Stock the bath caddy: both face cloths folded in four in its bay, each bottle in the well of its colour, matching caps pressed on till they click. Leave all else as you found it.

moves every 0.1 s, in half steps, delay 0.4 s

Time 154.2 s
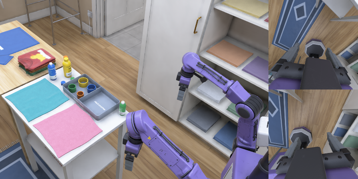C542 R585731502500600500534500594094e643691444 L519722393500600500534500594094e580707351

hold
R500498500 L500498500
R500490500e500490500 L500490500e500490500
R500480500e500480500 L500480500e500478500
R500468500e500466500 L500468500e501466499
R501458499e500458500 L500458500e500460500
R500450500e500454500 L500450500e497458503
R500442500e500452503 L500440500e490466510
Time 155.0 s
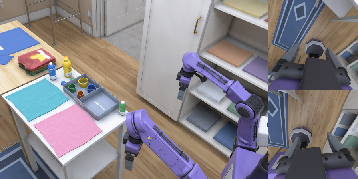C542 R585729502500600500534500594094e643690444 L519720393500600500534500594094e580705351

R500442500e500452503 L500442500e490466510
R500448500e501452501 L500448500e494460506
R500452500e500454500 L500454500e499456501
R500456500e500454500 L500456500e501452499
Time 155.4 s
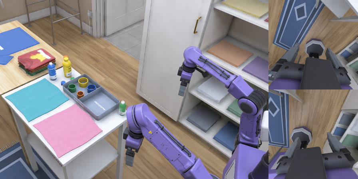C542 R585722502500600500534500594094e643683444 L519712393500600500534500594094e579699351

R500454500e500454500 L500454500e500452500
R500452500e500452500 L500452500e499454501
R500452500e500452500 L500452500e500452500
R500452500e500452500 L500452500e500454500
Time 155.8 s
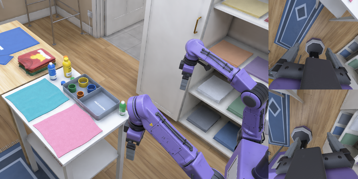C542 R585710502500600500534500594094e643672444 L519701393500600500534500594094e578689352

R500456500e500452500 L500454500e501452499
R500454500e500452500 L500452500e499454501
R500454500e501452499 L500454500e501452499
R501452499e500452500 L500452500e500452500
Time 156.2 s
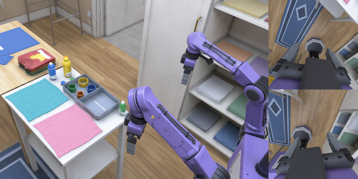C542 R585702502500600500534500594094e643666444 L519693393500600500534500594094e578683352

R501452499e500452500 L500452500e500452500
R500452500e500452500 L500452500e500452500
R500450500e500452500 L500452500e499454501
R500454500e500452500 L500452500e500452500
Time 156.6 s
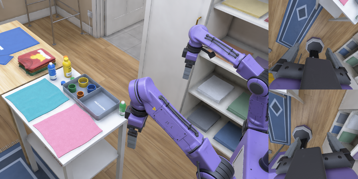C542 R585692502500600500534500594094e643654444 L519683393500600500534500594094e578671352

R500452500e500452500 L500452500e500454500
R500454500e499454499 L500454500e501452499
R500454500e499454499 L500454500e501452499
R500456500e499452499 L500454500e503450497
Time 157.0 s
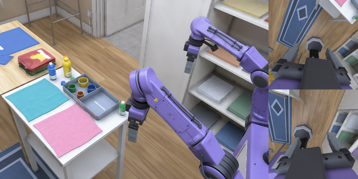C542 R585683502500600500534500594094e643645444 L519674393500600500534500594094e578662352

R500460500e500452497 L499460499e507442493
R500468500e500458497 L500468500e510446490
R501480499e500472497 L500480500e507464493
hold
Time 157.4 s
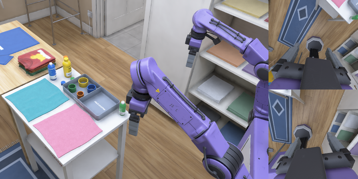C542 R585676502500600500534500594094e643638444 L519666393500600500534500594094e578655352

L500498500
hold
hold
hold
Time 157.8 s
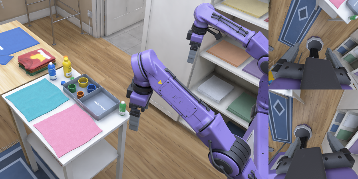C542 R585670502500600500534500594094e643630444 L519661393500600500534500594094e580645351

R483508491500484500494 L509514497500514500495
R466520482500468500484 L513532496500532500488
R450532471500450500500 L520550492500550500500
R443538463500440500491 L524560491500560500492
R439542456500434500500 L527566491500566500500
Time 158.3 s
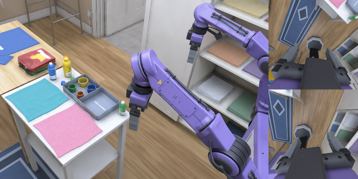C542 R585670502500600500534500594094e643630444 L519661393500600500534500594094e580646351

R442544453500434500490 L527566491500566500492
R447546448500434503500 L527568494500568500500
R453546442500432503494e490504487 L527568494500568500493
R459552425500432500500 L527566491500568500500
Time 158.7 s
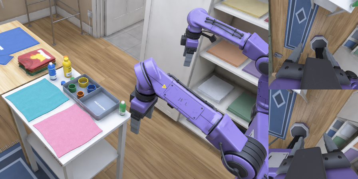C542 R575676496500600500501500600069e640631445 L523671392500600500563500578074e588637342

R463560409500432500495 L527566491501566499492
R471564395500434500500 L527568491501566499500
R480564389499436501495 L527568491500566500493
R489562387499436501500e516494482 L528566492500566500500
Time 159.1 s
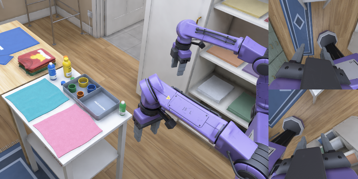C542 R565685486500600500457500590053e637632443 L528684391500600500590500543059e590635333

R494560390500438500497e517494500 L527562494500564500496
R497550407500448500500e511496506 L523554495500554500500
R496536429499460501500e504498510 L516542496500540500500
R498520460499478501500e501498510 L509522497500522500500
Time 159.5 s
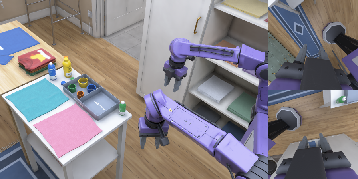C542 R560698466500600500423500564043e639632437 L533697389500600500600500500044e588635325

R499508484 L504508499
hold
hold
hold
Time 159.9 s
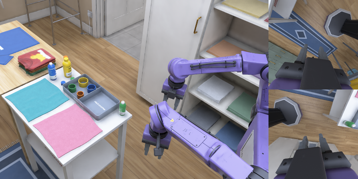C542 R559707450500600500407500536040e640631439 L537707388500600500595500467040e585637320

B501500498
B504500492
B508500484
B513500475
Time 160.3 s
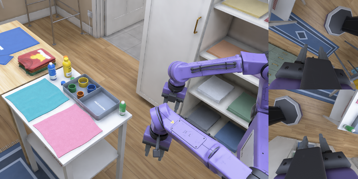C542 R559707449500600500406500534040e640631439 L537707388500600500594500466040e585637320

L498502504 B517499466
B521499458
R501500504 L500500506 B524499451
B528499445
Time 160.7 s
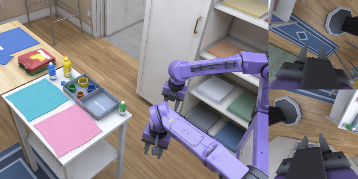C542 R559707451500600500407500536040e640631440 L536707391500600500593500464040e582637322

B531498438
B534498432
B536498428
L501500501500502500500 B538497425
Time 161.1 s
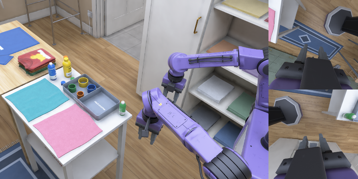C542 R561707469500600500413500549040e640631447 L530707412500600500587500451040e563637341

B540497420
B541497419
B541497419
B541497418
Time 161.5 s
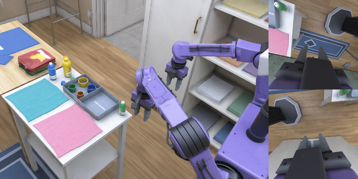C542 R569707494500600500425500566040e641631457 L526707445500600500575500434040e544637369

R503500500 B541497418
B541497419
B540497422
B538497426
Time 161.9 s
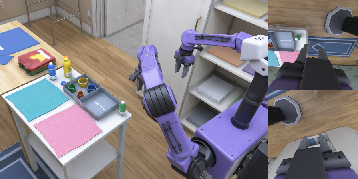C542 R584707520500600500444500583040e645631467 L531708483500600500556500417040e529637406

B535497430
B532497436
B530498442
R500498497 B527498449
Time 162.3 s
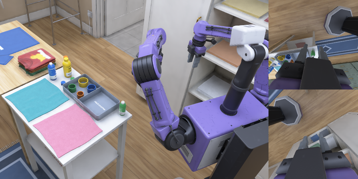C542 R605707542500600500465500594040e651631475 L544708519500600500535500406040e524637443

B523498455
L499500499 B519499462
B515499471
R497498497 L497498497 B511499478
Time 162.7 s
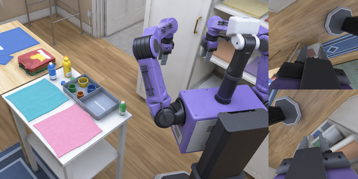C542 R625707555500600500483500599040e657631480 L561707544500600500516500401040e526637472

B507499486
R496500498 L497498497500498500500
B504499501
B510499506
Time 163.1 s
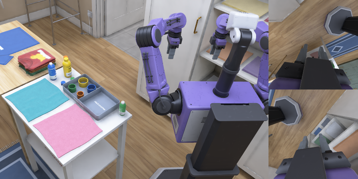C542 R636707561500600500493500600040e660631483 L571708556500600500506500400040e528637485

B517499513
B523500520
B530500527
R497500503 L496502501 B537500531
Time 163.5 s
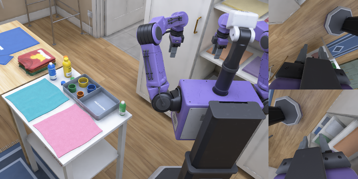C542 R638707562500600500495500600040e660631485 L573707559500600500505500400040e529637490

B543501536
B548502542
B553502545
B557503546
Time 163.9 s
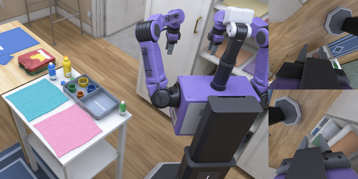C542 R633707573500600500491500600040e658631495 L568707567500600500509500400040e527637495

B562503550
R497500500 B565504551
B568504553
B571505553
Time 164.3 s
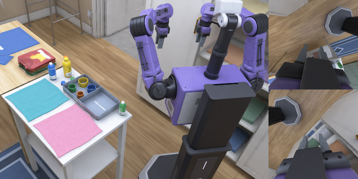C542 R615707598500600500480500598040e648631528 L551707584500600500521500402040e518637509

B573505553
L497500500 B573505553
B573505552
B573505551
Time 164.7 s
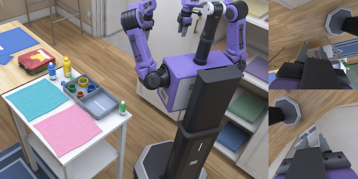C542 R588707625500600500465500594040e631631562 L528707601500600500535500406040e505637523

B572504549
B570504548
B568504547
B565504545
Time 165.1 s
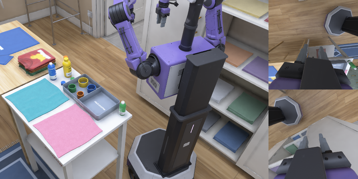C542 R555707650500600500450500587040e607631595 L499707617500600500550500414040e490637536

B562503542
B558503539
B553503537
B548502533
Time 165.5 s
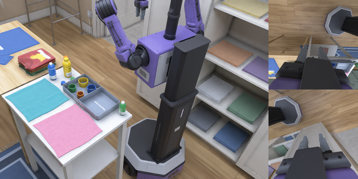C542 R524707667500600500439500579040e588631616 L473707627500600500561500421040e478637544

R503498497 B542502528
B536502525
L503498500 B530501520
B524501514
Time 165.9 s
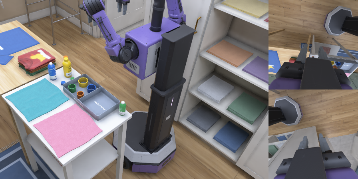C542 R490708680500600500428500570040e558631640 L445708633500600500572500430040e460637553

L504498502 B517501510
B510501506
R504498499 B504501502
B501501505
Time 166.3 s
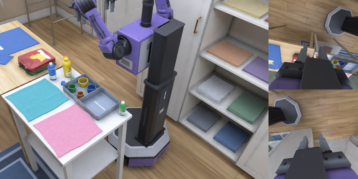C542 R471707685500600500423500564040e543631649 L430708635500600500577500436040e451637556

B501501512
B502501521
L496502498 B503501528
L497502497 B504501533
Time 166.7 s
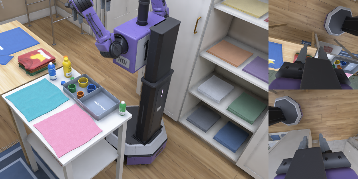C542 R467707687500600500423500563040e541631651 L426708637500600500578500437040e450637557

R499500499 B505501539
B506501544
B506501550
R499500499 L499500499 B507501555
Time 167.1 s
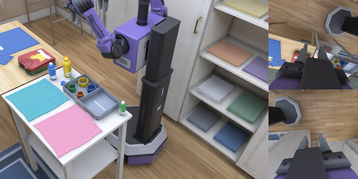C542 R460707683500600500419500558040e535631652 L423707630500600500582500442040e451637551

B507501561
R500498497500498500500 B508501565
B508502570
B509502573
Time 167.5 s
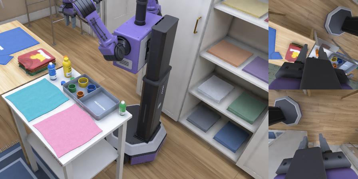C542 R447707674500600500412500548040e526631653 L417707617500600500588500452040e454637543

R499500499 B509502576
B510502578
L501500499 B510502581
B510502582
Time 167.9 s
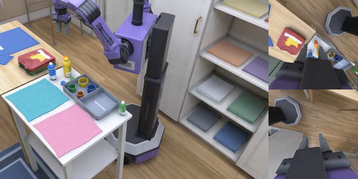C542 R427707653500600500403500526040e506631650 L410707590500600500596500474040e464637525

B510502583
B510502583
B509502583
B509502582
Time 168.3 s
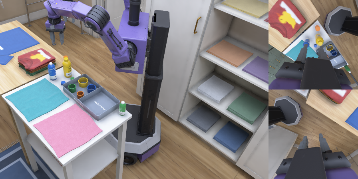C542 R412707630500600500400500505040e492631645 L408707565500600500600500495040e474637515

B509502581
B509502579
B508503576
B508503572
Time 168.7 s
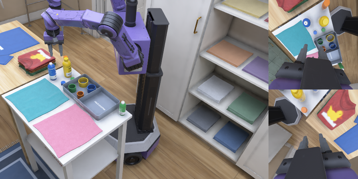C542 R400707595500600500403500477040e471631630 L415708532500600500597500523040e495637501

B508503568
B507503563
B506503559
R500500503 B505503554
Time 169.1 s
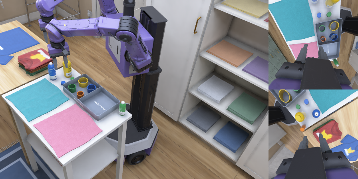C542 R398707565500600500411500454040e459631616 L428708507500600500589500545040e512637496

B504503549
B503503543
L499498501 B503503538
B503503531
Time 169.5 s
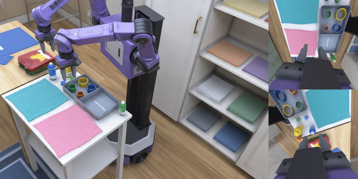C542 R402707541500600500421500438040e452631603 L442708490500600500579500561040e526637494

B502503524
R499500501 L499500501 B501503517
R498500504500502500500 L497500503 B500503510
hold
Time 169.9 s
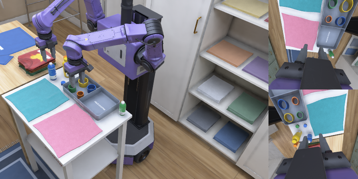C542 R407707526500600500429500429040e450631595 L453707481500600500571500570040e535637495

hold
hold
hold
R484520501 L477520505 B500500500
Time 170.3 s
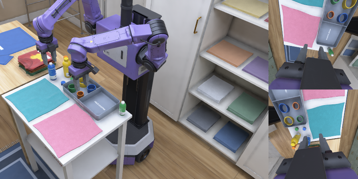C542 R409707522500600500431500427040e449631593 L456707478500600500568500573040e537637495

R465542503 L452544513
R440570504 L423570521
R426586504 L406584523500502500500
R422594505500502500500 L399590524
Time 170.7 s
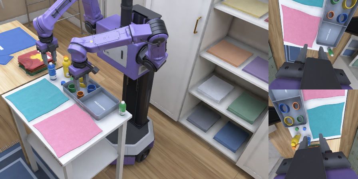C542 R409707522500600500431500427040e449631592 L456708478500600500568500573040e536638495

R423594507 L399592527
R423594507 L399590527
R421594507e440544463 L399592527500502503500
R421594507 L398592526
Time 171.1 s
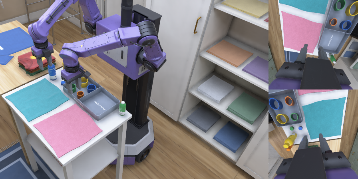C542 R398721523501600500431501427040e439635587 L442721482501600500569499573040e518643495

R422592505499502501500 L400592526
R431584505 L407586525
R443574504 L419578522
R463558502 L443564516
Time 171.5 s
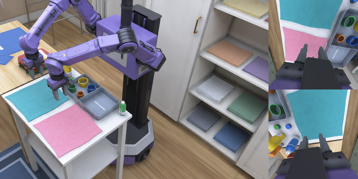C542 R383739524501600500431501428040e427644580 L422738487501600500569499572040e498657497

R482544501 L469550508e474556505
R494524500 L490530501e492528494
R500510500
hold
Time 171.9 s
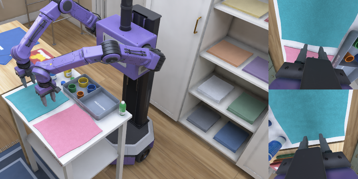C542 R370755525501600500430501428040e417653576 L406754491501600501570499572040e484676501

hold
hold
R500510497 L500512497
R502520493 L502522496
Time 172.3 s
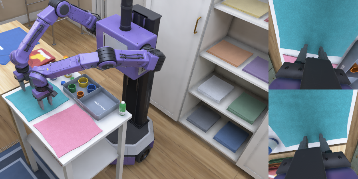C542 R369759525500600500430500428040e416655575 L403759492500600500570500572040e483679501

R503522494 L503522497500502500500
R500516497 L501516499
hold
hold
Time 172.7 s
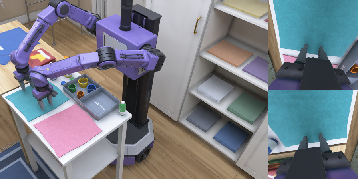C542 R369760525500600500430500428040e415656574 L403760491500600500570500572040e483680501

hold
R500506500500500500490 L500506500500500500490
R500506500500500500490 L500506500500500500490
R500506500500500500490 L500506500501500499490
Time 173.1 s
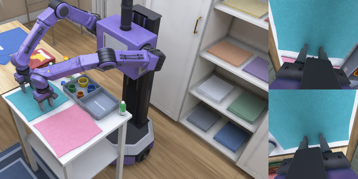C542 R369762524500600500430500428040e415657573 L404762491500600500570500571040e483681500

R500506500501500499490 L500506500501500499490
R499506499501500499490 L500506500500500500490
R499506499500500500490 L500506500500500500490
R499506499500500500492 L500506500499500499490
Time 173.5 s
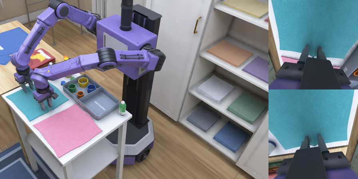C542 R369762524500600500430499428024e415657573 L404762491499600500570501571030e483680500

R500506500500500500494 L500506500500500497491
L500506500501500499494
L499506499501500499495
hold
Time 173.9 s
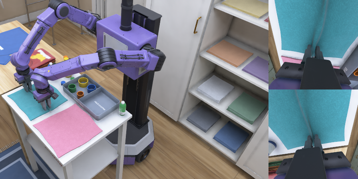C542 R369762524500600500430500428007e415657573 L404762491499600500570501571012e483680500

L500508500
L501508499500500500500
hold
hold
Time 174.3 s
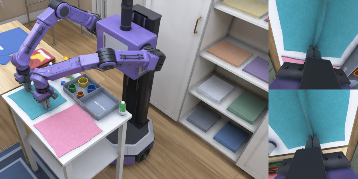C542 R369762525500600500430500428006e415657573 L404762491500600500570500571006e483681500

hold
hold
hold
hold
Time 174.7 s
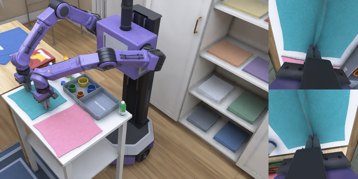C542 R369762525500600500430500428006e415657573 L404762491499600500570501571006e483680500

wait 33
R490478493496500504500 L493480493494500503500
R483448485490500510500 L486450486490500510500
R478418480484500515490 L481418480484500515500
R478402477481500518500 L479402475483500517500
R472398471481500518500e533460523 L475398471481500518500
R467404465481500518500e528470515 L466404464481500518490
R459416457483500517500e517484509 L459414457483500517500
R456426457485500517500e506492506 L457426455484500515500
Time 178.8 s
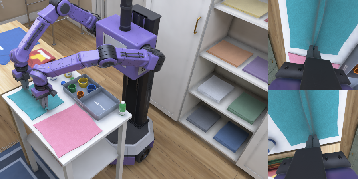C542 R366752521493599493431490429005e419650578 L401752488493599493570510571005e485672502

R472452474e503496503 L474454472
R497482497 L496484496
R522516523503500497500 L522516523503500497500
R539538541509500492500 L539536541507500493500
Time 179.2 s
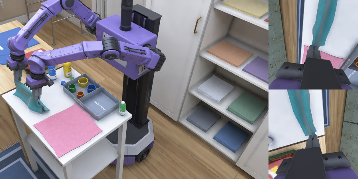C542 R360734515482597481433474431004e422646580 L394734481482597482568526569005e486668504

R547550549512500489500 L547548549512500489500
R547554549512500489500 L548552548513500488500
R544554546512500489500 L547554546513500488500
R544554543513500488500 L544554543512500489500
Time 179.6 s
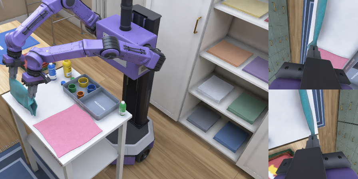C542 R359731514480596479433471431004e423645581 L393731481480596479567529568005e487666505

R543556542513500488500 L543556542510500488500
R541558543512502489500 L543558542512500486500
R540556542512500489500 L543558542513500488500
R540556542512500489500 L540556542512500489500
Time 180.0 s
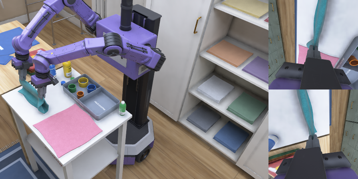C542 R369742524487598487432482429004e424643583 L403742491487598487569518570005e490662504

R537552539512500489500 L539550538512500489500
R533544535510500490500e497510489 L535544533510500490500
R521528522 L522528520
R508512509503500497500
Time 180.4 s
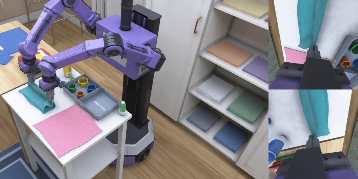C542 R376751531494600494430491429004e424644582 L410751498494600494570509571005e490662504

R503502503
hold
hold
R500500500500500500519 L500502500501500499518
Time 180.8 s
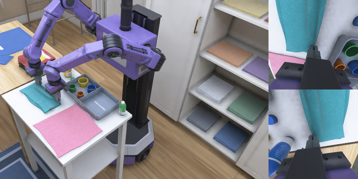C542 R382760537500600499430499428004e423645581 L416760504499600500570501572005e490663503

hold
hold
hold
hold
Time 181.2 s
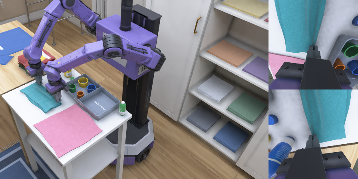C542 R382760537500600500430500428004e423645581 L416760504499600500570501572010e490664503

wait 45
R500498500500500500504 L500498500500500500504
R500476497500502500500 L503478497
R502450493500506500504 L507454490
R506450483500526500500 L522452462e533472477
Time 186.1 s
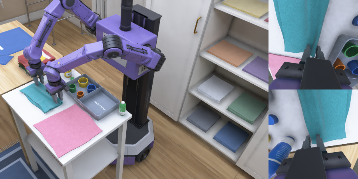C542 R382760537500600500430500428023e423646581 L416760504500600500570500572023e490664502

R511470473500550500503 L540466434500502500504e541478459
R512490464501566499500 L553486408e548484446
R511498456501570499500 L558496395500502500500
R512502458500570500500 L561500393500502500500
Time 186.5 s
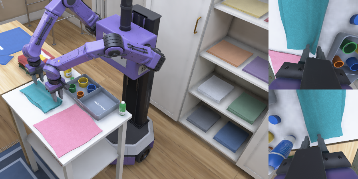C542 R382753536500600499426499433030e426643582 L418754502500600500570500572027e493660501

R514500459500572500505 L562500394499502499504
R514500459500572500500e518516469 L563500395499504499500
R512500458500572500503e503514483 L562500394
R512502458500572500500e496512487 L562502391
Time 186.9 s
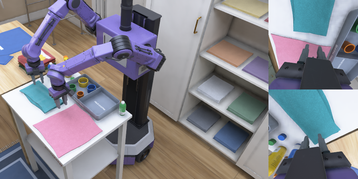C542 R384752529500600500404500471033e432645574 L428752483499600500571500571031e503658491

R512502458500572500503e493512490 L562500394500502500504
R511500459499572501500e490512493 L559500397
R512500461499570501500e492514491 L558500401500502500500
R511500465499560499500e492512491 L549500415499502499500
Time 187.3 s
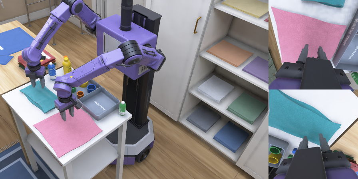C542 R387752521500600501402500519041e434648570 L440752463500600500572500569035e512658482

R509500472499548499500e493508493 L540500432
R506500483500530500500e493504498 L526500458
Re497502500
hold
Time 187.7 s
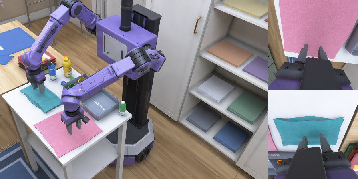C542 R389752513500600500420500560044e432650568 L451752444499600501573500568039e521662475

hold
hold
hold
L497500500
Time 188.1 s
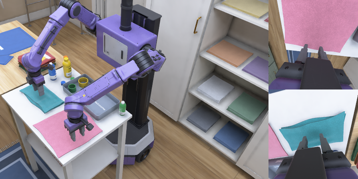C542 R390752511500600501429499570044e431651567 L455752439500600500573500568039e523663473

hold
hold
hold
R497516508500498500500
R494530517500496500500
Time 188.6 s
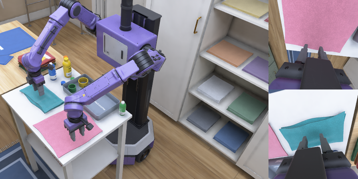C542 R390752511500600501428500570044e431651567 L454752439500600500573500568039e522663473

R492538521500494500500
R495536518
R497530511
R498524504
hold
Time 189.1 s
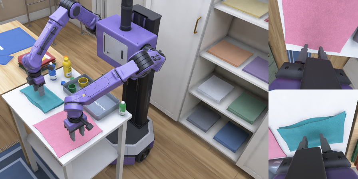C542 R389756513500600501427500569044e430652567 L454752439500600500573500568039e522663473

R500506500
hold
R500504500500500500490
R500504500500500500490
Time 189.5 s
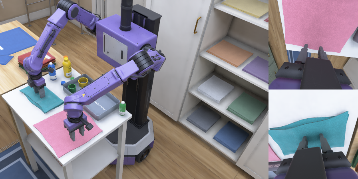C542 R389761515500600500426500568044e429653567 L454752439500600500573500568039e522663473

R501504501500500500490
R501504501500500500490
R500504503500498500490
R499504501500498500490
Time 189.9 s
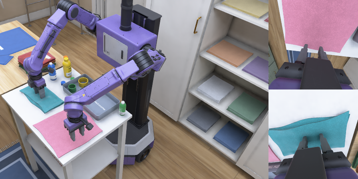C542 R389761515500600500426500568034e429654566 L454752439500600500573500568039e522663473

R500504500500500500490
R500504500501500499492
R500506500501500499494
R500506500500500500494
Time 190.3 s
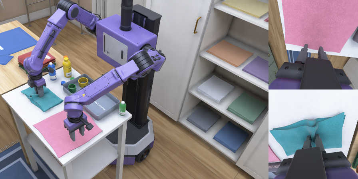C542 R389761515500600500426500567017e428653567 L454752439500600500573500568039e522663473

R501506501500500500495
R500504503500500500495
R499506501500500500495
hold
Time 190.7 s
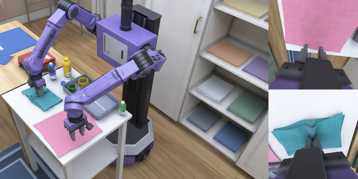C542 R389761515500600500426500567011e428654567 L454752439500600500573500568039e522663473

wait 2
R501506501e476502512
Re451502530
Re437506541
Re433512542
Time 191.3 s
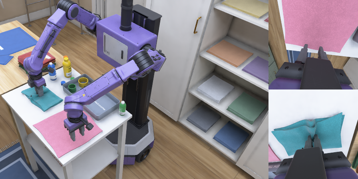C542 R389761515500600500426500567011e428653567 L454752439500600500573500568039e522663473

R501506501501500499500e431518544
Re431524544
Re432532545
Re434540547
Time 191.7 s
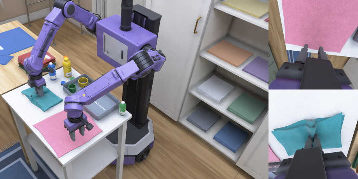C542 R389761515500600500426500567010e419654574 L454752439500600500573500568039e523663473

Re435546545
Re438552542
Re441560542
Re445568541
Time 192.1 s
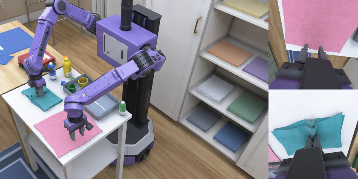C542 R389761515500600500426500567010e409657580 L454752439500600500573500568039e522663473

Re451572538
Re457576533
R499492501500500500500e468560528
R499462501e485522522
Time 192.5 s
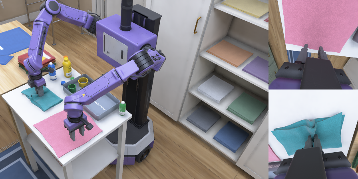C542 R389761515500600500426500567010e395669590 L454752439500600500573500568039e522663473

R500426500e501484518
R503396500e511458514
R517384500e515450513
R538390502e520446512
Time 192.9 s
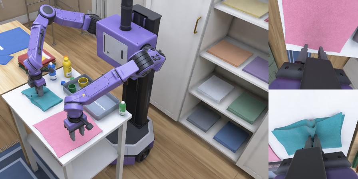C542 R389760515500600500426500567010e389680595 L454752439500600500573500568039e522663473

R566406506501502499500e522448509
R592428506e524450505
R609446507500502500500e527454499
R616456508501504501500e528454495
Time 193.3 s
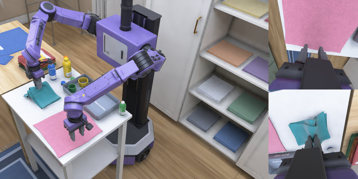C542 R390741515500600499426500567010e391671598 L454752439500600500573500568039e522663473

R617460510e533456491
R619460511501504499500e534456487
R621468511e536458485
R623474513e539460483
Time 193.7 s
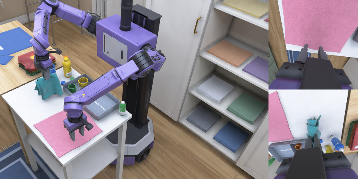C542 R407728516499600499427500568010e396662599 L454752439500600500573500568039e522663473

R623490516e539466477
R620506516e539472471
R610524508e536482460
R592542489e535494444
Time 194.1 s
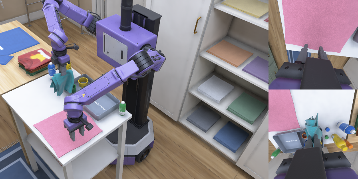C542 R427722518499600500428500570010e401656597 L454752439500600500573500568039e522663473

R576554469e533508433
R562562455e534518426
R555564450e534524426
R551560452499502499500e536526430
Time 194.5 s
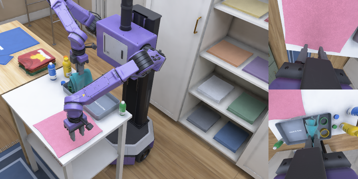C542 R451723520499600500428499570010e411650589 L454752439500600500573500568039e522663473

R548556452e535528436
R546554453e537530440
R546552453e540532443
R546552453e538538444
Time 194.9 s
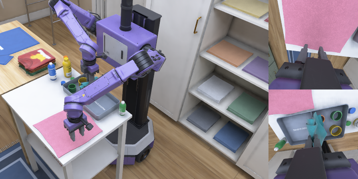C542 R463734512500600501428499570010e417653575 L454752439500600500573500568039e522663473

R546552453e534546446
R548552454e537548449
R546550456e541544453
R542546460e542540460
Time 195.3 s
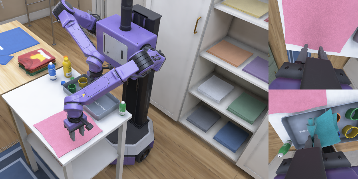C542 R472744504500600501429499570010e425660563 L454752439500600500573500568039e522663473

R532534467
R517520481
hold
hold
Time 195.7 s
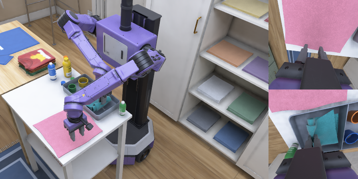C542 R481754495500600501429499570010e433668554 L454752439500600500573500568039e522663473

hold
hold
hold
hold
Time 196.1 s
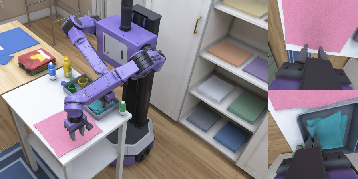C542 R484757492500600500429500570010e435670552 L454752439500600500573500568039e522663473

hold
R500502500
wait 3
R500500500500500500515
R500500500500500500513
hold
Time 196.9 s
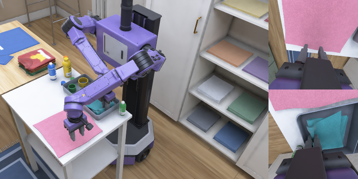C542 R484757492500600500429500570010e435670552 L454752439500600500573500568039e523663473

hold
R500488500500500500503
R499460499 L500504503
R486440497500490500505 L500506503500502500500
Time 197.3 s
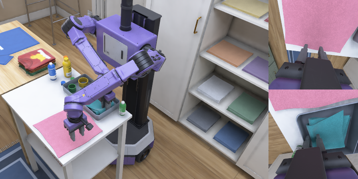C542 R484757492500600500429500570023e435671552 L454752439500600500573500568039e523663473

R462442489500472500500e467490518 L500508503
R435460484500454500500e450512514 L500508503
R416482478500442500500e440528513 L499510501
R407494475500436500504e442536511 L499510501
R404500475500434500500e446540510 L500508503500502500500
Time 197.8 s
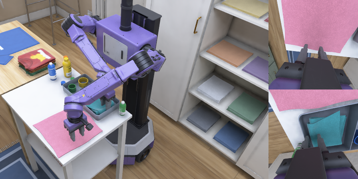C542 R483751491500600500428500569029e435668554 L454753439500600500574500568039e522663473

R404500475500434500500e452540510 L501508504
R404500475500434500500e457540510 L500508503
R404500475499434501504e463540508 L499508501
R404500475500434503500e469542508 L500508500
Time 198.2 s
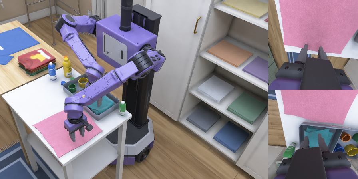C542 R467746487500600500406500535033e422674557 L454755439500600500574500567039e522664473

R404500475500434503500 L500506500
R406500474500432500500 L501506501
R410502475500432500503 L501506501
R418506478499434501500 L501508501
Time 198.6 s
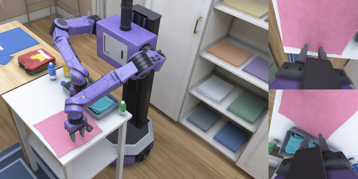C542 R448746482501600500400501492037e414681559 L454756440500600500575500567039e522664473

R434522483499444501500 L500506500
R452550488499466501500e496542496 L500506500
R470566492e497546494 L500506500
R486564497e497538497 L500508500
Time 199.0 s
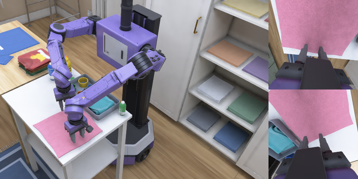C542 R431746477501600500414501450040e411688559 L454758440500600500575500567039e521664472

R496544498e499526499
Re500512497
R503506500
hold
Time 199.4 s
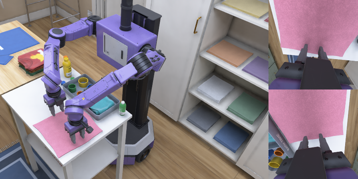C542 R422756475500600500426500433040e411696558 L454759440500600500575500567039e521665472

hold
hold
hold
hold
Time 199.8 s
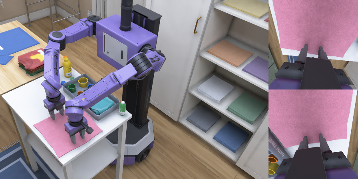C542 R422760475500600500425500433040e411697558 L454760440500600500575500567039e521665472

R499498501
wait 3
R501508501 L500510503
R503516503 L500516503
R503518503 L501518501
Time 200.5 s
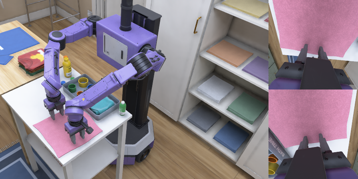C542 R422760475500600500425500433040e411697558 L454759440500600500575500567039e521665472

R501514501 L500514500
hold
hold
hold
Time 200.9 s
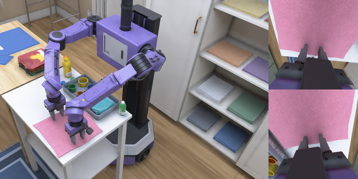C542 R422762476500600500425500433040e411698558 L454762440500600500575500567039e520666472

R500506500501500499490 L500506500501500499490
R500504500501500499490 L500506500501500499490
R500504500500500500490 L500506500500502500490
R500506500500500500490 L500506500500502500490
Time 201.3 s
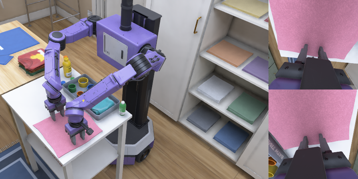C542 R422762476500600499425499433040e411698558 L454762440500600500575500567039e520666472

R500504500500500500490 L500506500500500500491
R500504500501500499490 L500506500501500499490
R500504500500500500490 L501506499501500499495
R499506499500500500495 L501506499500500500495
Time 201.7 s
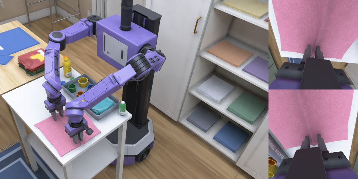C542 R422762476500600499425500433020e411698558 L454762440500600500575500566019e520667472

R499506499500500500495
hold
hold
L499506499501500499490
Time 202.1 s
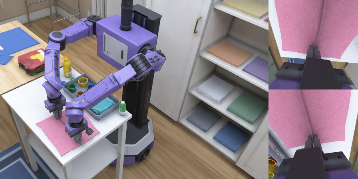C542 R422762476500600499425500433005e410698559 L454762440500600500575500566005e520667472

R499504499501500501490
hold
hold
R492476491496500504500 L493478493494500506500
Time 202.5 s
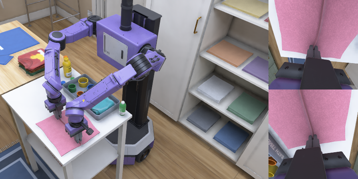C542 R422762476500600499425500433005e410698559 L454762440500600500575500566004e520667472

R483446485490500510500 L486448486490500512500
R478416480485500517500e494454511 L478418480485500517500
R475402480483500519500e496454510 L476402478484500518500
R470400474483500519500e503456506 L470398474483500519500
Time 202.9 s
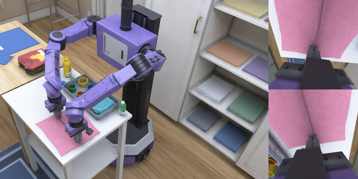C542 R422761475499600499425499433004e411697558 L454761440499600499575501566004e521666472

R461406468483500519500e508458500 L463404467483500519500
R456414459484500518500e519464493 L454414461484500518500
R456426459485500517500e522474488 L453426459485500517500
R474454475 L472454477
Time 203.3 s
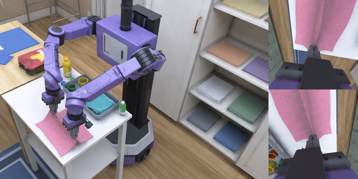C542 R418746472489599490426485434004e410691560 L450747436489599491574514566004e525660474

R497484497 L497484497
R524516522503500497500 L525516520503500497500
R542536538507500493500 L543536536507500490500
R550550546510500488500 L550548544510500488500e524496496
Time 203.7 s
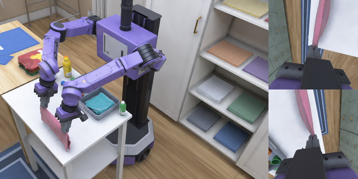C542 R410730465478596481429471436004e413683559 L442730429478596481572529563004e526656477

R550554546512500486500 L551554545510500488500
R547556544512500486500e481520509 L549556542510500488500
R547556541513500488500e486522508 L547556541512500486500
R544556541513500488500e487524507 L544554541512500486500
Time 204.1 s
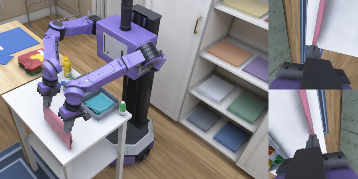C542 R416735470481597483428475436004e410683562 L448735434482597484573524564004e529654477

R544556541512500489500e489522505 L544556541513500488500
R543556539510500488500 L544556541512500489500
R543556539510500488500 L543556539510500488500
R540552536510500488500 L540550536510500488500
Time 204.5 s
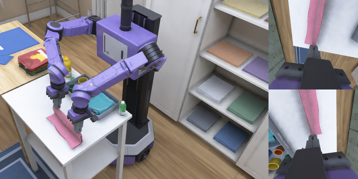C542 R424745477489599490426485434004e407686563 L456745441489599490574515565004e532654476

R535544531510500490500 L535544531509500489500
R522528520507500493500 L522528520
L511512509503500497500
hold
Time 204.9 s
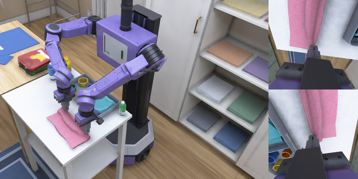C542 R432755484496600496426494434004e405690564 L464755449496600497575505566004e533655475

hold
hold
R500500500500500500519 L500502500500500500519
hold
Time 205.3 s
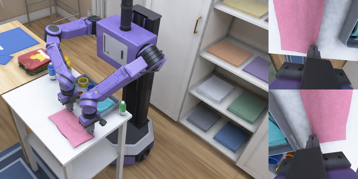C542 R436760488500600500425500433004e404692565 L468760452500600500575500566004e532656475

L500500500
hold
hold
hold
hold
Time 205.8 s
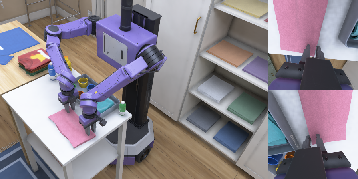C542 R436760488500600500425500433023e404692565 L468760452500600500575500566023e532656475

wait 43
R499486501500500500503 L499484501500498500504
R496462504e496486507 L494458503500496500500
R483444517500494500505e484480521 L486448505500482500503
R461442540500484500500e465478544 L476462509500458500500
R439450561500476500504e452478565 L467484512500438500500
R426456573501470499500e446488579 L460496513500430500500
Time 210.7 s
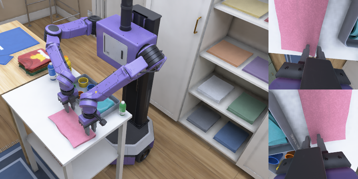C542 R435757488500600500425500433026e404691565 L467757452500600500574500567027e533655475

R422460577501468499505 L457500513501428499505
R423460579501468499500 L457500513500428500500
R423460579501468501505e461494590 L459500515500428500503
R422460580501468501500e467500590 L460500516500430500500
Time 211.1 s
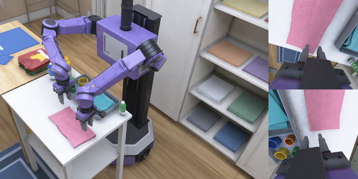C542 R426747498500600499435499424036e396687576 L462752454500600500547500588030e527651480

R422462580503468500504e472502590 L459500515500430500503
R422464580503468500500e479500589 L459500515500428500500
R423462579503468500505e485502583 L460500513500428500500
R426464576503470500500e490506579 L460500513500430500500
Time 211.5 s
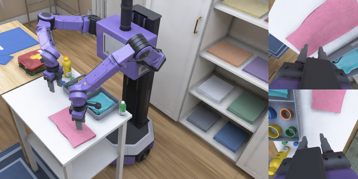C542 R411739512500600499452499412045e388686594 L454752457500600500501500600038e517650487

R435468568501472501500 L464500512500436500504
R446474554500478500500 L469500511500448500500
R464482537500484500500 L480502508500466500500
R483490519 L491500503500484500500
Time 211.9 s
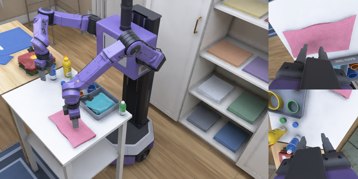C542 R398733526500600499469500405054e385687606 L447752459500600500460500592041e510651491

R494498506503498500503
hold
hold
hold
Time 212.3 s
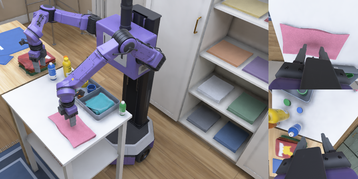C542 R389728535500600499482499402054e384687618 L442753461501600500434500575045e503653496

hold
L498516504
L498532507
L498540510
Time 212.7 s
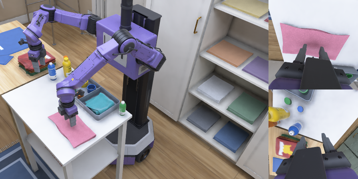C542 R389729535500600500482500402057e384687618 L442753461500600500434500575045e503653496

L500536508
L500528506499500501500
L501522501
L500514500
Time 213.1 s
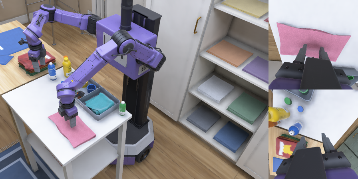C542 R389729535500600500482500402057e384687618 L441757462501600501434500575045e501654496

hold
hold
L500504500500498500490
L500504500500498500490
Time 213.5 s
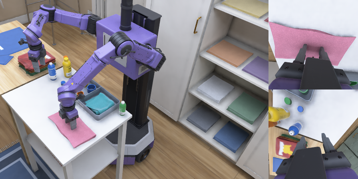C542 R389728535500600500482500402057e384687618 L441761463500600500434500575045e500656496

L501504501500500500490
L501504501501500499490
L500504500501500499490
L500504500500500500490
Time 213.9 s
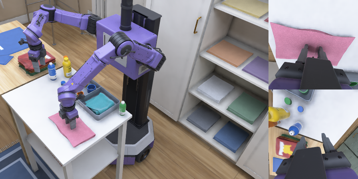C542 R389729535500600500482500402057e384687618 L441761463500600500433500575035e500656496

L500504500500500500491
L501504499500500500492
L501504499500500500494
L501504499500500500494
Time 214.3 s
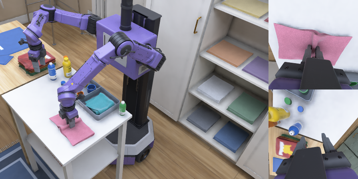C542 R389728535500600500482500402057e384687618 L441761463500600500434500575017e500656496

L500504500500500500495
L501504499501500499494
L501504499501500499495
hold
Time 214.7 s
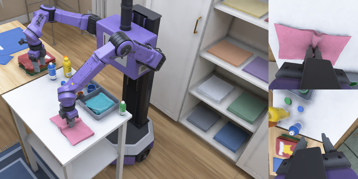C542 R389728535500600500482500402057e384687618 L441761463500600500434500575011e500656496

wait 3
L501474499
L501442499
L501408501
L501392507
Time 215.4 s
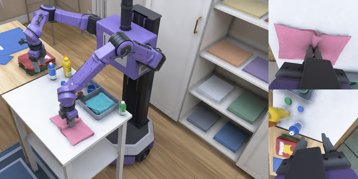C542 R389728535500600500482500402057e384687618 L441761463500600500434500575011e500656496

L499390525
L500400547500498500500
L500420575500496500500
L499440598e528460556
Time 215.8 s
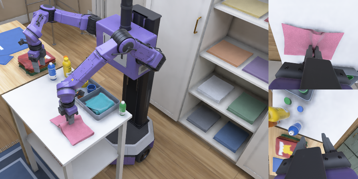C542 R389729535500600500482500402057e384687618 L441750463500600500434500575011e505649499

L499454609501496499500
L499462615
L499466615501496499500e526474544
L501466615501496499500e530478526
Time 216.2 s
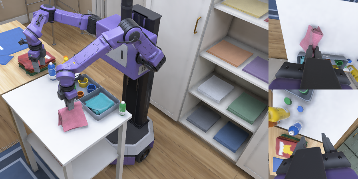C542 R389729535500600500482500402057e384687618 L441732473500600499433500574011e510640508

L506468613503494500500e535482508
L516472612503494500500e538484497
L537486606e549486481
L559500588e556488469
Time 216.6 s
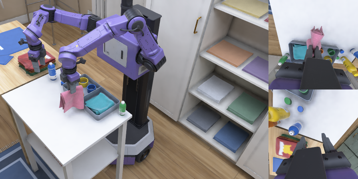C542 R389729535500600500482500402057e384687618 L441725494500600499431501572011e515635517

L574522551e556494452
L577540515e552504439
L570552480e543514426
L560556462e536524419
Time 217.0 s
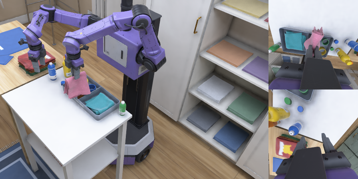C542 R388729535500600500482500402057e384687618 L445720515500600500429500570011e524632516

L553552452e533526424
L551550452e532522444
L551544452e532516464
L549542453e533512474
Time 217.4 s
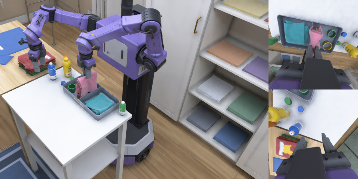C542 R389729535500600500482500402057e384687618 L458727517500600500429500570011e532633507

L549540453e533512477
L548540452e532512478
L548538452e533512480
L548538454e533514480
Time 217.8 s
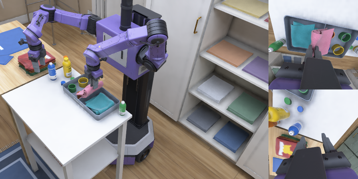C542 R389729535500600500482500402057e384687618 L468736508500600501429499570011e538637495

L545536457e529514481
L539530463e524512485
L525518477e514506492
Le506502497
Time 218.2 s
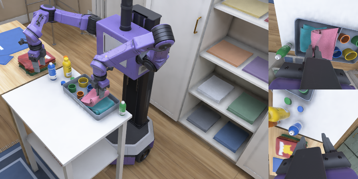C542 R389729535500600500482500402057e384687618 L478745498500600501429499570011e546641489

hold
hold
L500500500500500500514
L500500500500500500512
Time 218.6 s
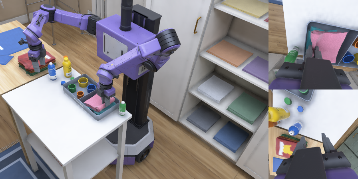C542 R389728535500600500482500402057e384687618 L484750492500600501429499570011e550643487

hold
L500500500
hold
hold
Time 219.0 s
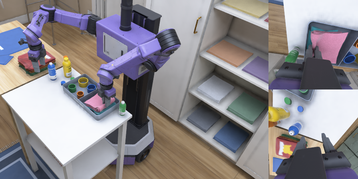C542 R389729535500600500482500402057e384687618 L484750492500600500429500570025e550643487

R494500508500502500500 L500484500
R480498525500508500500 L500458500
R475498532500510500500 L502440496500510500503
R484498524 L506442489500526500500e556520486
L510458482500544500505e558550453
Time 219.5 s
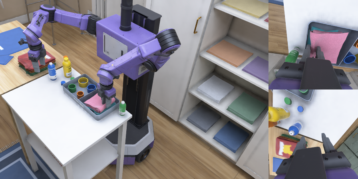C542 R389729535500600500482500402057e384687618 L484750492500600500429500570023e550642487

L512476475500556500500e555576433
L512488472500562500504e544578439
L511492473499564499500e534564457
R499500501 L510492476499564499504
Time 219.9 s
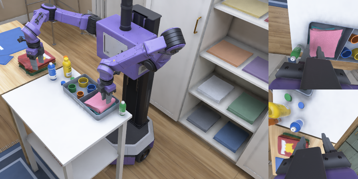C542 R385728540500600500478500403057e385688622 L485740491500600500436500577029e560646485

L510492476499564499500
L512494475500564500503
L513494473500564500500
L513494473500566500504
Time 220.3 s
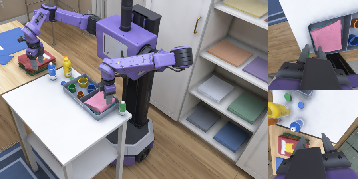C542 R385728540500600500478500403057e385688622 L487737486500600500473500596037e567658476

L512492475500566500500e520536486
L512492475500564500504e519536488
L512494475499562499500e517532489
L512494478499556499500
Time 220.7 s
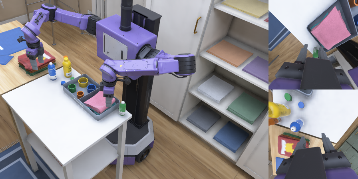C542 R385728540500600500478500403057e385688622 L489736482500600500510500600039e571663474

L509496483500546500500
L506496489500530500500
hold
hold
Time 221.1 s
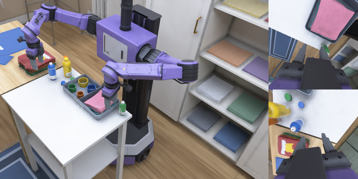C542 R385728540500600500478500403057e385688622 L492734476500600500554500584047e575671471

hold
B499500500
B490500500
B476500500
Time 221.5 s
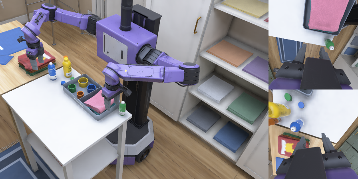C542 R385728540500600500478500403057e385688622 L493734474500600500569500573047e576672471

B463500500
B458500501
B462500501
B476500500
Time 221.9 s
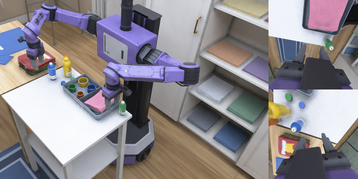C542 R387729542501600501478501403057e388688626 L495734477501600501568499573047e579672475

hold
hold
hold
hold
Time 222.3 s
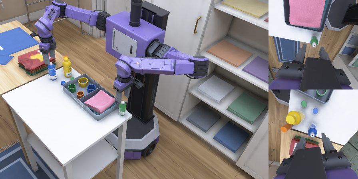C542 R400728555500600500478500403057e398688637 L507733490500600500568500573047e590672486

hold
hold
hold
R499530499
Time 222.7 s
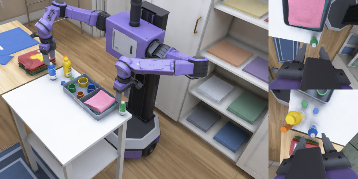C542 R398729554500600500478500403057e398688637 L506734488500600500568499573047e590672486

R499556501
R499574501
R499574501
R500562500
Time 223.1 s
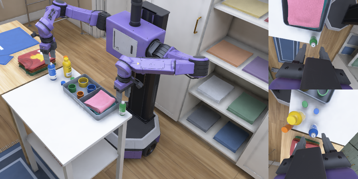C542 R398730554500600500478500403057e398688637 L506734488500600500568500573047e590672486

R500544500
R500522500
hold
hold
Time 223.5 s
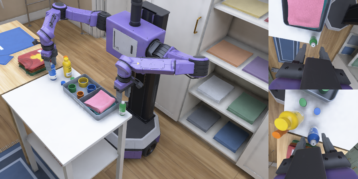C542 R398743554500600501478501403057e397693638 L506734489500600500568500573047e590672486

hold
R500498500500502500473
hold
hold
hold
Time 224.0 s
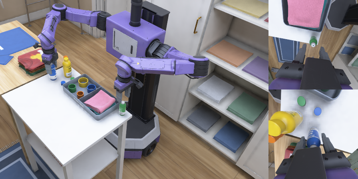C542 R398746554500600500478500403057e397694638 L506734489500600500568500573047e590672486

R500486500e500500500
R503460500e500494497
R516434493500502500500
R541420483500508500500
R569434473500516500500
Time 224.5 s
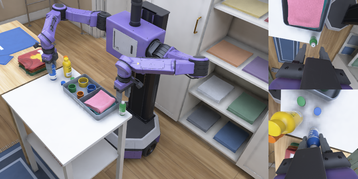C542 R398746554500600500477500403042e397694638 L506734489500600500568500573047e590672486

R591460463500522500500
R603482460500526500500
R606494457500526500500e507474438
R609496457500526500500
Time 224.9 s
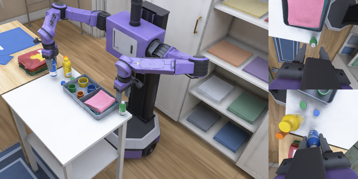C542 R403734552500600500474500404042e398688634 L506734489500600500568500573047e590672485

R609498457499526499500
R609496457499526499500
R609496457499526499500e527470424
R607496459499526499500e533472422
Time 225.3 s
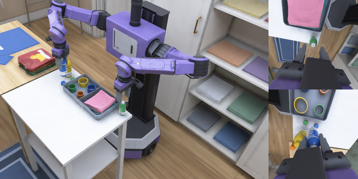C542 R422731544500600500458500409042e399682623 L506734489500600500568500573047e590672486

R604496459499526499500e539472422
R590502464499522499500e537476432
R567510472499516499500
R540512484499510499500
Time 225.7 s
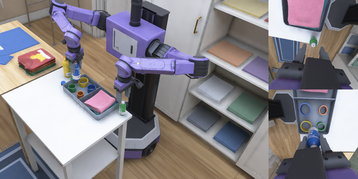C542 R440730537500600500445500417042e403677612 L506734489500600500568500573047e590672486

R516508493
hold
hold
hold
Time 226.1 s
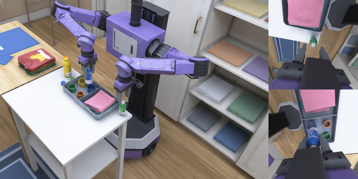C542 R459731530500600500432500426042e410672598 L506734488500600500568500573047e590672486

R500510500
R500524500
R500534500
R500534500
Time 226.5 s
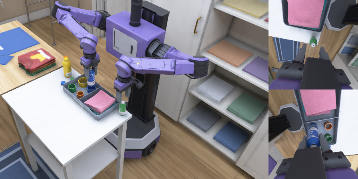C542 R460732530500600500431500427042e410672598 L506734489500600500568500573047e590672486

R500538500e494522494
R501540501e493528493
R501536501
R500524500
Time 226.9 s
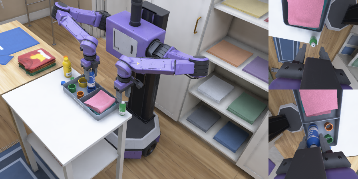C542 R460736529500600500431500427042e410674597 L506734489500600500568500573047e590672486

R500512500
hold
hold
hold
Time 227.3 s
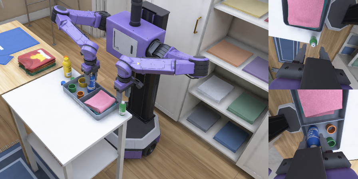C542 R460744530500600500431500427042e409679596 L506734489500600500568500573047e590672486

R499500501500500500514
R500500500500500500511
hold
hold
R500484500
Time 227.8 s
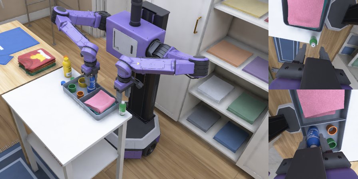C542 R460745529500600500431500427042e409679596 L506734489500600500568500573047e590672486

R499454501
R488426511e501464524
R467414529e492464549
R439428552501500501504e477476577
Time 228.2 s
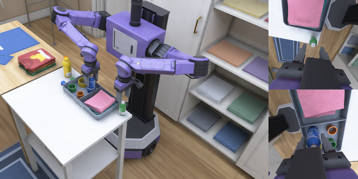C542 R460745529500600500431500427053e409678596 L506734489500600500568500573047e590672486

R413454571e465496600
R399478582e460512618
R393488588e467522622
R395490589503500500505e477528624
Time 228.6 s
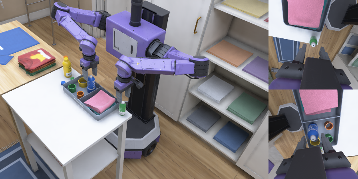C542 R456732533500600499431500427054e407672604 L507734488500600500568500573047e590672486

R396490588e487532620
R406492578e496530603
R423494565e501526582
R449496543
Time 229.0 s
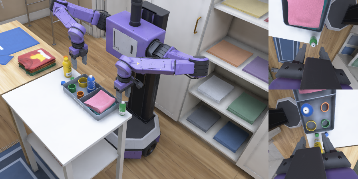C542 R440727546500600499431499427057e402674621 L506734489500600500568500573047e590672486

R475498521
hold
R499502501
R499502501500500500500
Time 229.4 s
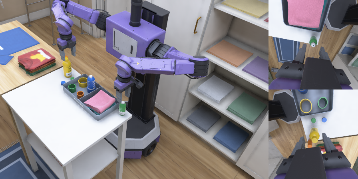C542 R422725561500600499431500427062e400680641 L506734489500600500568500573047e590672486

hold
hold
R500528500
R501556499
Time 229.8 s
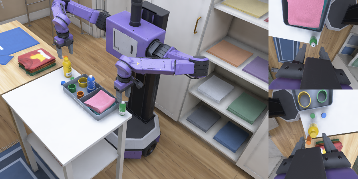C542 R419725563500600500431500427062e401681644 L506734489500600500568500573047e590672486

R503576500
R500576500
R501562501
R500544500
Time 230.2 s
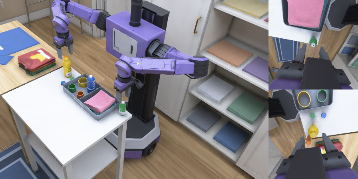C542 R419728563500600500431500427062e400683645 L506734489500600500568500573047e590672486

R500522500
hold
hold
hold
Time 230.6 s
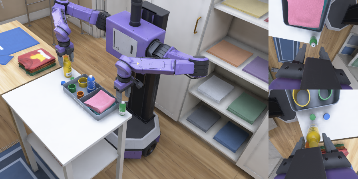C542 R419741563500600500432500427062e399687645 L506734489500600500568500573047e590672486

R500500500500500500475
hold
hold
hold
R503484500
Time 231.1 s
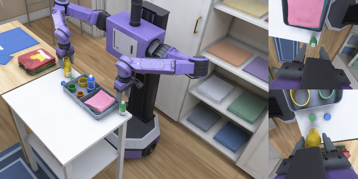C542 R419743563500600500431500427062e399688645 L506734489500600500568500573047e590672486

R503458500e501490499
R514434489e502476484
R536422474e502460462
R561432453e503450436
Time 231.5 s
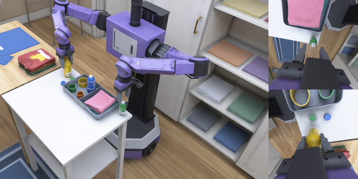C542 R419742563500600500431500427049e399687645 L506734489500600500568500573047e590672486

R579456441e505452418
R589480434e508460407
R592492434e514466404
R581500443
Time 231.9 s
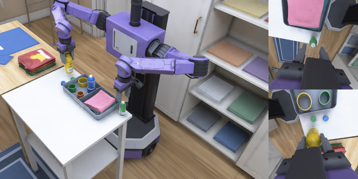C542 R425730559500600500431500427049e400681639 L506734489500600500568500573047e590672486

R560508456
R536512474
hold
hold
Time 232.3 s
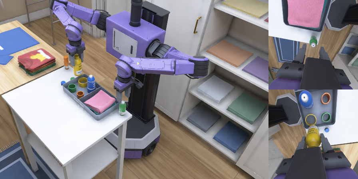C542 R441727547500600501431501427049e402674621 L506734489500600500568500573047e590672486

hold
hold
R501512499
R501526499
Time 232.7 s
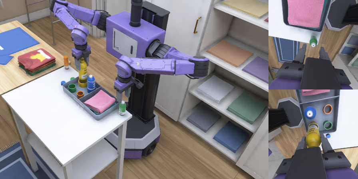C542 R446729544500600500431500427049e403673616 L506734489500600500568500573047e590672486

R500534500
R499534501
R499538501e490528496
R500542500e492528494
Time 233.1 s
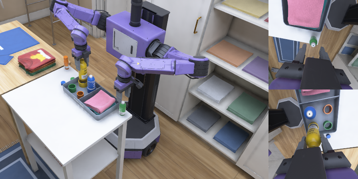C542 R446731543500600500431500427049e403674615 L506734489500600500568500573047e590672486

R500536500e494522494
R500526500
R501512501
hold
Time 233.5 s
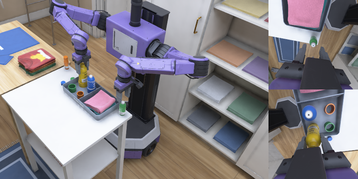C542 R446738543500600500431500427049e402678615 L506734489500600500568500573047e590672486

hold
R500500500
hold
R500500500500500500515
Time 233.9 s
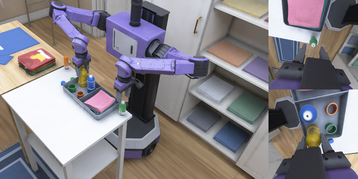C542 R446742543500600500431500427049e401680614 L506734489500600500568500573047e590672486

R500500500500500500511
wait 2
R500484500 L500514500
R500456500 L500540500
R491432511 L501564499
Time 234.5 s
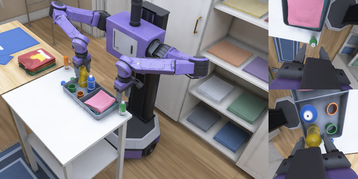C542 R446742543500600500431500427060e401680614 L506734489500600500568500573047e590672486

R475424529e500472547 L501572499
R453442555500500500494e493492576 L500564500
R432478579e486518604 L500548503
R419510594500500500496e489540621 L498530504
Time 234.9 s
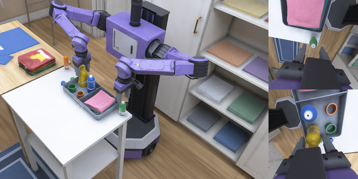C542 R446737544500600500432500427060e402676616 L506738489500600500568499573047e589674484

R416524600e497552627 L499514501
R417526601501500501495e508556625 L500504500499502501475
R418524600
R426522590 L500500500500500500500
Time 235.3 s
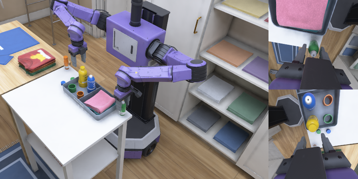C542 R436728554500600499432500427050e400678634 L506750488501600500568499573047e588677483

R439518572503500500500 L500500500
R458514549 L500482500
L501450499
L496416501
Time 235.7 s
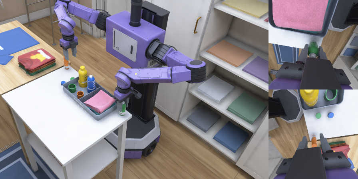C542 R421733573500600499432499427045e403689658 L506751488500600500569500573035e588677483

R500500503 L489390505e498460516
L466394519500490500500
L433420537500472500500
L404454553500458500500
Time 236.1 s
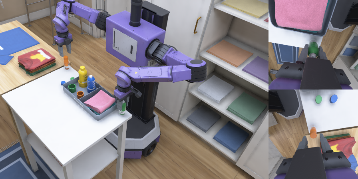C542 R414735581500600499432500427045e406692664 L506745488500600500568500573035e589675484

L388482560500454500500e378422520
L384498564501454501500e372440522
L384506564501454501500e371454529
L384506564500454503500e373462538
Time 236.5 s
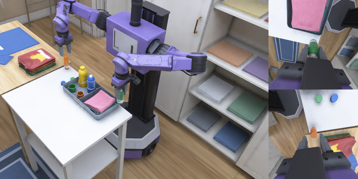C542 R414735581500600500432500427045e406692664 L498728493500600500560500580035e578660487

L384506564500454503500e376472547
R500500500 L382504565500452503500e380482554
L384506564500452503500
L384506564500454503500
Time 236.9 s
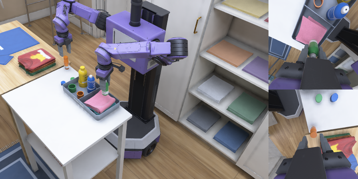C542 R414735581500600500432500427045e406692664 L479727503501600500537500593035e559652491

L384506564500454503500
L390508561500456503500e398524564
L400516554500460503500
L425528541500470503500
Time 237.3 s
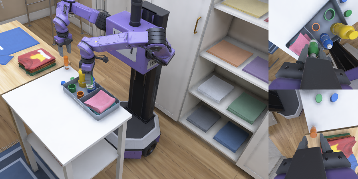C542 R414735581500600500432500427045e406692664 L457728515501600500506500600035e535648501

L461540520
L487538507
hold
L501506499
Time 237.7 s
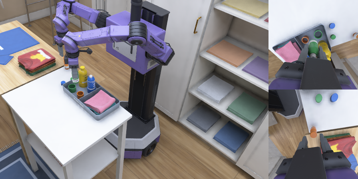C542 R414735581500600500432500427045e406692664 L435731527501600500475501597035e512653516

hold
hold
hold
hold
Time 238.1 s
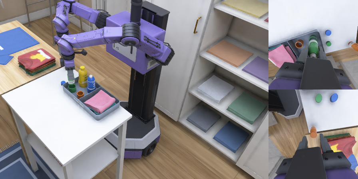C542 R414735581500600500432500427045e406692664 L431737529500600500471500596035e510655517

L501500499
hold
L501500499
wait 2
L503512500
L501524501
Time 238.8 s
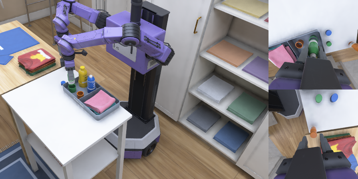C542 R414735581500600500432500427045e406692664 L432737529500600500471500596035e510655517

L501534501
L500534500
L500538500
L500540500
L501536501
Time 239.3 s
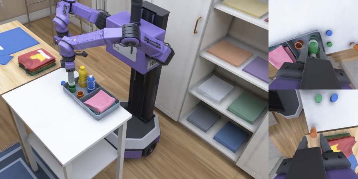C542 R414735581500600500432500427045e406692664 L432741529500600500471500596035e509656516

L501526501
L501514499
hold
hold
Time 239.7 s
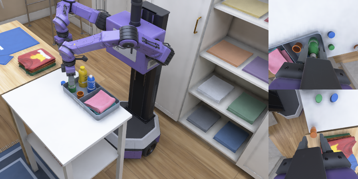C542 R414735581500600500432500427045e406692664 L432748529500600500471500596035e507659516

hold
L500500500500500500514
L500500500500500500511
hold
hold
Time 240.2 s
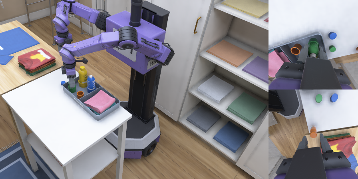C542 R414735581500600500432500427045e406692664 L432750529500600500471500596035e507659516

R500514500 L501484501
R500540500 L501456501e513486496
R500564500 L507424493
R500572500 L519400482
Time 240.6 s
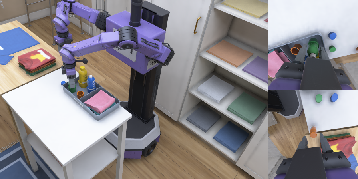C542 R414735581500600500432500427045e406692664 L432750529500600500471500596046e507659516

R500564500 L541408461
R503548500 L568438438
R503530500 L587468417501500499500e586470445
L596486409e592480440
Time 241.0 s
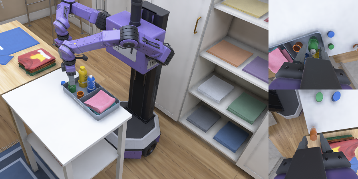C542 R413743581500600500432500427045e406694664 L433740528500600500471500596046e511654515

R500504500500500500472 L597494408e593486444
R500500500 L597496410e596490453
L598496412e596496458
L597494413e596502461
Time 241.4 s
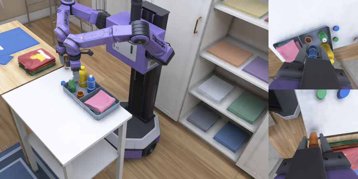C542 R414752581500600500432500427045e406696665 L445729516499600500472500596046e527647507

R500482497 L587496420
R502452496 L571498435
R502426479 L548500457
R505412453
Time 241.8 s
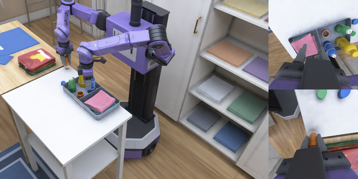C542 R414752581500600500432500427029e406696665 L463728499499600500472500596046e546646498

R509420422e469452416 L507502493
R512438397
R516456383
R517464379
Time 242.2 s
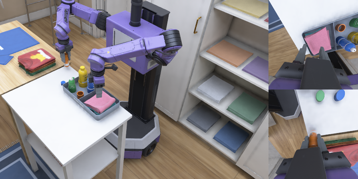C542 R414742579500600500432500427029e404691660 L475727488499600500471500596046e555647495

R525466382e499460380
R537466385e508466381
R554466391e518466386
R569466398e528466393
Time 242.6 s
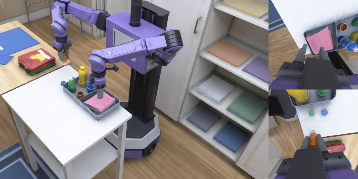C542 R416732563501600501432501427029e400684644 L475727488500600500471500596046e555647495

R580466404e536466399
R586466410e545468402
R583482416e546480406
R578512423e543498412
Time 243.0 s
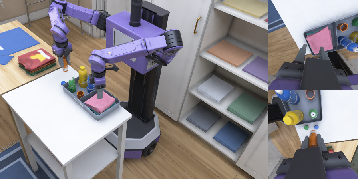C542 R422725541500600501432501427029e401676621 L475727488500600500471500596046e555647496

R559550441e527520433
R532580467e507536461
R509588489497500500500e490542484
R499574501e487536495
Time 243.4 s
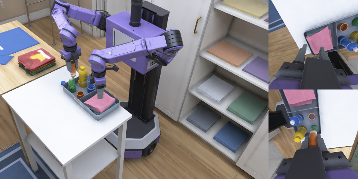C542 R438719523500600501432501427029e410670602 L476727488500600500471500596046e555647496

R497548503e490526498
R499524501
hold
hold
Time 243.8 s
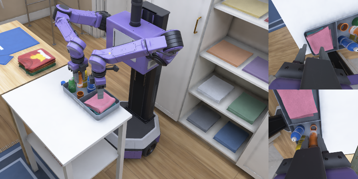C542 R446733515500600500432500427029e412677592 L476727488500600500471500596046e555647495

hold
R499512501
R500526500
R500534500
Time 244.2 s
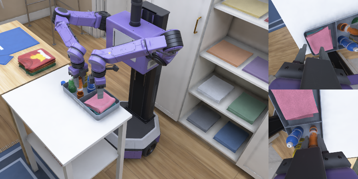C542 R446738515500600500432500427029e411678592 L476727488500600500471500596046e555647495

R500534500
R499538501
R499542501e494526497
R500536500
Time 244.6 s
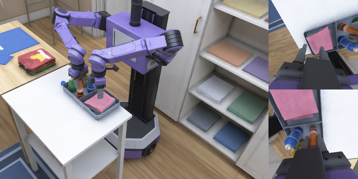C542 R446742515500600500432500427029e411680591 L476727488500600500471500596046e555647495

R500526500
L500498500
hold
R500500500
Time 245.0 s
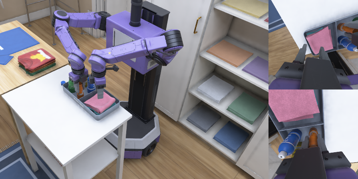C542 R446749515500600500432500427029e410684591 L476728488500600500471500596046e555647495

hold
hold
R500500500500500500514
R500500500500500500511
hold
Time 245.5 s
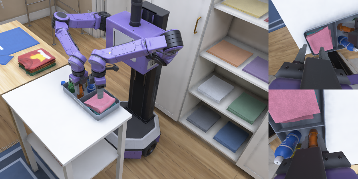C542 R446751516500600500432500427029e410685591 L476727488500600500471500596046e555647496

hold
R500484500
R500458500
R493426504e503464511
R481404512500498500500e498458524
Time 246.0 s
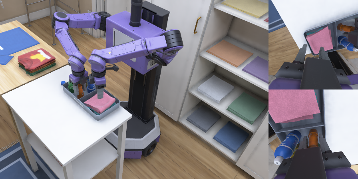C542 R446751515500600500432500427040e410685591 L476727488500600500471500596046e555647496

R458412529500492500500e486466544
R428446549500486500500e470488564
R415482573501480501500e458508587
R419504594503478500500e455520601
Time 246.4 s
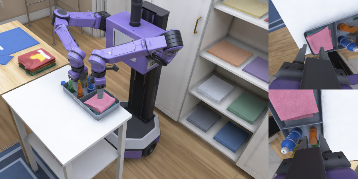C542 R444739516500600500432500427040e410679593 L476727488500600500471500596046e555647495

R445514610503476500500e461522609
R477516621503476500500e469522615
R499534612501480501500
R506562588501486501500
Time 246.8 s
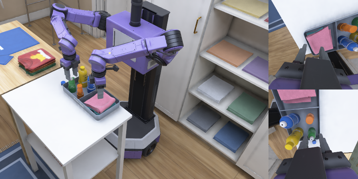C542 R430733528500600499441499420040e403679608 L475727488500600500471500596046e555647496

R506580555503492500500
R504576527
R503554509501498499500
R501528501
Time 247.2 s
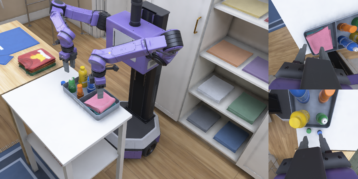C542 R428739549499600499451499413040e398684628 L476727488500600500471500596046e555647495

hold
hold
hold
R501520499e497518497
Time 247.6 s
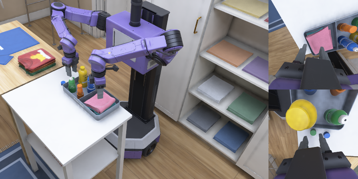C542 R428750552500600500453500412040e398689630 L476727488500600500471500596046e555647496

R501540499
R500552500
R500546500
R500538500
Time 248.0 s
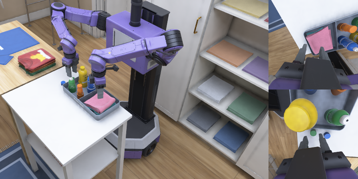C542 R428750552500600500453500412040e398689630 L476727488500600500471500596046e555647496

R500528500
R500516500
hold
R501502501
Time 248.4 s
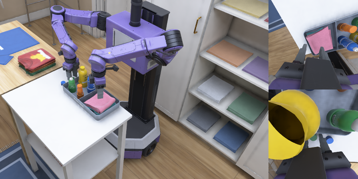C542 R428760552500600500453500412040e397694629 L476727488500600500471500596046e555647496

R501500501500500500475
hold
hold
hold
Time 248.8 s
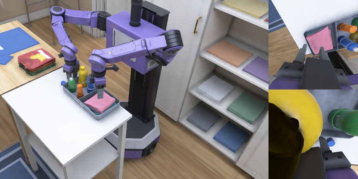C542 R428762552500600500453500412040e397695629 L476727488500600500471500596046e555647496

R500496500
R500472500
R500442500e503478503
R500410497e504464504
R503394489500502500500e507452493
R505396465501510499500e511444468
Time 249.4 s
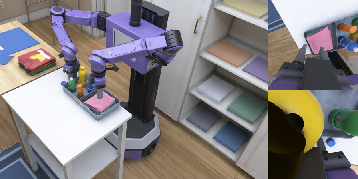C542 R428762552500600500453500412026e397694629 L476727488500600500471500596046e555647496

R510410438501520499500e516444438
R513436413500530500500e520452414
R517458401500534500500e525462407
R516484416500528500500e523478420
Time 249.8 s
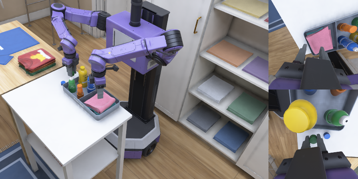C542 R428745551500600499452499412026e398686628 L476727488500600500471500596046e555647496

R510500441499520501500
R505506470
R500504489497504500500
hold
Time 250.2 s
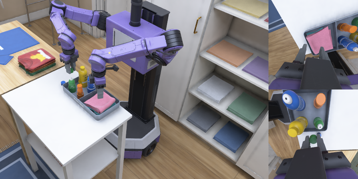C542 R431733535500600501437501423026e403678611 L476727488500600500471500596046e555647496

R500500500
hold
hold
R500510500
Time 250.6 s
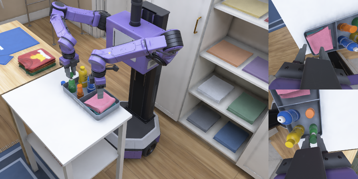C542 R432734529500600500432500427026e404678608 L476727488500600500471500596046e555647495

R500518500
R500524500
R500522500
R500522500
R501518501
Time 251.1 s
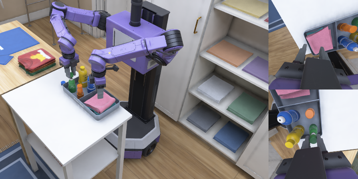C542 R432735529500600500432500427026e403679608 L476727488500600500471500596046e555647495

R500518503
R499516501
hold
R500514500
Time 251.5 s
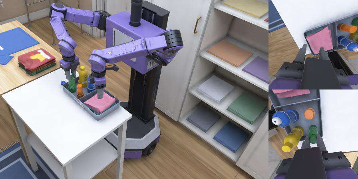C542 R432739529500600500432500427026e403680608 L476727488500600500471500596046e555647495

hold
hold
R499500499500500500500
hold
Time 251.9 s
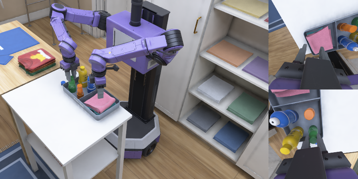C542 R432740529500600499432499427026e403680608 L476727488500600500471500596046e555647495

hold
hold
hold
R500500500500500500514
R500500500500500500512
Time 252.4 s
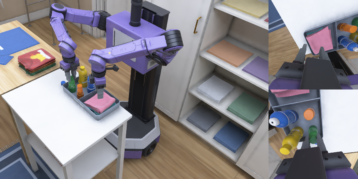C542 R432740529500600500432500427026e403680608 L476727488500600500471500596046e555647495

hold
hold
R499494501
R494476506
R483462517
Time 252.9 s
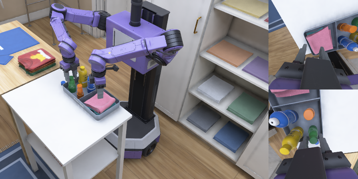C542 R432740529500600500432500427038e403680608 L476727488500600500471500596046e555647495

R451474541e486498552
R423504565501500499503e477520577
R419548566e476540576
R437576552e482546556
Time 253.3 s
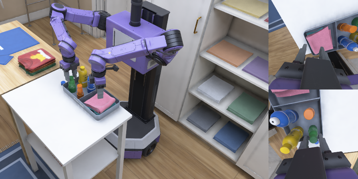C542 R431738529500600499432499427038e403678609 L476727488500600500471500596046e555647495

R468582528501500501500e487546529
R490568510
R500542500
R500518500
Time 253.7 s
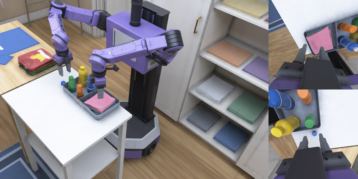C542 R418740540501600499432500427041e399684623 L475727488500600500471500596046e555647495

hold
hold
R500502500
R500518500
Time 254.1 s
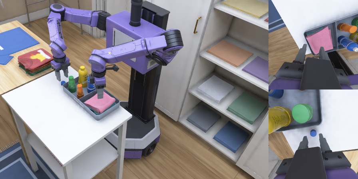C542 R416752542500600500432500427041e398689624 L476727488500600500471500596046e555647495

R500536500
R501544501
R500542500
R500534500
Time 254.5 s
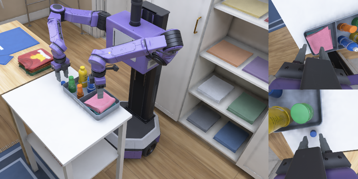C542 R416752542500600500432500427041e398689624 L476727488500600500471500596046e555647495

R500528500
R500516500
R503506500500500500474
hold
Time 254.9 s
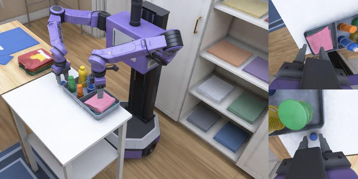C542 R416760542500600500432500427041e397692623 L476727488500600500471500596046e555647495

R500500500
hold
hold
hold
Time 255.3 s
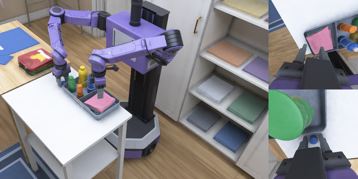C542 R416763542500600500432500427041e397693623 L476727488500600500471500596046e555647495

R500494500
R500466500e500494506
R500432500
R501400499
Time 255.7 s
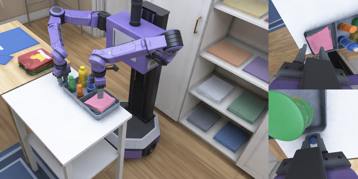C542 R416763542500600500432500427026e397693623 L476727488500600500471500596046e555647495

R506382494
R523382478e515442478
R543396459e519446454
R569428437e526454426
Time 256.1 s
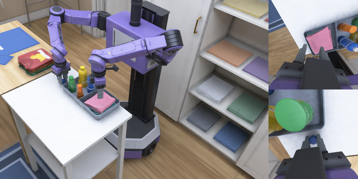C542 R416755542500600500432500427026e398689624 L475727488500600500471500596046e555647495

R589456426e532460412
R609476438e535470415
R618482459
R623484490
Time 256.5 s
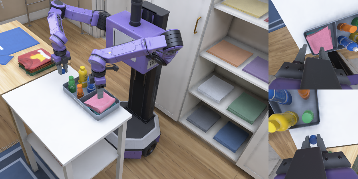C542 R421734537500600500432500427026e401678616 L476727488500600500471500596046e555647496

R621486511
R600494521e520480478
R572504517e513492482
R537508509
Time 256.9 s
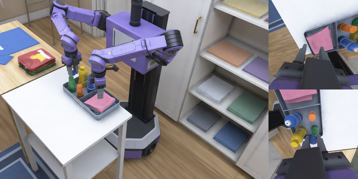C542 R441729526499600501432500427026e408672602 L476727488500600500471500596046e555647495

R514506503
hold
hold
hold
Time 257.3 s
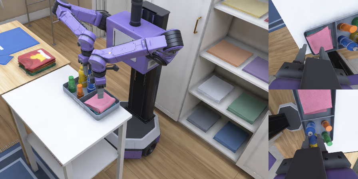C542 R459728530499600500432500427026e412669598 L476727488500600500471500596046e555647495

R499508501
R499518501
R500522500
R500520500
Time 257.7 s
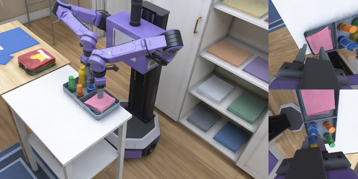C542 R460729530500600500432500427026e412669598 L476727488500600500471500596046e555647495

R500518500
R500518500
R500518500
R500516500
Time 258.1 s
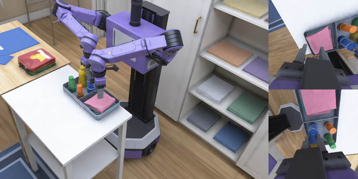C542 R460732530500600500432500427026e411670598 L476727488500600500471500596046e555647495

hold
R500512500
hold
hold
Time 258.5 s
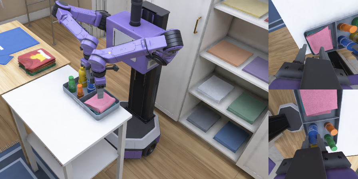C542 R460735530500600500432500427026e411671597 L476727488500600500471500596046e555647495

R499500499500500500500
hold
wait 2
R500500500500500500515
R500500500500500500512
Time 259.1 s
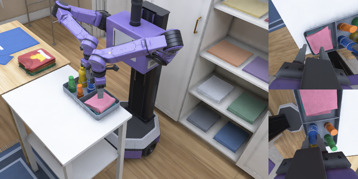C542 R459735529500600500432500427026e411671597 L476727488500600500471500596046e555647495

hold
hold
hold
R500486503
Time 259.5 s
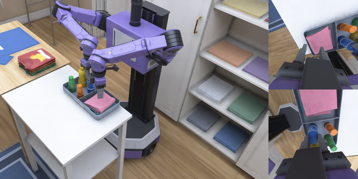C542 R459735529500600500432500427042e411671597 L476727488500600500471500596046e555647495

R498466504
R483444519
R459432539e484478559
R439430558e475484579
R432436565e475488587
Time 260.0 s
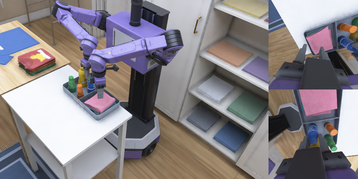C542 R459733530500600500432500427038e411669598 L476727488500600500471500596046e555647495

R439446558e483490577
R452458546
R471474528503500500500
hold
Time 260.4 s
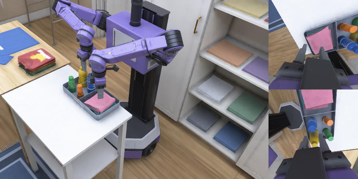C542 R453722536500600499432499427038e409666607 L476727488500600500471500596046e555647495

R497498503
hold
hold
hold
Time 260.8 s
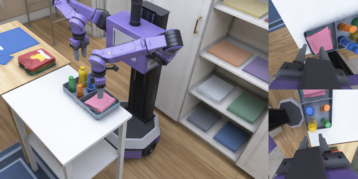C542 R443714545500600499432500427038e406665620 L476727488500600500471500596046e555647495

hold
hold
hold
hold
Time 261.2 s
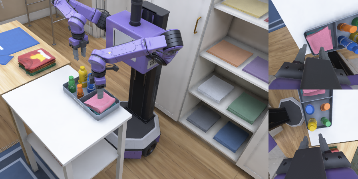C542 R443714545500600500432500427038e406665620 L476727488500600500471500596046e555647495

hold
hold
hold
hold
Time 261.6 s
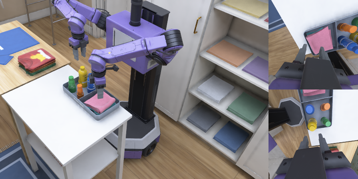C542 R443714545500600500432500427038e406665620 L476727488500600500471500596046e555647495

hold
hold
hold
hold
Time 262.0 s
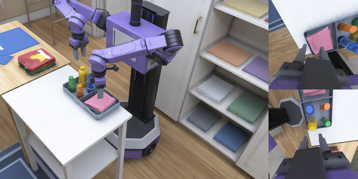C542 R443714545500600500432500427038e406665620 L476727488500600500471500596046e555647495

done
